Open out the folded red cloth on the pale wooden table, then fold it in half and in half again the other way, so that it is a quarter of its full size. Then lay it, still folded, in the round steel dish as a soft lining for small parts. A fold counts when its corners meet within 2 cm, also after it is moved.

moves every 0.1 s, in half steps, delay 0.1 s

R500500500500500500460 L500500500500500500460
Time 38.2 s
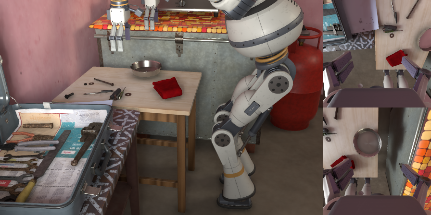C528 R489619678500600500522500598120e540532712 L462611586500600500522500598120e500531535

R502502499500494500460 L506504500500502500460
R504506500500486500460 L515512500500506500460
R509512501499474503500 L529524501500514500500
R513518501497460503460 L540534503500520500460
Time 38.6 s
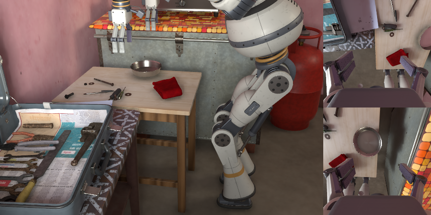C528 R490620678499600500513500599090e540533713 L465613586500600500526500596093e500532534

R517522499497450503460 L554544504500524500467
R517524499499444503460 L562552504500528500500
R517524499499442503465e509522520 L569556504502532499500e496514491
R520526500497440503500 L571558503501532497500e492518492
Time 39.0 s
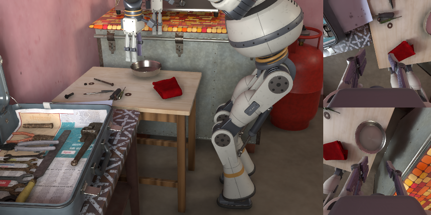C528 R493625678498600498476501597036e542536716 L477623587499600500544501590060e500533533

R520526500497440503500 L572560502501534497500
R520526500497440503500 L571558503500534500500
R518526501497440503500 L571558503500532500500
R520526500497440503500 L571558503500532500500
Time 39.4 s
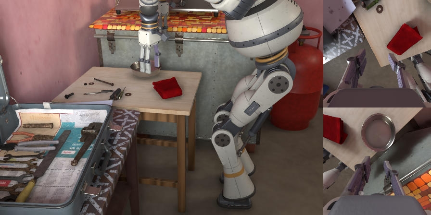C528 R497630678497600495438502578036e544540720 L491635588499600500564501577060e498536535

R520526500497440503500e510524518 L571560503501532497500e479528526
R519526499498440505500e509524516 L571558503501532497500e476536532
R517524499498442505500e508522514 L566554503500530500500e476538530
R517522499499446503500e506516510 L558548504500528500500e476538532
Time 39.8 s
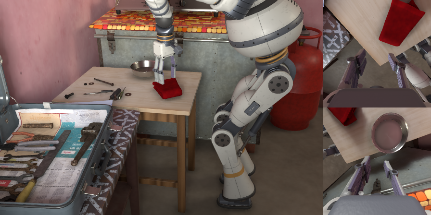C528 R501635678496600491411501546036e545545723 L505647588500600500579500561060e493542542

R515518500499456503500 L546538502502522499500e484532529
R511514500498468501500 L533526501502514499500e490524522
R507508501498480501500 L520516500500508500500e491518510
hold
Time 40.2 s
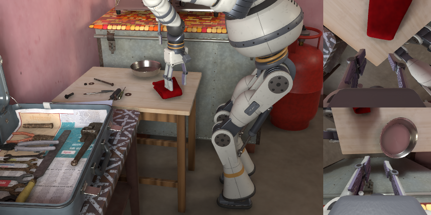C528 R503638678498599490403500523036e546547725 L512653589500600500586500551060e490548547

R500500500
hold
hold
L499514503
L498534505
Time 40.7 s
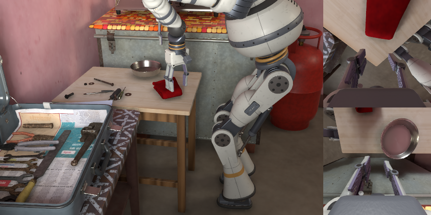C528 R503638678498599490402500522036e546547725 L512654589500600500586500551060e490549547

L497558508
L495570513
L492560523500502500500
L488538533500504500500
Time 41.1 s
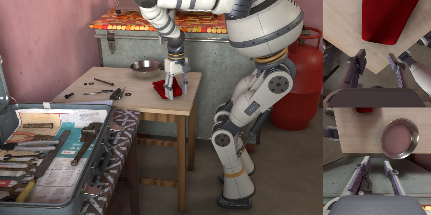C528 R503638678498599490402500522036e546547725 L511667592500600499586500551060e487560552

L484516539503512501500
L481506538503522501500
L481500536501528502500
L482498536500530500500
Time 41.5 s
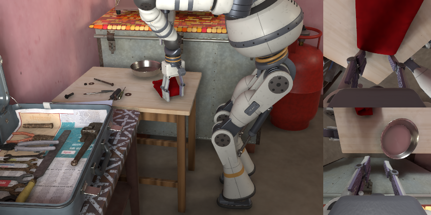C528 R503638678498599490402500522036e546547725 L508669599500600500592500539060e487560561

L485498537500530500500
L487500536502530499500
L489500531501526502500
L492496523501520502490
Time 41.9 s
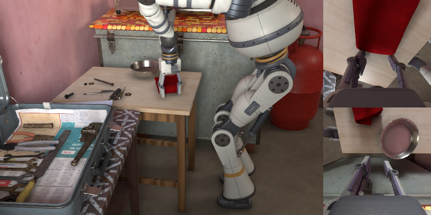C528 R503638678498599490402500522036e546547725 L505669606500600500598500520060e488558568

L496482510500510500490
L496464502500504500490
L498442496500498500500e504454474
L501430497500492500490
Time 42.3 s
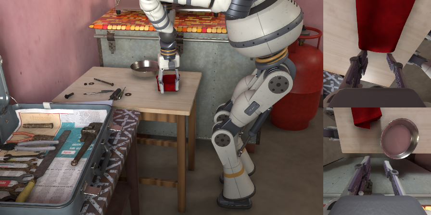C528 R503638678498599490402500522036e546547725 L504662607500600500599500515050e489552567

L499436509500478500486
L501458523499462498500
L501478539499448498500
L500492548499438498500
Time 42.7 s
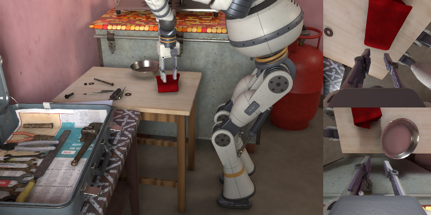C528 R503638678498599490402500522036e546547725 L505652611500600500593500538036e491546567

L502498551500434500500
L503500553500434500500e504516540
L503500553500434500500e503512533
L502500551502434499500e505510533
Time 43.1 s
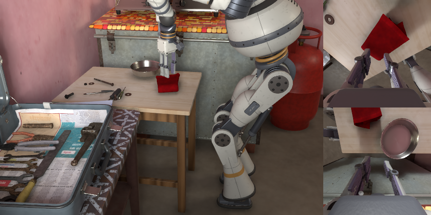C528 R503638678498599490402500522036e546547725 L505652622500600499566500575036e491548575

L500496552503434501500e509506537
L502498551500434500500e510508539
L501498549500438500500e511506537
L502500545502444499500e509510533
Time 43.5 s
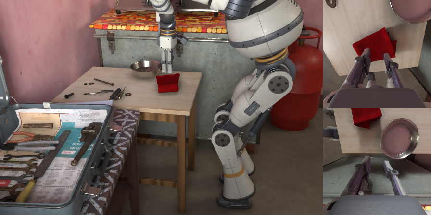C528 R503638678498599490402500522036e546547725 L505652632500600499526501597036e493550583

L500500535503458501500
L499500524500470500500
L497496514501484502500
hold
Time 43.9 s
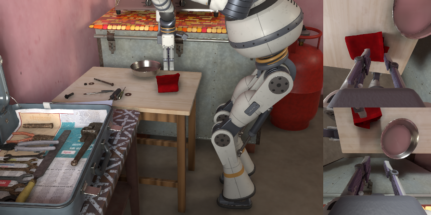C528 R503638678498599490402500522036e546548725 L505652638500600500503500600036e495551587

hold
hold
L499514498500498500500
L498530496500494500500
L498544496500492500500
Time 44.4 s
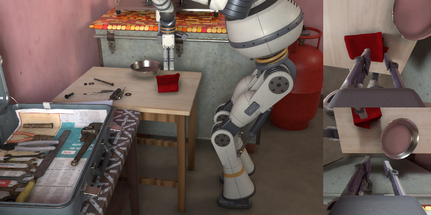C528 R503638678498599490402500522036e546548725 L505653637500600500501500600036e495552588

L497548497500490500500
L498546496500492500500e498532505
L498538496502492499490e496532502
L497522493
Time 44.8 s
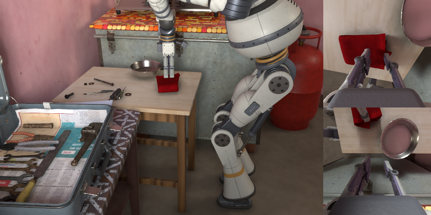C528 R503638678498599490402500522036e546547725 L505663637500600500495500600036e495558589

L500510489500498500490
L500500489
L502502488500500500490
L501502487500500500490
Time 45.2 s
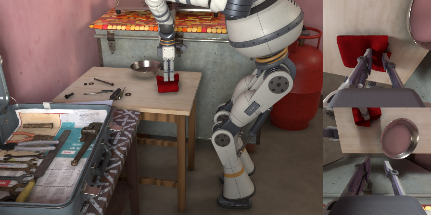C528 R503638678498599490402500522036e546547725 L505664635500600500494500600023e494558588

L500502489500500500491
L500502494
L500502496500500500497
hold
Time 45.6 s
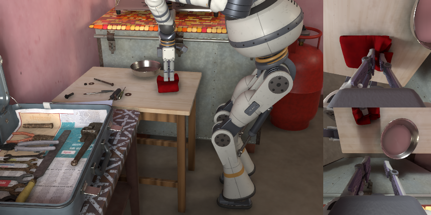C528 R503638678498599490402500522036e546547725 L505665633500600500494500600009e494558588

L500502500500500500495
L500502500500500500495
hold
L500500500
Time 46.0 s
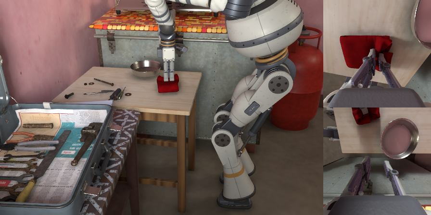C528 R503638678498599490402500522036e546547725 L505665633500600501494499600007e494558588

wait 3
L500488494
L499472483502500499500
L499452468506502500500
L500438454508504499500e491440438
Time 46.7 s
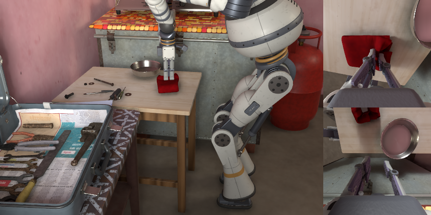C528 R503638678498599490402500522036e546547725 L505661631500600502494498600007e493552584

Re499496498 L500432437513504499500e492436414
L501438424514504498500e494438394
L501458410519506499500e497458380
L500476407523506499500e501480369
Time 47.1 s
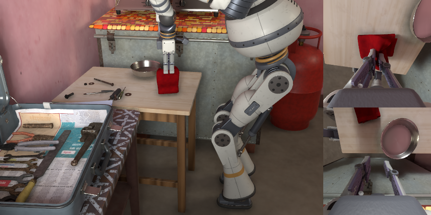C528 R503638678498599489402500522036e546547725 L505648618500599512497488599007e492540564

L502506406525506498500e502514360
L503528410523506499500
L503544420522504500500
L503546434517504499500
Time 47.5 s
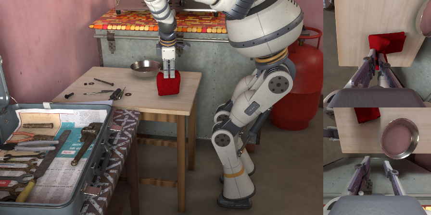C528 R503638678498599489402500522036e546547725 L505650599501596529502471596007e493547535

L504552446511502500500
R500500500 L501552456507502501500
L499546468
L501536476503502501529
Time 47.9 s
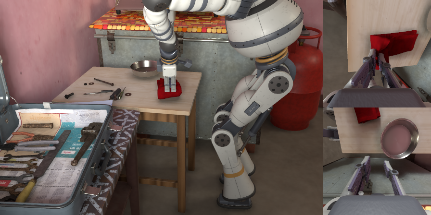C528 R503638678498599489402500522036e546547725 L505660589502593537503463593007e497558523

L499520487
hold
hold
hold
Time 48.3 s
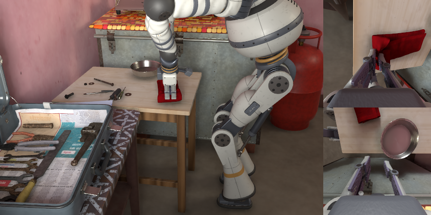C528 R503638678498599490402500522036e546547725 L505664587502593537504463593019e497560521

L500500500
R499502498500500500504 L499498498
R496506486501498497500 L500490489491500499500
R490510472503494497500 L500480478483500501504
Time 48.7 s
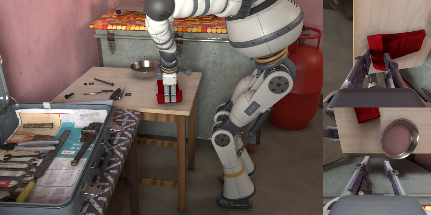C528 R503638678498599490402500522036e545547724 L505664587502593537504463593036e497558522

R484518451504490494500 L497470467473506503500e486430554
R480528432505486491500e428516443 L494468461470514502500e487412577
R476534417504482490500 L488474472477532501500e488410594
R475540409505482487500 L486488488487548501500e490430606
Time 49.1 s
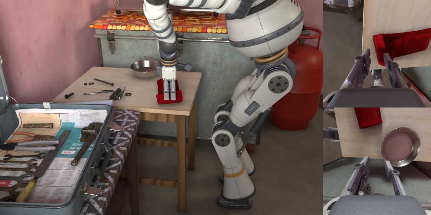C528 R500643667504600493401505514040e531550713 L505658580502598521511479597039e495544534

R469534405503480488500 L480492500496558502500
R471536406503482488500 L481496501498560501500
R474534411504482490500 L482496503500560500500
R477532419505484491500 L482496503499560498500
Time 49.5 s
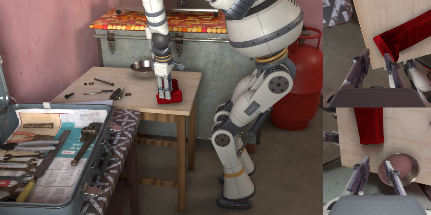C528 R494650648514599498401514502040e517557693 L501656580509598516548482586040e495533559

R483524438502488495500 L484496503499560498500
R486516456500492496500 L482496503500562500500e516500580
R493508479 L484498503500560500500e512502549
R497502493500498500500 L481498501500558500500
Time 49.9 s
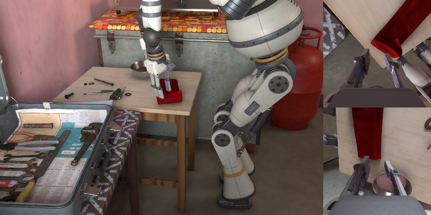C528 R491654637520598501402520495040e513562682 L497655581515598511579482559040e498532577

L482498503500560500500
L482496503500560500500
L486498502500556500500
L486498502500550500500
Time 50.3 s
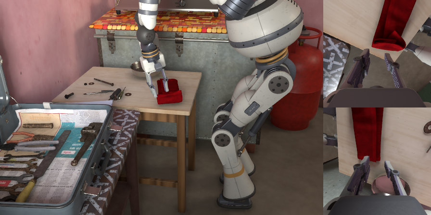C528 R491654636519598501402519494040e513562682 L494655581519598504596481521040e501533585

L487498501500540500500
L492498501500526500500
L494500500500514500500
L498500501
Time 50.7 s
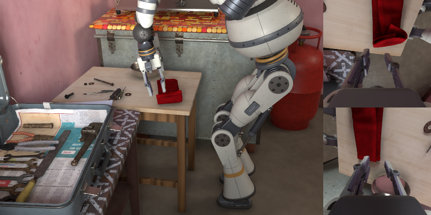C528 R491654636519598501402519494040e513562682 L491654581519598499598481497040e502534588

hold
hold
L506500515503498503476
L516498532506496508500e503488492
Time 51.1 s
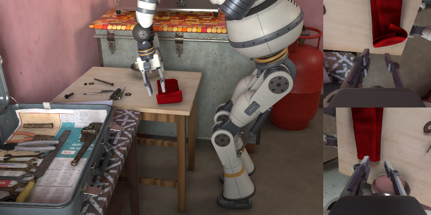C528 R491654636519598501402519494040e513562682 L491654581519598499598481496040e502534588

L529498557508492514500e508480494
L537498578510488520500e510478494
R500502500 L546502589511488521500
L548510588512488519500
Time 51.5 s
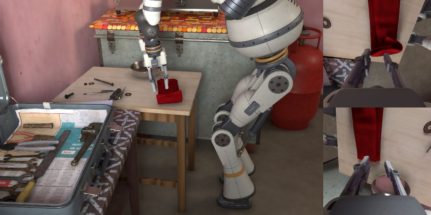C528 R491655636520598501402520494040e513563682 L497654594508600505600492501017e504530587

L543528571510492513500
L537546547
L527546513503498503500e462556481
Re502504504 L518532481
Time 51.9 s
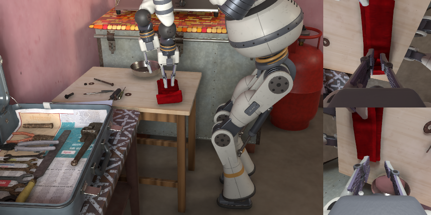C528 R491655636519598501402519494040e513562682 L506661606500600510600500505016e498539586

L510518452
R502502499500500500500 L507512434499500498500
L503504425496500500500
R500500500 L504502422
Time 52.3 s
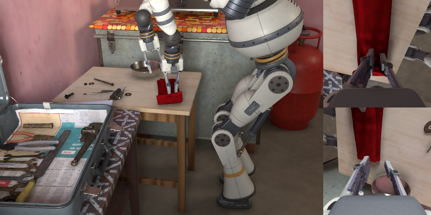C528 R491654636519598501402519494040e513563683 L507664596499599510600500506016e492543573

L504498422494500500500e488502431
L499490426493500499524e497490436
L487470443494500496500
L471452462495502493500
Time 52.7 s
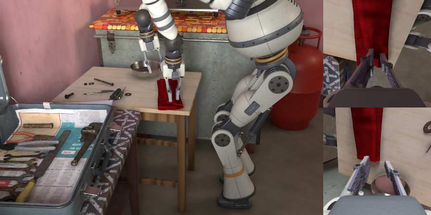C528 R491655636519598501402519494040e513563683 L508663581500600506600500506016e492541560

L447456492493502483500
L432472518492502475500
L433482532494502474500e547498658
L453488526494504481500
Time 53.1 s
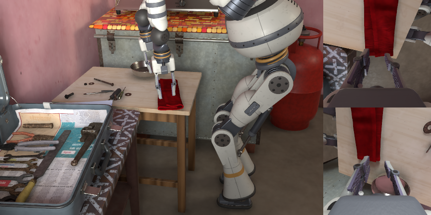C528 R491655636519598501402519494040e513563682 L497656580512599503599487505040e501532584

L477496512
L493500505
hold
hold
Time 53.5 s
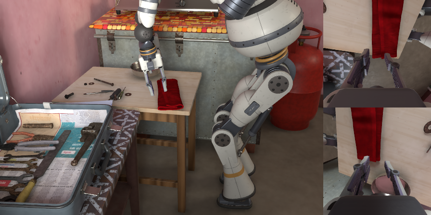C528 R491655636519598501402519494040e513563683 L493654583519598500598481504040e503534590

hold
R496516495 L496516495502502499500
R494534492 L492534492502504499500
R495550489 L491550489500504500500
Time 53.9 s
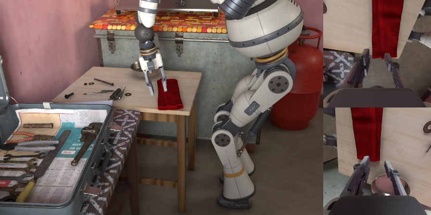C528 R490656636519598501402519494040e513565681 L492656582519598501598481503040e501537588

R494556492 L492554492498504501500
R498552494 L498552494
R499542498501500502489 L499544498500502500489
R504526500 L504526500
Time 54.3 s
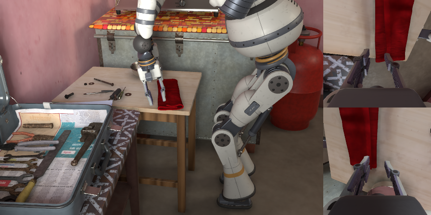C528 R489667634519598501402520494040e512572677 L491667581520598500598480501040e496546588

R509512501500500500479 L509510501501500502479
R513504501 L515502500
R513506501500500500489 L515504500500500500469
R514508503e503504512 L515506500
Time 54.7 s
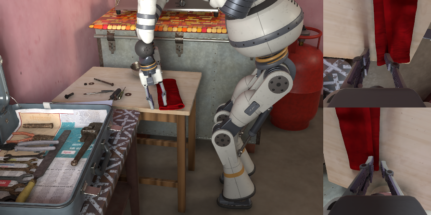C528 R491669634519598501402520494015e512572677 L493669581519598500598481500027e496547587

R512508502 L511504500
R510508502 L509504501
hold
hold
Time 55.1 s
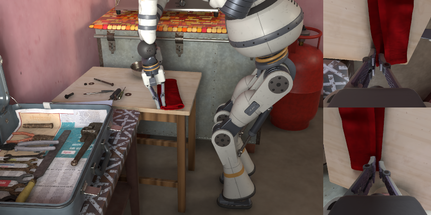C528 R493669634519598501402519494007e513573679 L495670581519598500598481500008e496547587

R504508500500500500495 L500502500500500500495
hold
hold
hold
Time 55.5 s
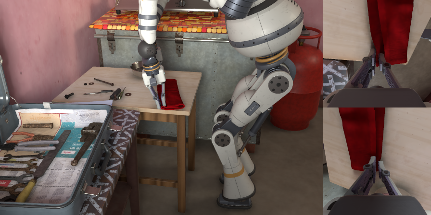C528 R493669634519598501402519494003e513573679 L495670581519598500598481500008e496547587

hold
hold
R503508501
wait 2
R502494504500502504500 L494490502500500504500
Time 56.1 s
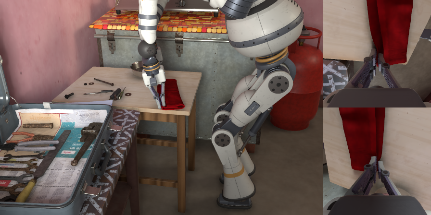C528 R493669634519598501402519494003e513573679 L495670581519598500598481500004e496547587

R498476505499506509500 L486472504499502509500
R493448509500510515500 L473446509500506515500e518444492
R489424509501514519500 L466428512501510519500e529426492
R487408510502518525500 L461412514502512525500
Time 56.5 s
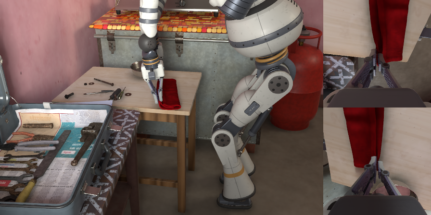C528 R492660636509600500400509500003e513562683 L491660583509600500599491496004e499537585

R488408512502520530500 L461410514503512527500
R486414513501518534500e522412517 L459416515503512533500
R487432510505516537500e523424503 L460432513505512537500
R482450510508514544500e517436484 L460448513506512545500
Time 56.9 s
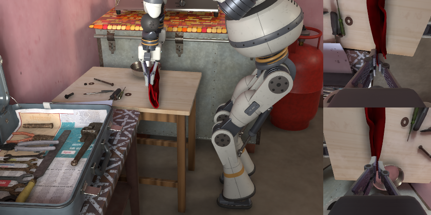C528 R489643638485599502402485512003e518544686 L483643585487599502598513488004e508521581

R484466509509512546500e511452476 L463464511509512548500
R486470508509510546500e506468474 L464468513510512550500e468508383
R488476507507508543500 L468474511508510544500e464528394
R489480505506508534500 L473478509507506536500e470532419
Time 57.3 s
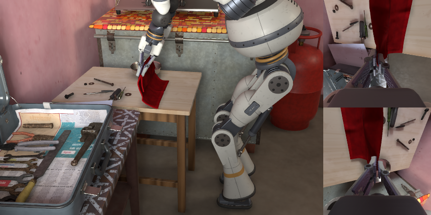C528 R486636640456589509412455517003e519537681 L476636588457590509588544482003e503521561

R492488501503506523500 L483486505504504524500e479528450
R496494500503504512500 L491494504504502514500e488518477
hold
hold
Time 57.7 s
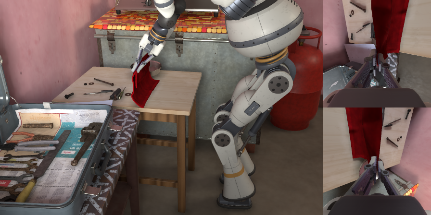C528 R485635640447584513418445519003e519537679 L474634589447584512582554482003e501524554

hold
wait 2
R500502500 L500502500
R498514501498500496500 L498514501498500496500e491514493
R494530502496500491500 L494530500496500491500e483526490
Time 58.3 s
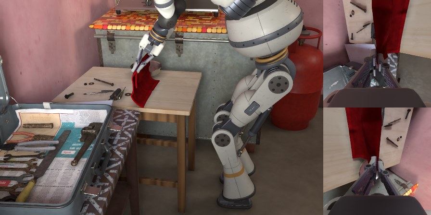C528 R485636640448584512418446519003e519538679 L474635589448584512582554482003e500525554

R491550504495500483500 L492552501497500482500e477534503
R490566502494500476500 L488566503494500476500
R488578503492498471500 L490576502492500471500
R488580503491500469500 L490580502493502468500
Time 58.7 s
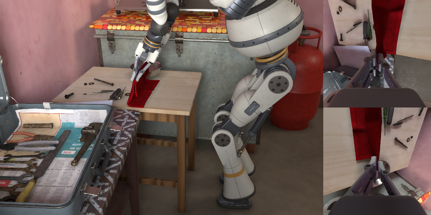C528 R483648641462592509410461520003e516545680 L471648589462592508590539480003e495533559

R490574502491500467500 L492576501492500466500
R494568500493500468500e488558503 L494568500493500468500
R496552502494500474500e492552508 L494550502494500476500
R498538501495500483533e496544510 L496534502497500482532
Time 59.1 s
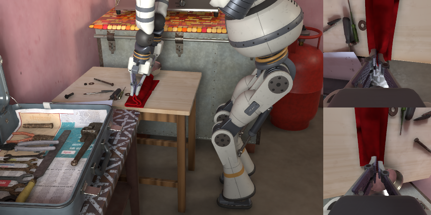C528 R481662641482598504404482522002e513557680 L470662589482598504596519478003e495540578

R498518501498500490500e499524507 L499516503498500490500
Re500510504 L501506502
hold
hold
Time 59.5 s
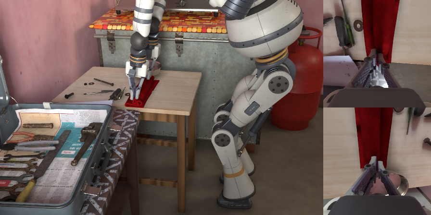C528 R481664641487599503403486522011e513560681 L470664589486599503597514478009e497543586

hold
hold
hold
R500500500 L500500500
R500488500 L500488500499500498500
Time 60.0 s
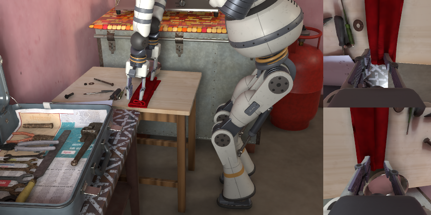C528 R481664641487599503403486522036e513560681 L470664589486599503597514478036e497542586

R500474500499500498500 L500474500
R502454499498500494500 L502454499500500496500
R510446498497500493500 L509446496499500492500
R533452497494500492500 L532452489502500488500e528456510
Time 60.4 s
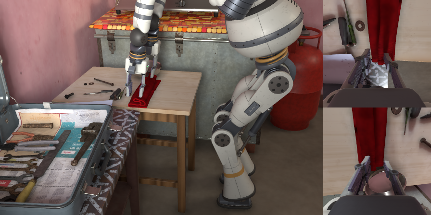C528 R481658641489599503403488522036e514554683 L470658589488599503597512478036e502537592

R560470494492498490500 L557470480503500486500e510458476
R575484492491498489500 L572484474505500485500e496464454
R575494492491500489500 L572494474505502485500e493472453
R560498494492500490500 L559498480504500490500e492484460
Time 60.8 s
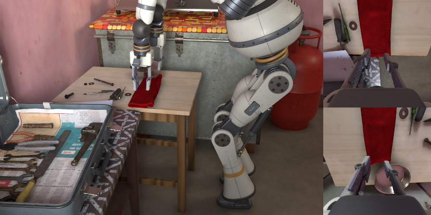C528 R493652640494600497403495522036e517549688 L481652585497600505598504478036e503529584

R544500497492500492500 L541500485503500492500e495490472
R523498499 L521498493e497498488
Le499500498
R500500500 L500500500
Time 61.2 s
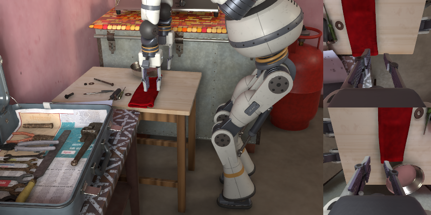C528 R501651639498600493402500522036e518548691 L488651583501600507598501478036e502528580

hold
hold
R495510498504498505504 L502512504499498507504
R487524495508496508500 L507528506497496514500
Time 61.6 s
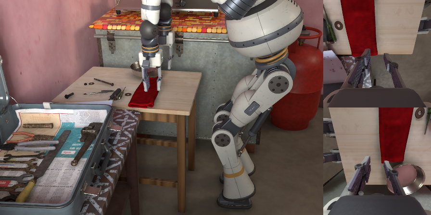C528 R501652639498600493402500522036e518549690 L488652583501600507598501478036e501528579

R480538493512492512500 L511544506496492521500e443556370
R475546493513490514500 L508550510496490526500
R481548495510492513500 L502550510499490524500
R488544497506496508500 L499546507500494515500
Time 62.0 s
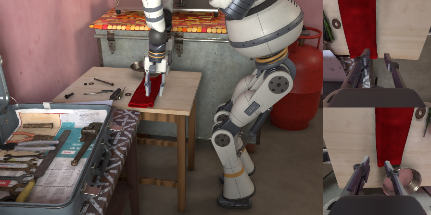C528 R496660638490600500402490516040e514553681 L490661585486599503598514483040e491543558

R497540499 L501542502
R499534498500500500490 L501536502499500503490
R496518500500500500500e498520501 L496522502
R494506500500500500479 L490510502501500502479
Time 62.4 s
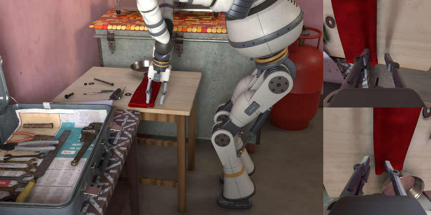C528 R496667637488599502402488515040e513559679 L490669585481598503597519485040e489551557

R493500503 L487504501
R494504502500500500469 L487506501500500500470
R492502501 L487504501
R492504501 L488506503
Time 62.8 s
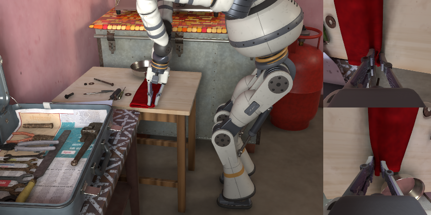C528 R494668638488599502402488515008e513559679 L487669586481598503597519485008e489551558

hold
hold
hold
R498500501500500500495 L497504499500500500495
hold
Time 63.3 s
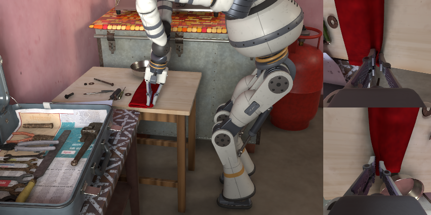C528 R493668638488599502402488515008e513560679 L486669586481598503597519485008e489551558

hold
hold
hold
hold
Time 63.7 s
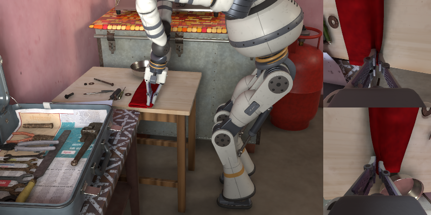C528 R493668638488599502402488515005e513560679 L486669586480598503597520485004e489551558

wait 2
Le498512486
L500506500e496524454
Le498542427
Le502552417
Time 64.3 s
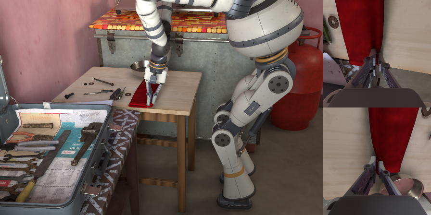C528 R493668638488599502402488515005e513560679 L486670586481598503597520485004e488555550

Le508560421
Le513564423
R500498500 L499502498e517560432
R500486500500502500500 L496488500501502497500e514528455
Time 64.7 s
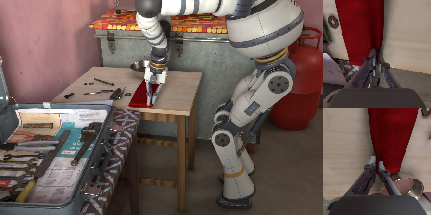C528 R493668638488599502402488515005e513560679 L486669586481598503597519485004e490567535

R498468501499504498500 L492470501500502494500e508490477
R498442501498506496500 L486442504499506492500
R497420499500506494500 L484418504497506488500
R500404500499506492500e520440526 L484402504496508486500e512428488
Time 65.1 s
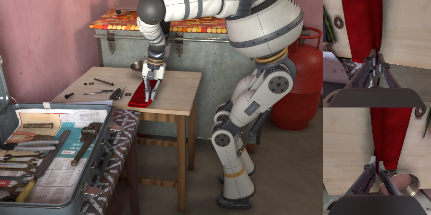C528 R493660638489599502402489518005e515552681 L484661586485599503597515482004e492560532

R502394499498506490500e524442531 L487392505496508484500e516432487
R506394500498506490500e527448532 L495390504496506484500e519440483
R511396495498504490500 L504392500496502486500
R527414493498502490500 L524408494497502488500
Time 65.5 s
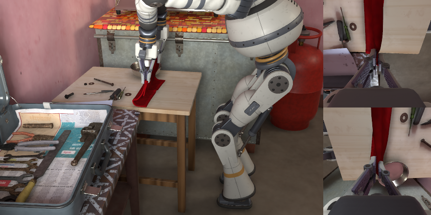C528 R494638638495600501403495522005e520540688 L482640587494600501597506478004e496547528

R546434490498500490500 L544426490498502490500
R565460485 L565454485
R575480483 L579476482
R567494485e510482492 L571492483498500496500e514496481
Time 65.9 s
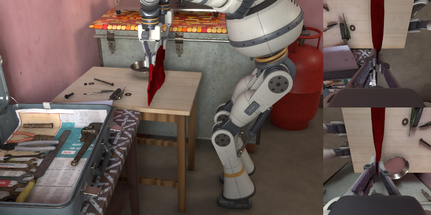C528 R504626636499600500402499522004e524531689 L492627585498600501597502478004e501541523

R549498488 L551498487
R526500495 L527502493
R510500498 L512500497
hold
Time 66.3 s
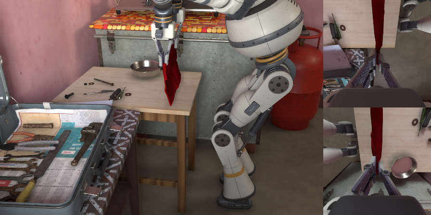C528 R512626634499600500402499522004e525530688 L501626583500600500598501478004e503541521

hold
hold
hold
hold
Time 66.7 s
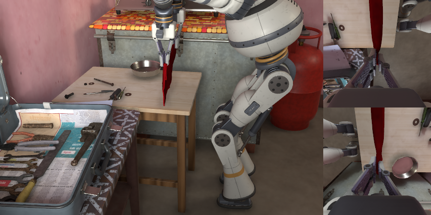C528 R512626634500600500402500522004e525530688 L501626583500600500598500478004e503541521

hold
hold
hold
hold
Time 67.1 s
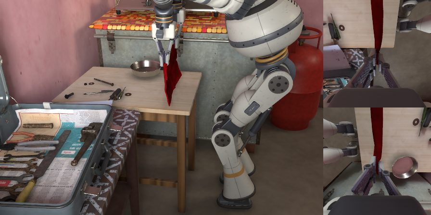C528 R512626634500600500402500522004e525530688 L501626583500600500598500478004e503541521

hold
hold
hold
hold
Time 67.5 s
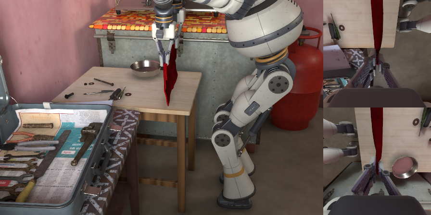C528 R512626634500600500402500522004e525530688 L501626583500600500598500478004e503541521

hold
hold
hold
hold
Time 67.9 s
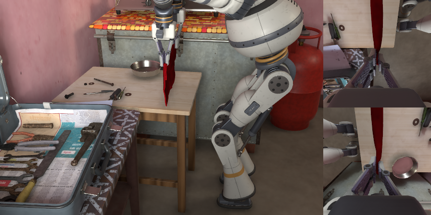C528 R512626634500600500402500522004e525530688 L501626583500600500598500478004e503541521

hold
hold
hold
hold
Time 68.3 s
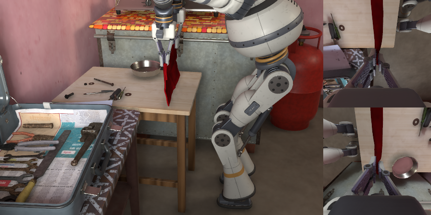C528 R512626634500600500402500522004e525530688 L501626583500600500598500478004e503541521

hold
hold
hold
hold
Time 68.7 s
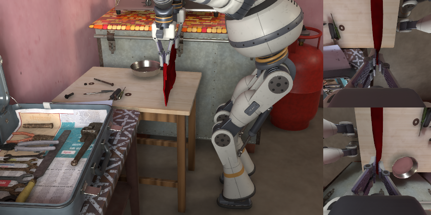C528 R512626634500600500402500522004e525530688 L501626583500600500598500478004e503541521

hold
hold
hold
hold
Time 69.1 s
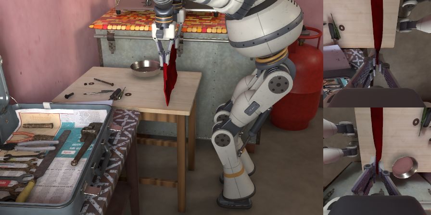C528 R512626634500600500402500522004e525530688 L501626583500600500598500478004e503541521

hold
hold
hold
hold
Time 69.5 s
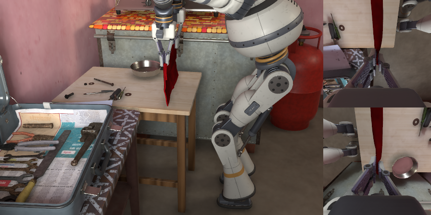C528 R512626634500600500402500522004e525530688 L501626583500600500598500478004e503541521

hold
hold
hold
hold
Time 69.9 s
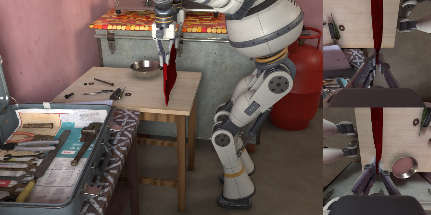C528 R512626634500600500402500522004e525530688 L501626583500600500598500478004e503541521

hold
hold
hold
hold
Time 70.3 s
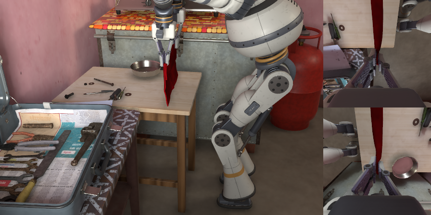C528 R512626634500600500402500522004e525530688 L501626583500600500598500478004e503541521

hold
hold
R490510502 L488510503
R476524504 L476522504
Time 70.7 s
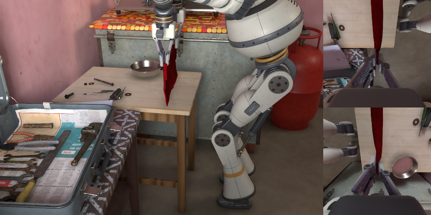C528 R512626634500600500402500522004e525530688 L501626583500600500598500478004e502541521

R456540508499500498500 L457540507499500498500
R439550510498500496500 L441552510498500496500
R426556516499500492500 L426558516499500492500
R416560518498500490500e470578502 L416558518498500490500e464544543
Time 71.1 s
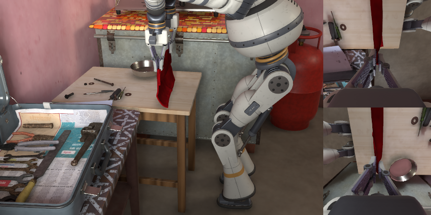C528 R503635635503600499402503522004e520540687 L491635584503600499597497478004e497546527

R415562520497500488500e482550503 L415562519497500488500e464554550
R419566519496502486500e474588489 L419566519496500486500e480534530
R428566515497500488500e477594486 L429566517497500488500e472560557
R441568514497500488500 L439566515497500488500
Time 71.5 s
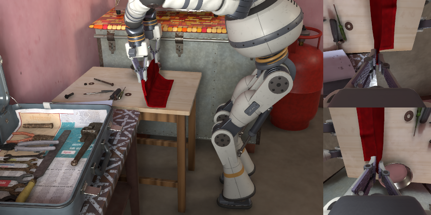C528 R486647639513599497403513522004e514558685 L475647588513599498597487478004e490557538

R453566511497500493500 L453566511498500490500
R462562507498500494500 L462562507500500494500
R469554504498500496500 L470554506498500496500
R478540505499500498531 L480540504499500498532
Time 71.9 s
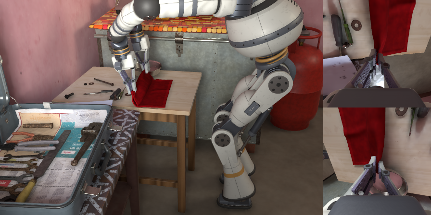C528 R477660641520598495404520521004e513572679 L466660590520598496596480479004e488569547

R488522503 L488522503
L496508502
hold
R500500500
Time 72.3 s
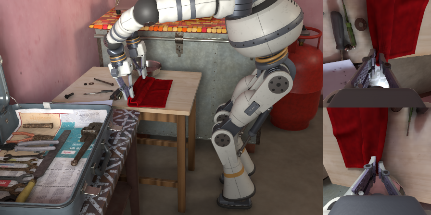C528 R475664642520598495405521521014e512574677 L464664591521598496595479478027e488571549

hold
R500498500 L500498500
R497486499501500502500 L498486501501500502500
R496470500502500504500 L496470500500500504500
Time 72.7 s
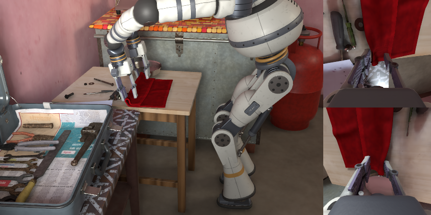C528 R475664642520598495405521521036e512574677 L464664591520598496595479478036e488570549

R496450502501500508500 L496448500501500508500
R503440501502500510500 L504440498503500512500e507454465
R531450496501500513500e511438541 L531450491505500513500
R563470491499500513500e516442548 L561470481506500510500
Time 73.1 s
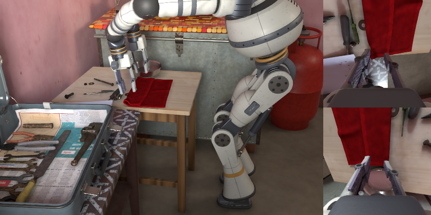C528 R475654642514599497403514522036e513563682 L464654590513599497597486478036e489561542

R590488486497500514500 L586488472508500510500
R599494487497500512500 L596496470508500510500
R599500487496500510500 L594502471509500507500e527486436
R590502486498500510500 L587502474509500505500e526496443
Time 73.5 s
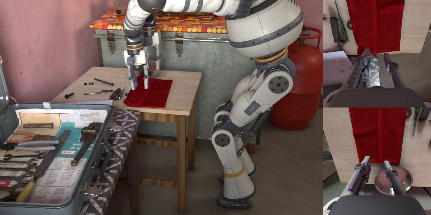C528 R493651639503600495402504522036e517551689 L481651585505600503597496478036e494555528

R570502490498500505500 L568502480506500504500
R547500493497500503500e504486498 L547500487503500503500
R524502496 L526502494
hold
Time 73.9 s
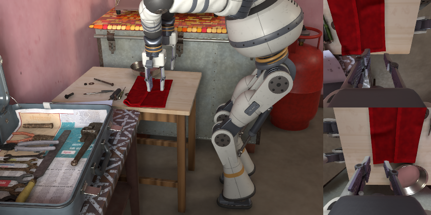C528 R505652637498600493402500522036e518546688 L493651582501600507597500478036e497555522

R500500500
hold
L500500500500500500500
hold
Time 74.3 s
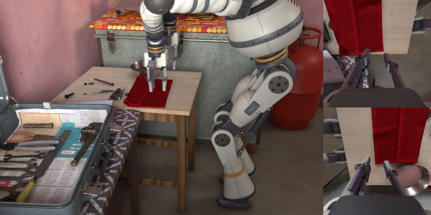C528 R506652637499600493402500522036e518547688 L493651581502600507597500478036e497555522

hold
R497514503502500499500 L502514504498496501500
R492528508506498500500 L503528507496490500500
R488546514508496499500 L505546511492486501500
R487556514510494498500 L504556514490484502500
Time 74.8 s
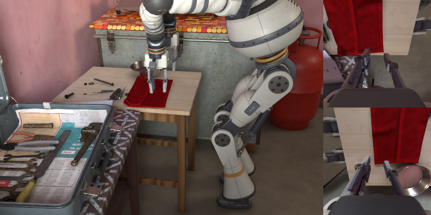C528 R505655638499600495402500521036e516550686 L494655582501600505598499482036e494558527

R490558513508496499500 L505558511492486501500
R494550507e489540485 L503552507
R497542503e493536494 L501542502
R498534501500500500491 L500534500501500502491
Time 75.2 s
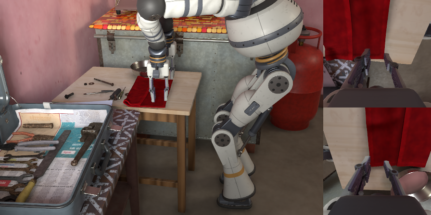C528 R503666640500600500402500519036e514558683 L495666584501600500599499490036e491565534

R496520500 L496520500
R492508501501500502482 L492508501500498500481
R488504503 L487504501
R486504504500500500490 L487504501500500500490
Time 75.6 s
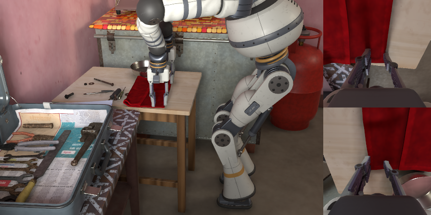C528 R502670640500600500402500519030e513560682 L493670585500600500600500490018e491566535

R488506503500500500490 L487504501500500500492
R488504503500500500491 L487504501
R490504502
R494506500500500500490 L496504500
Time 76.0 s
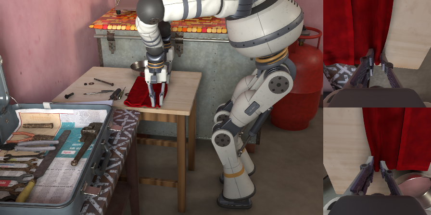C528 R500670641500600500402500518024e513561682 L491670585500600500600500490013e490566535

R500504500500500500490 L500504500500502500495
R500504500500500500495 L500502500500502500495
R500504500500500500495 L500502500e502506495
R500504500500500500494
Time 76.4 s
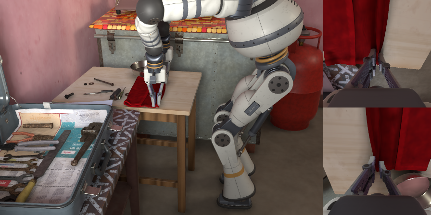C528 R499670641500600500402500518011e513561682 L491670585500600500599500490006e491567535

R500504500500500500495
hold
hold
hold
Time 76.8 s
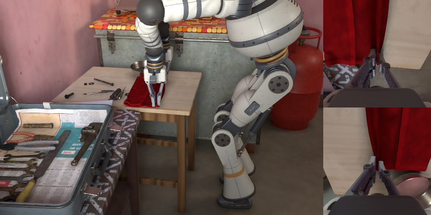C528 R499670641500600500402500518006e513561682 L491670585500600500599500490006e491567535

hold
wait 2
R500488500 L496488500
R496470500 L491470499
R491444499500502500500e509462516 L486442502500502500500
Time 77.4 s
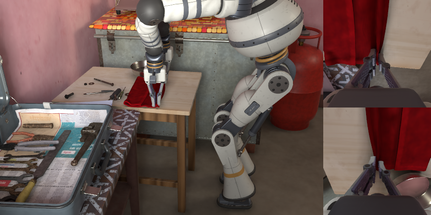C528 R499669641500600500402500518006e514559682 L490668585500600500599500490006e491565534

R487422499e513452521 L481422501500504500500
R484406498500502500500e517442519 L476406504500506500500
R481398497e520438522 L473398503499506498500
R481396497e524442520 L473396503499506498500e511460491
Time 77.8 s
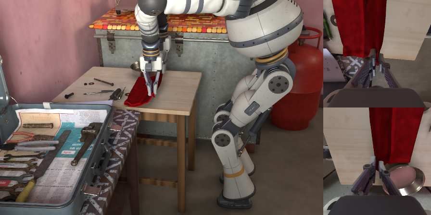C528 R496652641499600500402499520006e517548687 L486652585499600501599501487006e494554530

R480394498499502498500e525444518 L471396503499506498500e523448484
R473400498e523454514 L467400503500506500500e520452490
R461404501500502500500e519464509 L455404506500506500500e516456496
R447418507e510480504 L441416510497506499500e506472508
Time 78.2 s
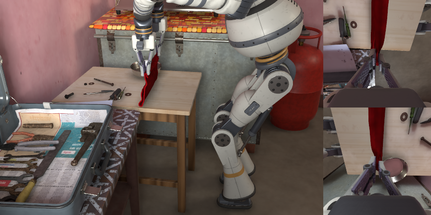C528 R492632640500600500402500521006e522538690 L480632586500600501599500483006e498545527

R432424509e502490495 L429424512498506501500
R427438511501502497500e496498486 L425438512500506500500
R428446511e492504482 L427446511
R442458507e492504482 L441458510
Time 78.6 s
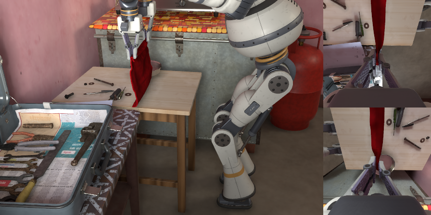C528 R478617642501600500402501522006e521537688 L466617588501600500598499479006e497541531

R461472506501500502500e494502485 L460472508499502503500
R479486502e497502493 L480484504
hold
hold
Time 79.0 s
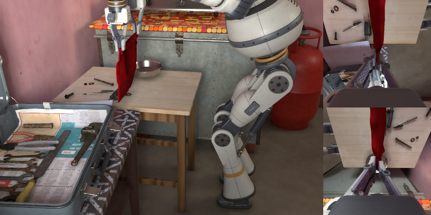C528 R471612643500600500402500522006e520538686 L459612589500600500597500478006e496541534

hold
hold
hold
hold
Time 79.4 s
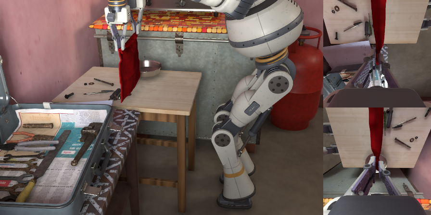C528 R471612643500600500402500522006e521537686 L459612589500600500598500478006e496541534

hold
hold
hold
hold
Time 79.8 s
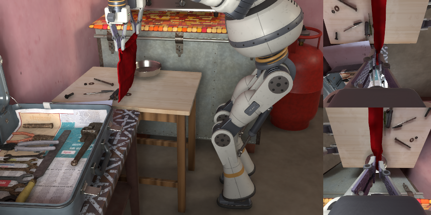C528 R471612643500600500402500522006e521537686 L459612589500600500598500478006e496541534

hold
hold
hold
hold
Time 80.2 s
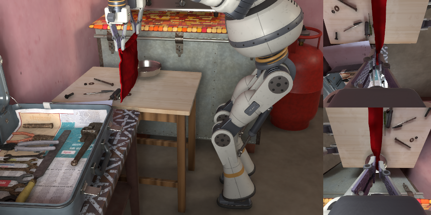C528 R471612643500600500402500522006e521537686 L459612589500600500598500478006e496541534

hold
hold
hold
hold
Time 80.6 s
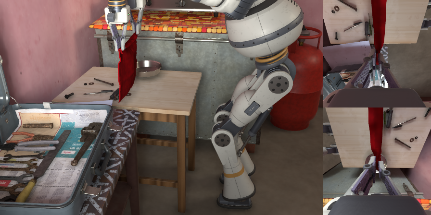C528 R471612643500600500402500522006e521537686 L459612589500600500598500478006e496541534

hold
hold
hold
hold
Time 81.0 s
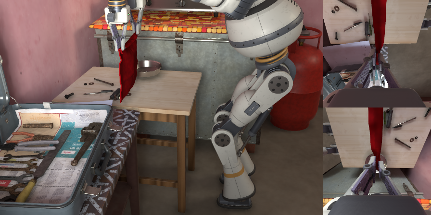C528 R471612643500600500402500522006e521537686 L459612589500600500598500478006e496541534

hold
hold
hold
hold
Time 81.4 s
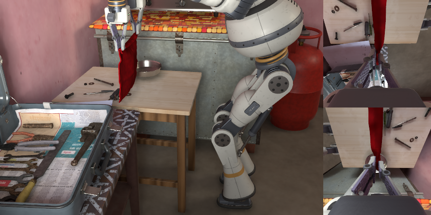C528 R471612643500600500402500522006e521537686 L459612589500600500598500478006e496541534

hold
hold
hold
hold
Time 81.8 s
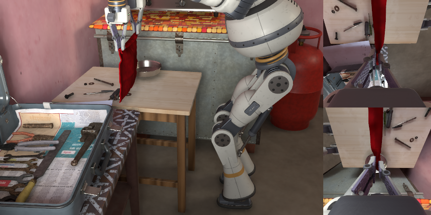C528 R471612643500600500402500522006e521537686 L459612589500600500598500478006e496541534

hold
hold
hold
hold
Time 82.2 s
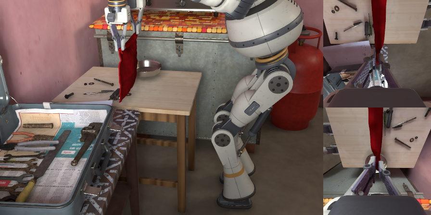C528 R471612643500600500402500522006e521537686 L459612589500600500598500478006e496541534

hold
R512514497 L512514497
R526530495 L526530494
R550548490 L550548490
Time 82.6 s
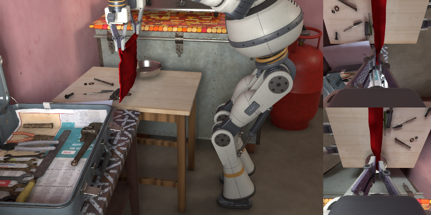C528 R473614643500600500402500522006e521538687 L461614589500600500598500478006e496541533

R568558487 L568558487
R582570483 L584570482
R584574484499500498500e498508505 L584576482500500496500
R582580483498500494500e491520499 L582582483500500494500e497532482
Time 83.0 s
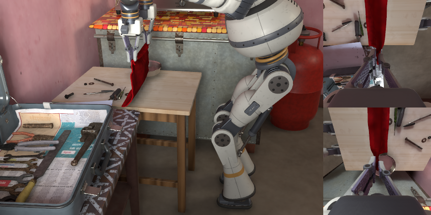C528 R487627640500600500402499522006e521538688 L475626586499600500598501478006e498544528

R578582485e485526491 L578582485500500494500e495540487
R575586483500500494500e481530482 L578586485500500494500
R574584484500500494500 L575584483500500494500
R574584484497500493500 L574584484500500494500
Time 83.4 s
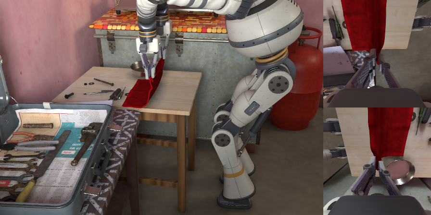C528 R502644637503600500402503522006e518543685 L490644583503600499597497478006e496552526

R574580484498500494500 L572580485500500494500
R570572486498500494500e482542468 L567572485500500494500
R560558488e485540476 L559556486e493544505
R550544490498500496500 L552544489498500496500e496540500
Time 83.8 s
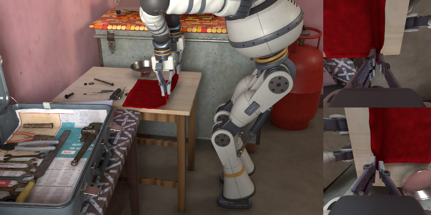C528 R517659634507600499403507522006e514551678 L504659580507600499597493478006e494560528

R540534492498500496530 L542534491498500496530e496534502
R520514496 L522516495
hold
hold
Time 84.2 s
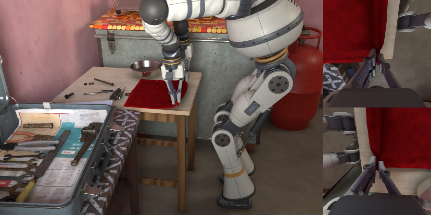C528 R523665632508600498403509522006e513555676 L511665578509600498597491478016e493565529

R500500500
hold
hold
hold
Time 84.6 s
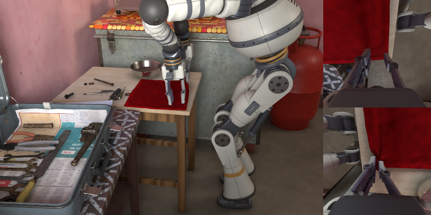C528 R523665632508600498403509522006e513555676 L511665578509600498597491478036e493565529

hold
hold
R502498499 L502498499
R508490499500500496500 L509490496498500496500
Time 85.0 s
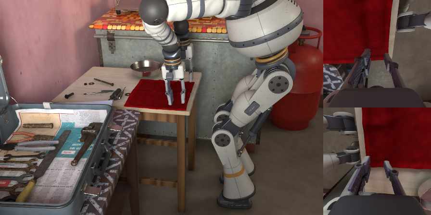C528 R523665632508600498403509522036e513555676 L511665578509600498597491478036e493565528

R519482499498500490500 L517482493498500490500
R523478499497500488500 L522478491497500488500
R525480498497500488500 L522480491497500488500
R514486498499500492500 L515488494
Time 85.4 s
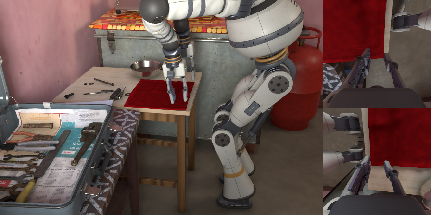C528 R527661632514599497404515522036e514553678 L515661577515599497596485478036e494562527

R506494500 L506494498
hold
hold
hold
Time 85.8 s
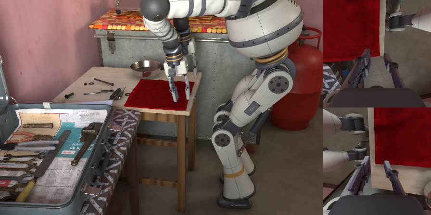C528 R528660632517598496404517522036e514553679 L516660576517599496596483478036e494561527

R498504501502500506500 L498504501502500506500
R496508500504500514500 L497508503503498512500
R494512500504498520500 L497514503504498520500
R491518499505498522500 L496518506506498524500
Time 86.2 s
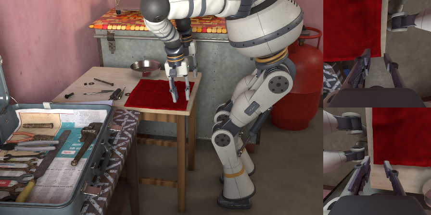C528 R528662632509600498403509522036e513552675 L515662577509600498597491479036e494563527

R494526500503498518500 L496526506505500517500
R497532499503500512500 L497532503502500510500
R498534501 L498534501
R498530501501500502490 L500530500501500502491
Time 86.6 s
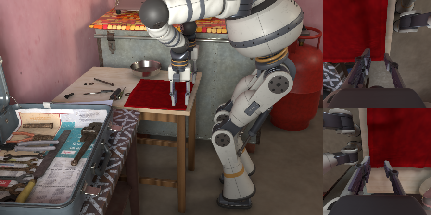C528 R527668632500600500402500521036e512557671 L515668578500600500598500479036e493569528

R496518500 L496518502
R492508501498500501490 L493508503500500500481
R488504503 L488504503
R486504504500500500490 L488504503500500500490
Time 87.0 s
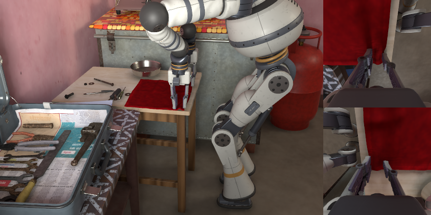C528 R526670632500600500402500521026e512558671 L514670578500600500598500479017e493570529

R486506504500500500490 L486504502500500500492
R486506504500500500490 L486504502
R490506502500500500490
R494504502500500500492
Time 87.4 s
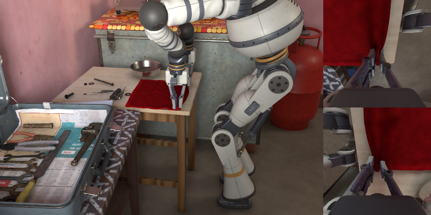C528 R524670632500600500402500521016e512558671 L512670578500600500598499479009e493569530

R496504502
R496504502501500502492
hold
R500504500500500500495
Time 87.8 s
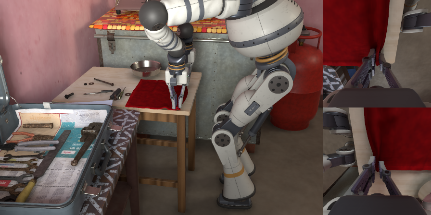C528 R523670633500600500402500521009e512558671 L512670578500600500598499479009e493569530

hold
L498502501501500502495
hold
L498504501500500500495
hold
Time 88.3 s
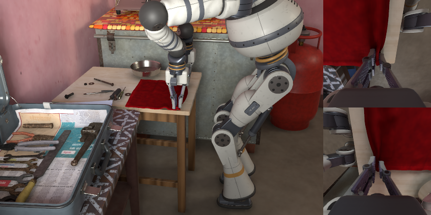C528 R523670633500600500402500521006e512558671 L512670578500600500598500479009e493570530

hold
L497502499
hold
hold
R490490502501500497500 L490490502499500498500
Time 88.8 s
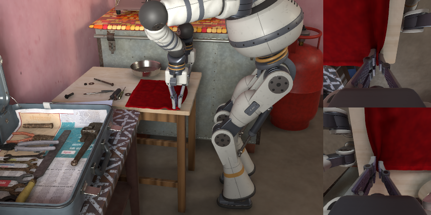C528 R523670633500600500402500521005e512558671 L512670578500600500598500479006e493569530

R480476504500500496500 L479474502500500496500
R466456506499500492500e510456520 L463454505499500492500e504454494
R452440509498502490500e513452536 L450440506498500490500e507442495
R433436511497502488500e515466550 L433438511495502489500e504444500
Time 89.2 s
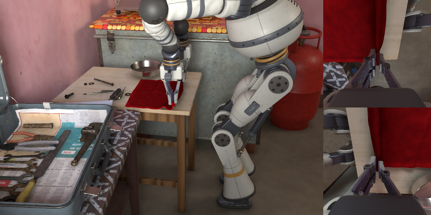C528 R517662634504600499402504522005e514550675 L505662579505600499598495479006e493561528

R420444512496500486500 L417444515497502488500
R410466514496500486500 L407464517497500488500
R407490515497500488500 L407488515497500488500
R413514515498500490500 L412514513498500490500
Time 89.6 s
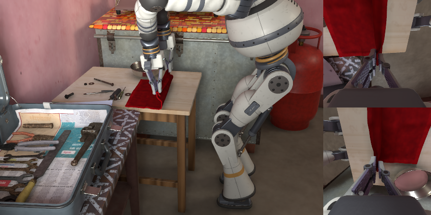C528 R500654636513599497403514522005e515552683 L488654582514599497597486478006e493556532

R425528512497500493500 L425528512500500494500e483538533
R441538510 L441538510499500498500e486542530
R451538508500500500500 L453538507
R464536507 L464536507
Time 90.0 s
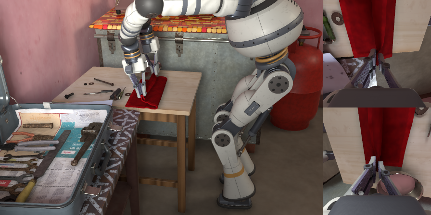C528 R487661638518598496404518521005e513563681 L475660584518598496596482478006e490563539

R472530505501500502531 L473532503499500503530
R484518503 L483520501
R494508500
hold
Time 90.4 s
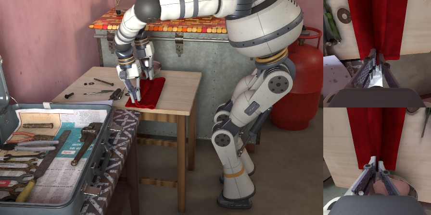C528 R483665639517598496404518521005e513568679 L471665585517598496596482479006e489567542

L502500499500500500500
hold
hold
hold
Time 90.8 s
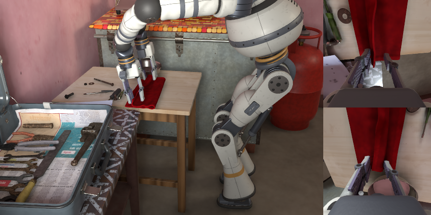C528 R483665639517599496404517522036e513568679 L471665585517598496596482478036e489567541

R498500501 L498498501
R492496501 L486492504
R484490503 L475482508500498500504
R474482506 L470472517502490504500
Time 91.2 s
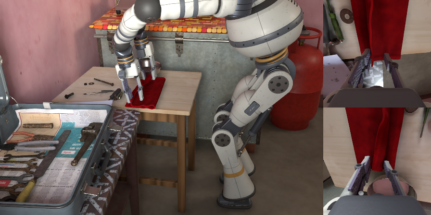C528 R482664639517599496404517522036e512568679 L469663586517598496596482479036e489566542

R471474512501500502500 L477462527501480508500
R479462522500500506500e506476526 L497458540500466515500
R492452534498500512500 L518458549499454518500
R508446544498500516500 L530462555499446518500e502458514
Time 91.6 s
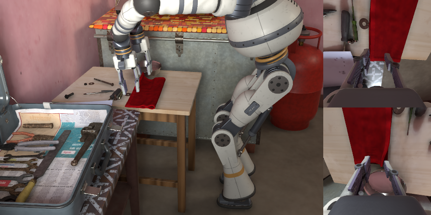C528 R478657644513599496403513522036e513563683 L467655593509600499600491500040e489559544

R518442549499500518500 L531468559500442515500e501462528
R527450549500500515500 L531482563499442509500
R531456552498500512500 L528492566500440504500
R537466556497502508500 L529500570501440502500
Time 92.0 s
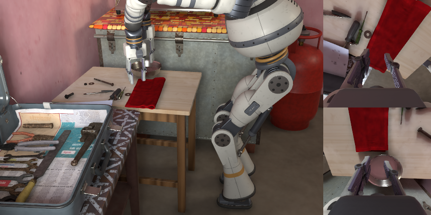C528 R482646654501600495402502521036e520549696 L473651605500600500592500539040e488553553

R540472559496502506500 L528502573500440500500
R543480562 L531504574500440500500e501506565
R544484564497500499500 L528506573502440499500
R546486563e554490562 L528506573502440499500
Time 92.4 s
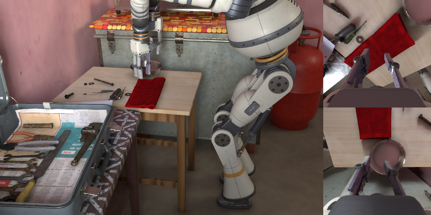C528 R491641666497600492403499522036e530543708 L479652620500600499568500574040e489554567

R545486561497500499500e557492558 L528504573502440499500
R540490555e551498550 L529504568500444500500
R531492543497500499500e544498538 L524504562500450500500
R525494533e532500525 L518502547503460501500
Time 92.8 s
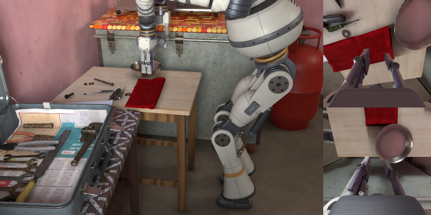C528 R498639676497599490403499522036e541542719 L485652634500600499535501594040e491555580

R518496523 L514502533503472501500
R510498513 L507500517503486501500
hold
hold
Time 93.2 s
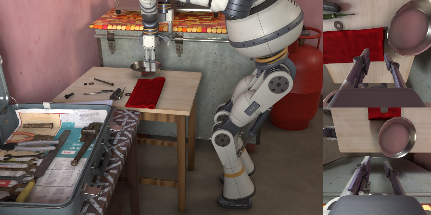C528 R501638680497599490403500522036e544542721 L486653638500600500522500598040e493555584

hold
hold
L498512501
L498526501500498500500
L498540501499496498500
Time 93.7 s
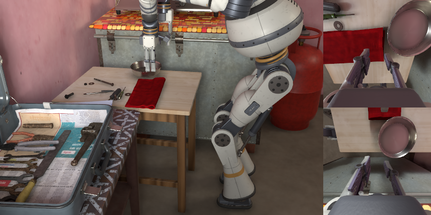C528 R501638680498599490403500522036e544542721 L486654638500600500522500598040e493557584

L497546499500496500500
L497548499500496500500
L497546499
L498542501500498500500e500538506
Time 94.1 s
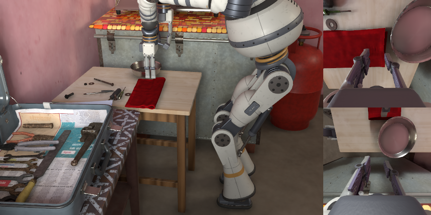C528 R501638680498599490403500522036e544542721 L486663638501600500519500598040e493564587

L497534499501498502490
L498520494
L498508490501498502490
L496502486500500500490
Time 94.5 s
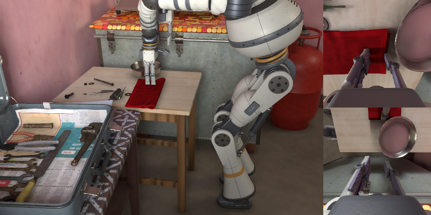C528 R501638680498599490403500522036e544542721 L485669638500600500518500598033e493567587

L496504486500500500490
L496504484500500500490
L499504487500500500490
hold
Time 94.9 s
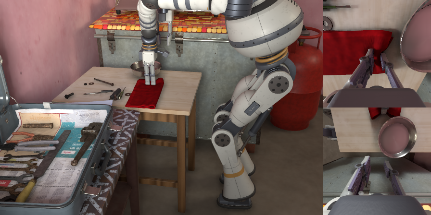C528 R501638680498599490403500522036e544542721 L485669635500600500518500598015e492566585

L500502496500500500497
hold
L499504498
hold
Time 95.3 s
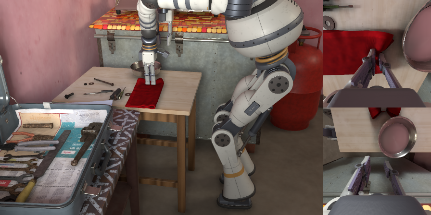C528 R501638680498599490403500522036e544542721 L485669634500600501518500598009e492566585

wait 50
L498490490
L495474478502500499500
L493454462504500498500
L491440447507500497500
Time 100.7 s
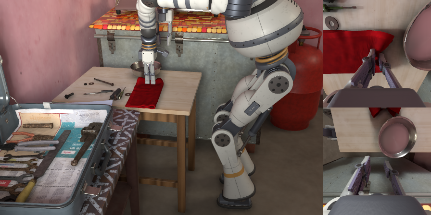C528 R501638680498599490403500522036e544542721 L484666632500600501518499598008e491561580

L488436429510500498500e486444404
L484444416514500496500
L481464404516500496500
L482488401517500495500
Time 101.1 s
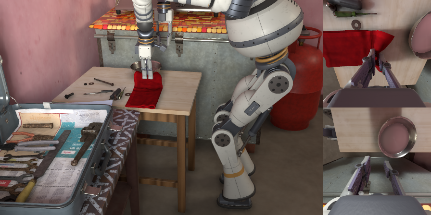C528 R501638680498599490403500522036e544542721 L481654617501600510518490598008e489551559

L485512407516500496500
L486528421512500497500e509526407
L489536437507500497500e507534434
L491538447
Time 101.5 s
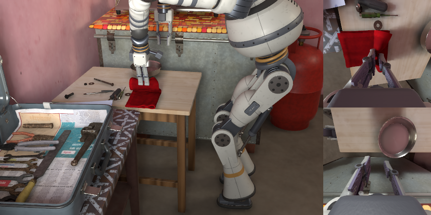C528 R501638680498599490403500522036e544542721 L478657600503598520517480596008e490555540

L494532459
L494528470498500501530
L497518482
hold
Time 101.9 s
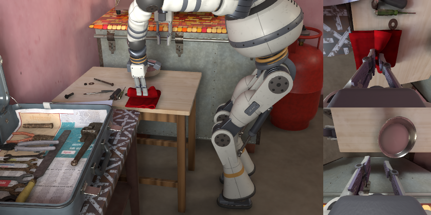C528 R501638680498599490403500522036e544542721 L477663592504598520517479596008e491558536

hold
hold
hold
hold
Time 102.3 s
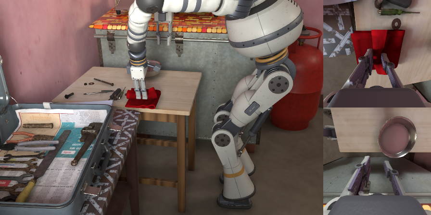C528 R501638680498599490403500522036e544542721 L477663592504598520517479596039e491558536

hold
R499500498500500500516 L499500498
R496502486499508498500 L497496488492500501500
R492504471498518496500 L495488474484500503500
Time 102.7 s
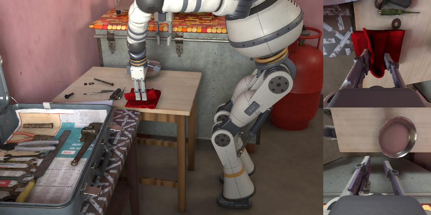C528 R501638679498599490403500523036e543542721 L477663591504598520517480596038e491557537

R485508448498532494500 L492478456472500505500
R479512429496542495500 L488468440466500506508
R474514413495550493500e441504442 L487446432474500505500e515452483
R472516408495556493500 L488426431490504502522e533452440
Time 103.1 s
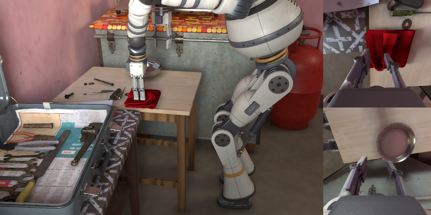C528 R497640668499599489411504545052e533541711 L475658582500600501518499598038e492549538

R473516405494558492500 L490418424502514499500e552458402
R472516403494558492500 L490422415510526498500
R472516401493558494500 L492430410512538497500
R472516403493558494500 L495442415512540497500
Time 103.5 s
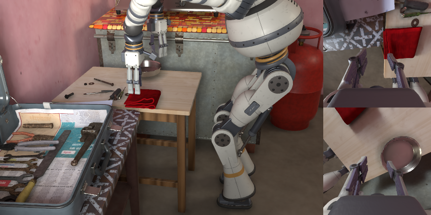C528 R492644649500599486436511576052e522543696 L473642566500600504530496595060e505543517

R470516404495560493500 L497456432510534498500
R470514404494560492500e469518420 L497470451506524500500
R470514404493558494500e473522425 L498486475502514499500
R470516404493558494500
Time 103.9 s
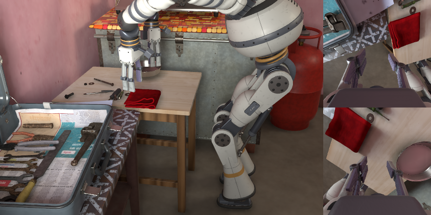C528 R486647629499599483472516595052e515546679 L472634554502599511549490586060e514545506

R473516409493554494500
R474512418495550493500
R480510437496540495500 L500500500
R486506456497528497500
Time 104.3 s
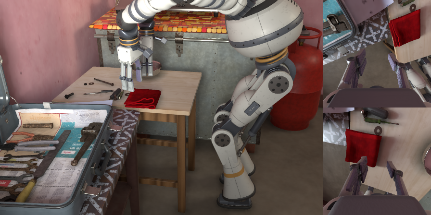C528 R481650612498598481508519598052e513551664 L472634553502599510550490586060e514545506

R491504478
R494500492498506501500
R500500500
hold
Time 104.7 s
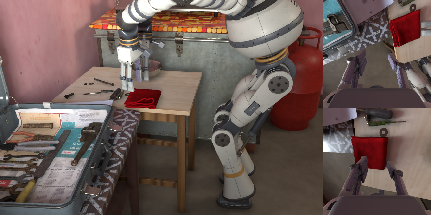C528 R480650607497598480518521596052e513552662 L472634553503599510550490586060e514545506

hold
R499514503498500501500
R499530503
R500546504496502502500
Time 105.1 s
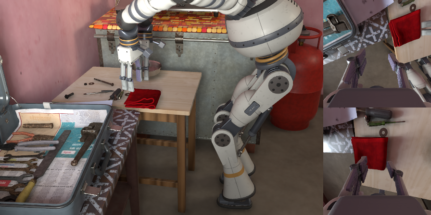C528 R480652608496598479518521596052e512554662 L472634553502599510550490586060e514545506

R502550504496502502500
R500554504496502502500
R500552504496502502500e496544506
R500546504496502502500e497540508
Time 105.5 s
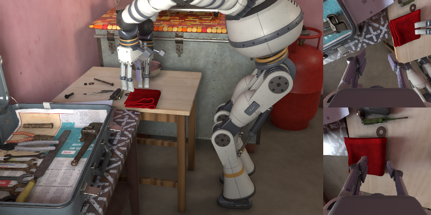C528 R480662609496597477519524595052e511561662 L472634553502599510550490586060e514545506

R501536502496502502489e499528503
R499522498
R498504490498500501478
R497498488
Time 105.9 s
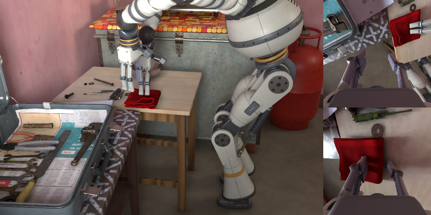C528 R480668609495597475520526595052e511566662 L472634553502599510550490586060e514545506

R496496486500500500467
R496498486
R499498487500500500490
R499500487500500500490
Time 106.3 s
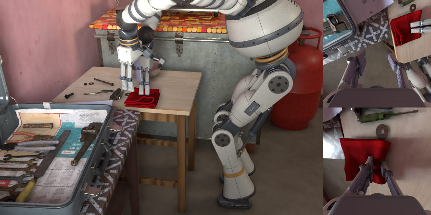C528 R479668606495597475520526595017e511566660 L472634553502599510550490586060e514545506

R496500486
R498500490
hold
R500500500500500500497
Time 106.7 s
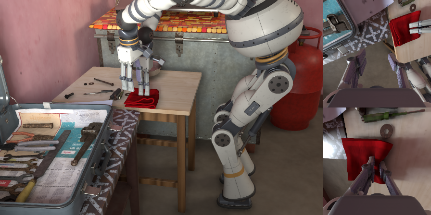C528 R479667604495597475520526595011e511566659 L472634553503599510550490586060e514545506

R500502500500500500494
R500502500500500500494
R500502500500500500495
R500500500500500500495
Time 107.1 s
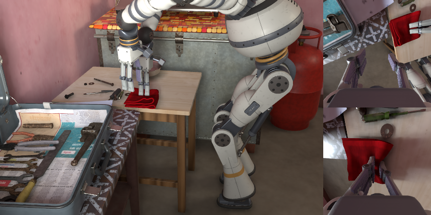C528 R479668604495597474520526595009e511567659 L472634553502599510550490586060e514545506

R500500500500500500495
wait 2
R500484504
R501464508
R500436515
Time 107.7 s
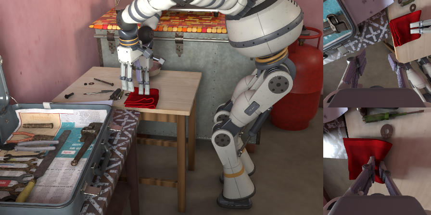C528 R479664605494596474520526594009e511563660 L472634553503599510550490586060e514545506

R501414519
R500398526
R501398532501498497500e515430550
R502418551501494497500e516450565
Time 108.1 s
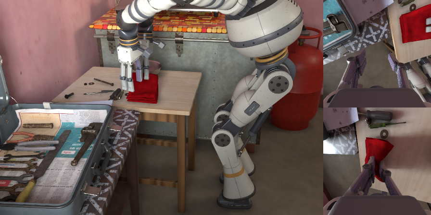C528 R479646610494597475519526595009e514548667 L472634553503599510550490586060e514545506

R502442573504490498500e518464573
R503466594504484498500
R503484610506482498500
R501498617506480498500
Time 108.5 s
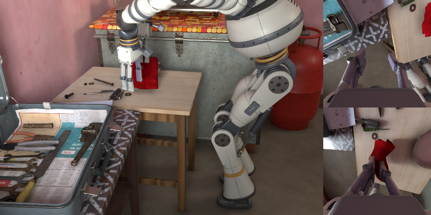C528 R480637627497597476511524596009e517543683 L472634553503599510550490586060e514545506

R502504614506482500500
R502516608506484500500
R502528597e519524561
R502540588504494498500
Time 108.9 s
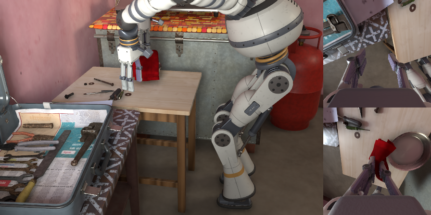C528 R480640648499598478502522598009e522545697 L472634553502599510550490586060e514545506

R500548582
R501552575
R501548569
R500544561
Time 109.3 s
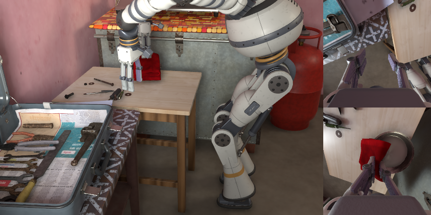C528 R480650664500598479501521598009e525552705 L472634553502599510550490586060e514545506

R500542552
R500542548
R500540548
R500534541
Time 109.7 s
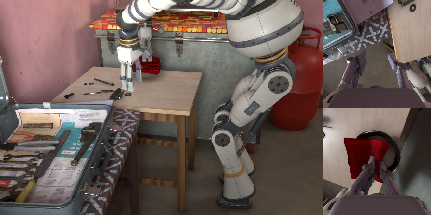C528 R480658674500598479501521598009e526558709 L472634553502599510550490586060e514545506

R501528532
R500516520
R499506509
hold
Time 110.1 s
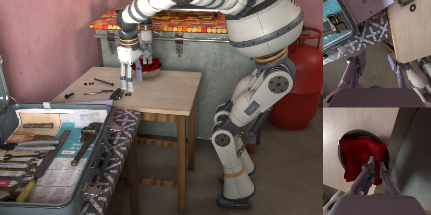C528 R480662679500598479501521598009e527561711 L472634553502599510550490586060e514545506

R500500500
hold
R500500500500498500519
hold
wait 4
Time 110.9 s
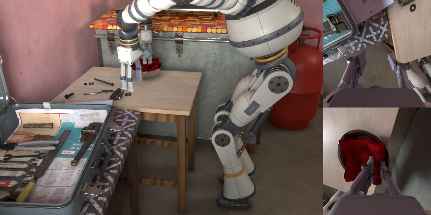C528 R480662678500598479501521598026e527561711 L472634553503599510550490586060e514545506

hold
hold
R500494500500500500504e505500507
R503482501
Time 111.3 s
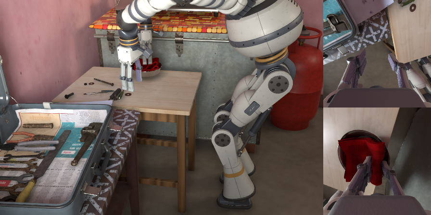C528 R480662678500598479500521598030e527561711 L472634553502599510550490586060e514545506

R507462501
R510440502 L500498500
R524430501500500500528
R542428502
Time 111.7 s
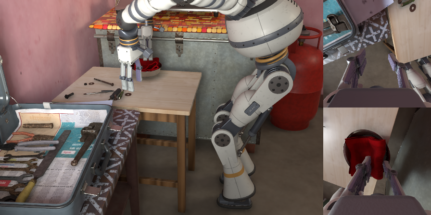C528 R482653679499598479500521598035e531553714 L472633553503599510550490586060e514545506

R563436500e550446531
R579446497e557450532
R583454496e561456533
R581458496
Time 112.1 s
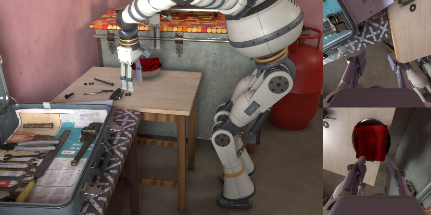C528 R495640679499598479500521598060e542542720 L472634553503599510550490586060e514545506

R566464496
R549476497
R530486498
hold
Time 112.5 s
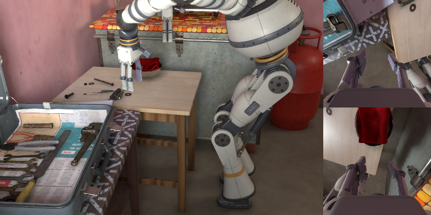C528 R507634678499598479500521598060e551538724 L472634553503599510550490586060e514545506

hold
hold
hold
hold
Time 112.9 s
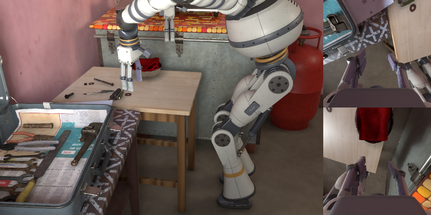C528 R507634678500598479500521598060e551538724 L472634553503599510550490586060e514545506

hold
hold
hold
hold
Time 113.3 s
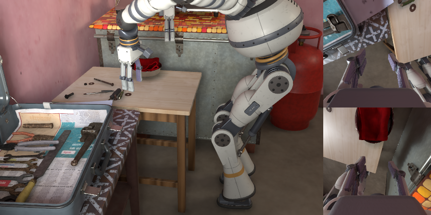C528 R507634678500598479500521598060e551538724 L472633553502599510550490586060e514545506

hold
hold
hold
hold
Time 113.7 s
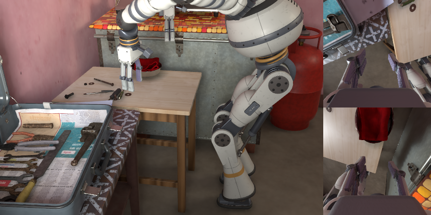C528 R507634678500598479500521598060e551538724 L472633553502599510550490586060e514545506

done
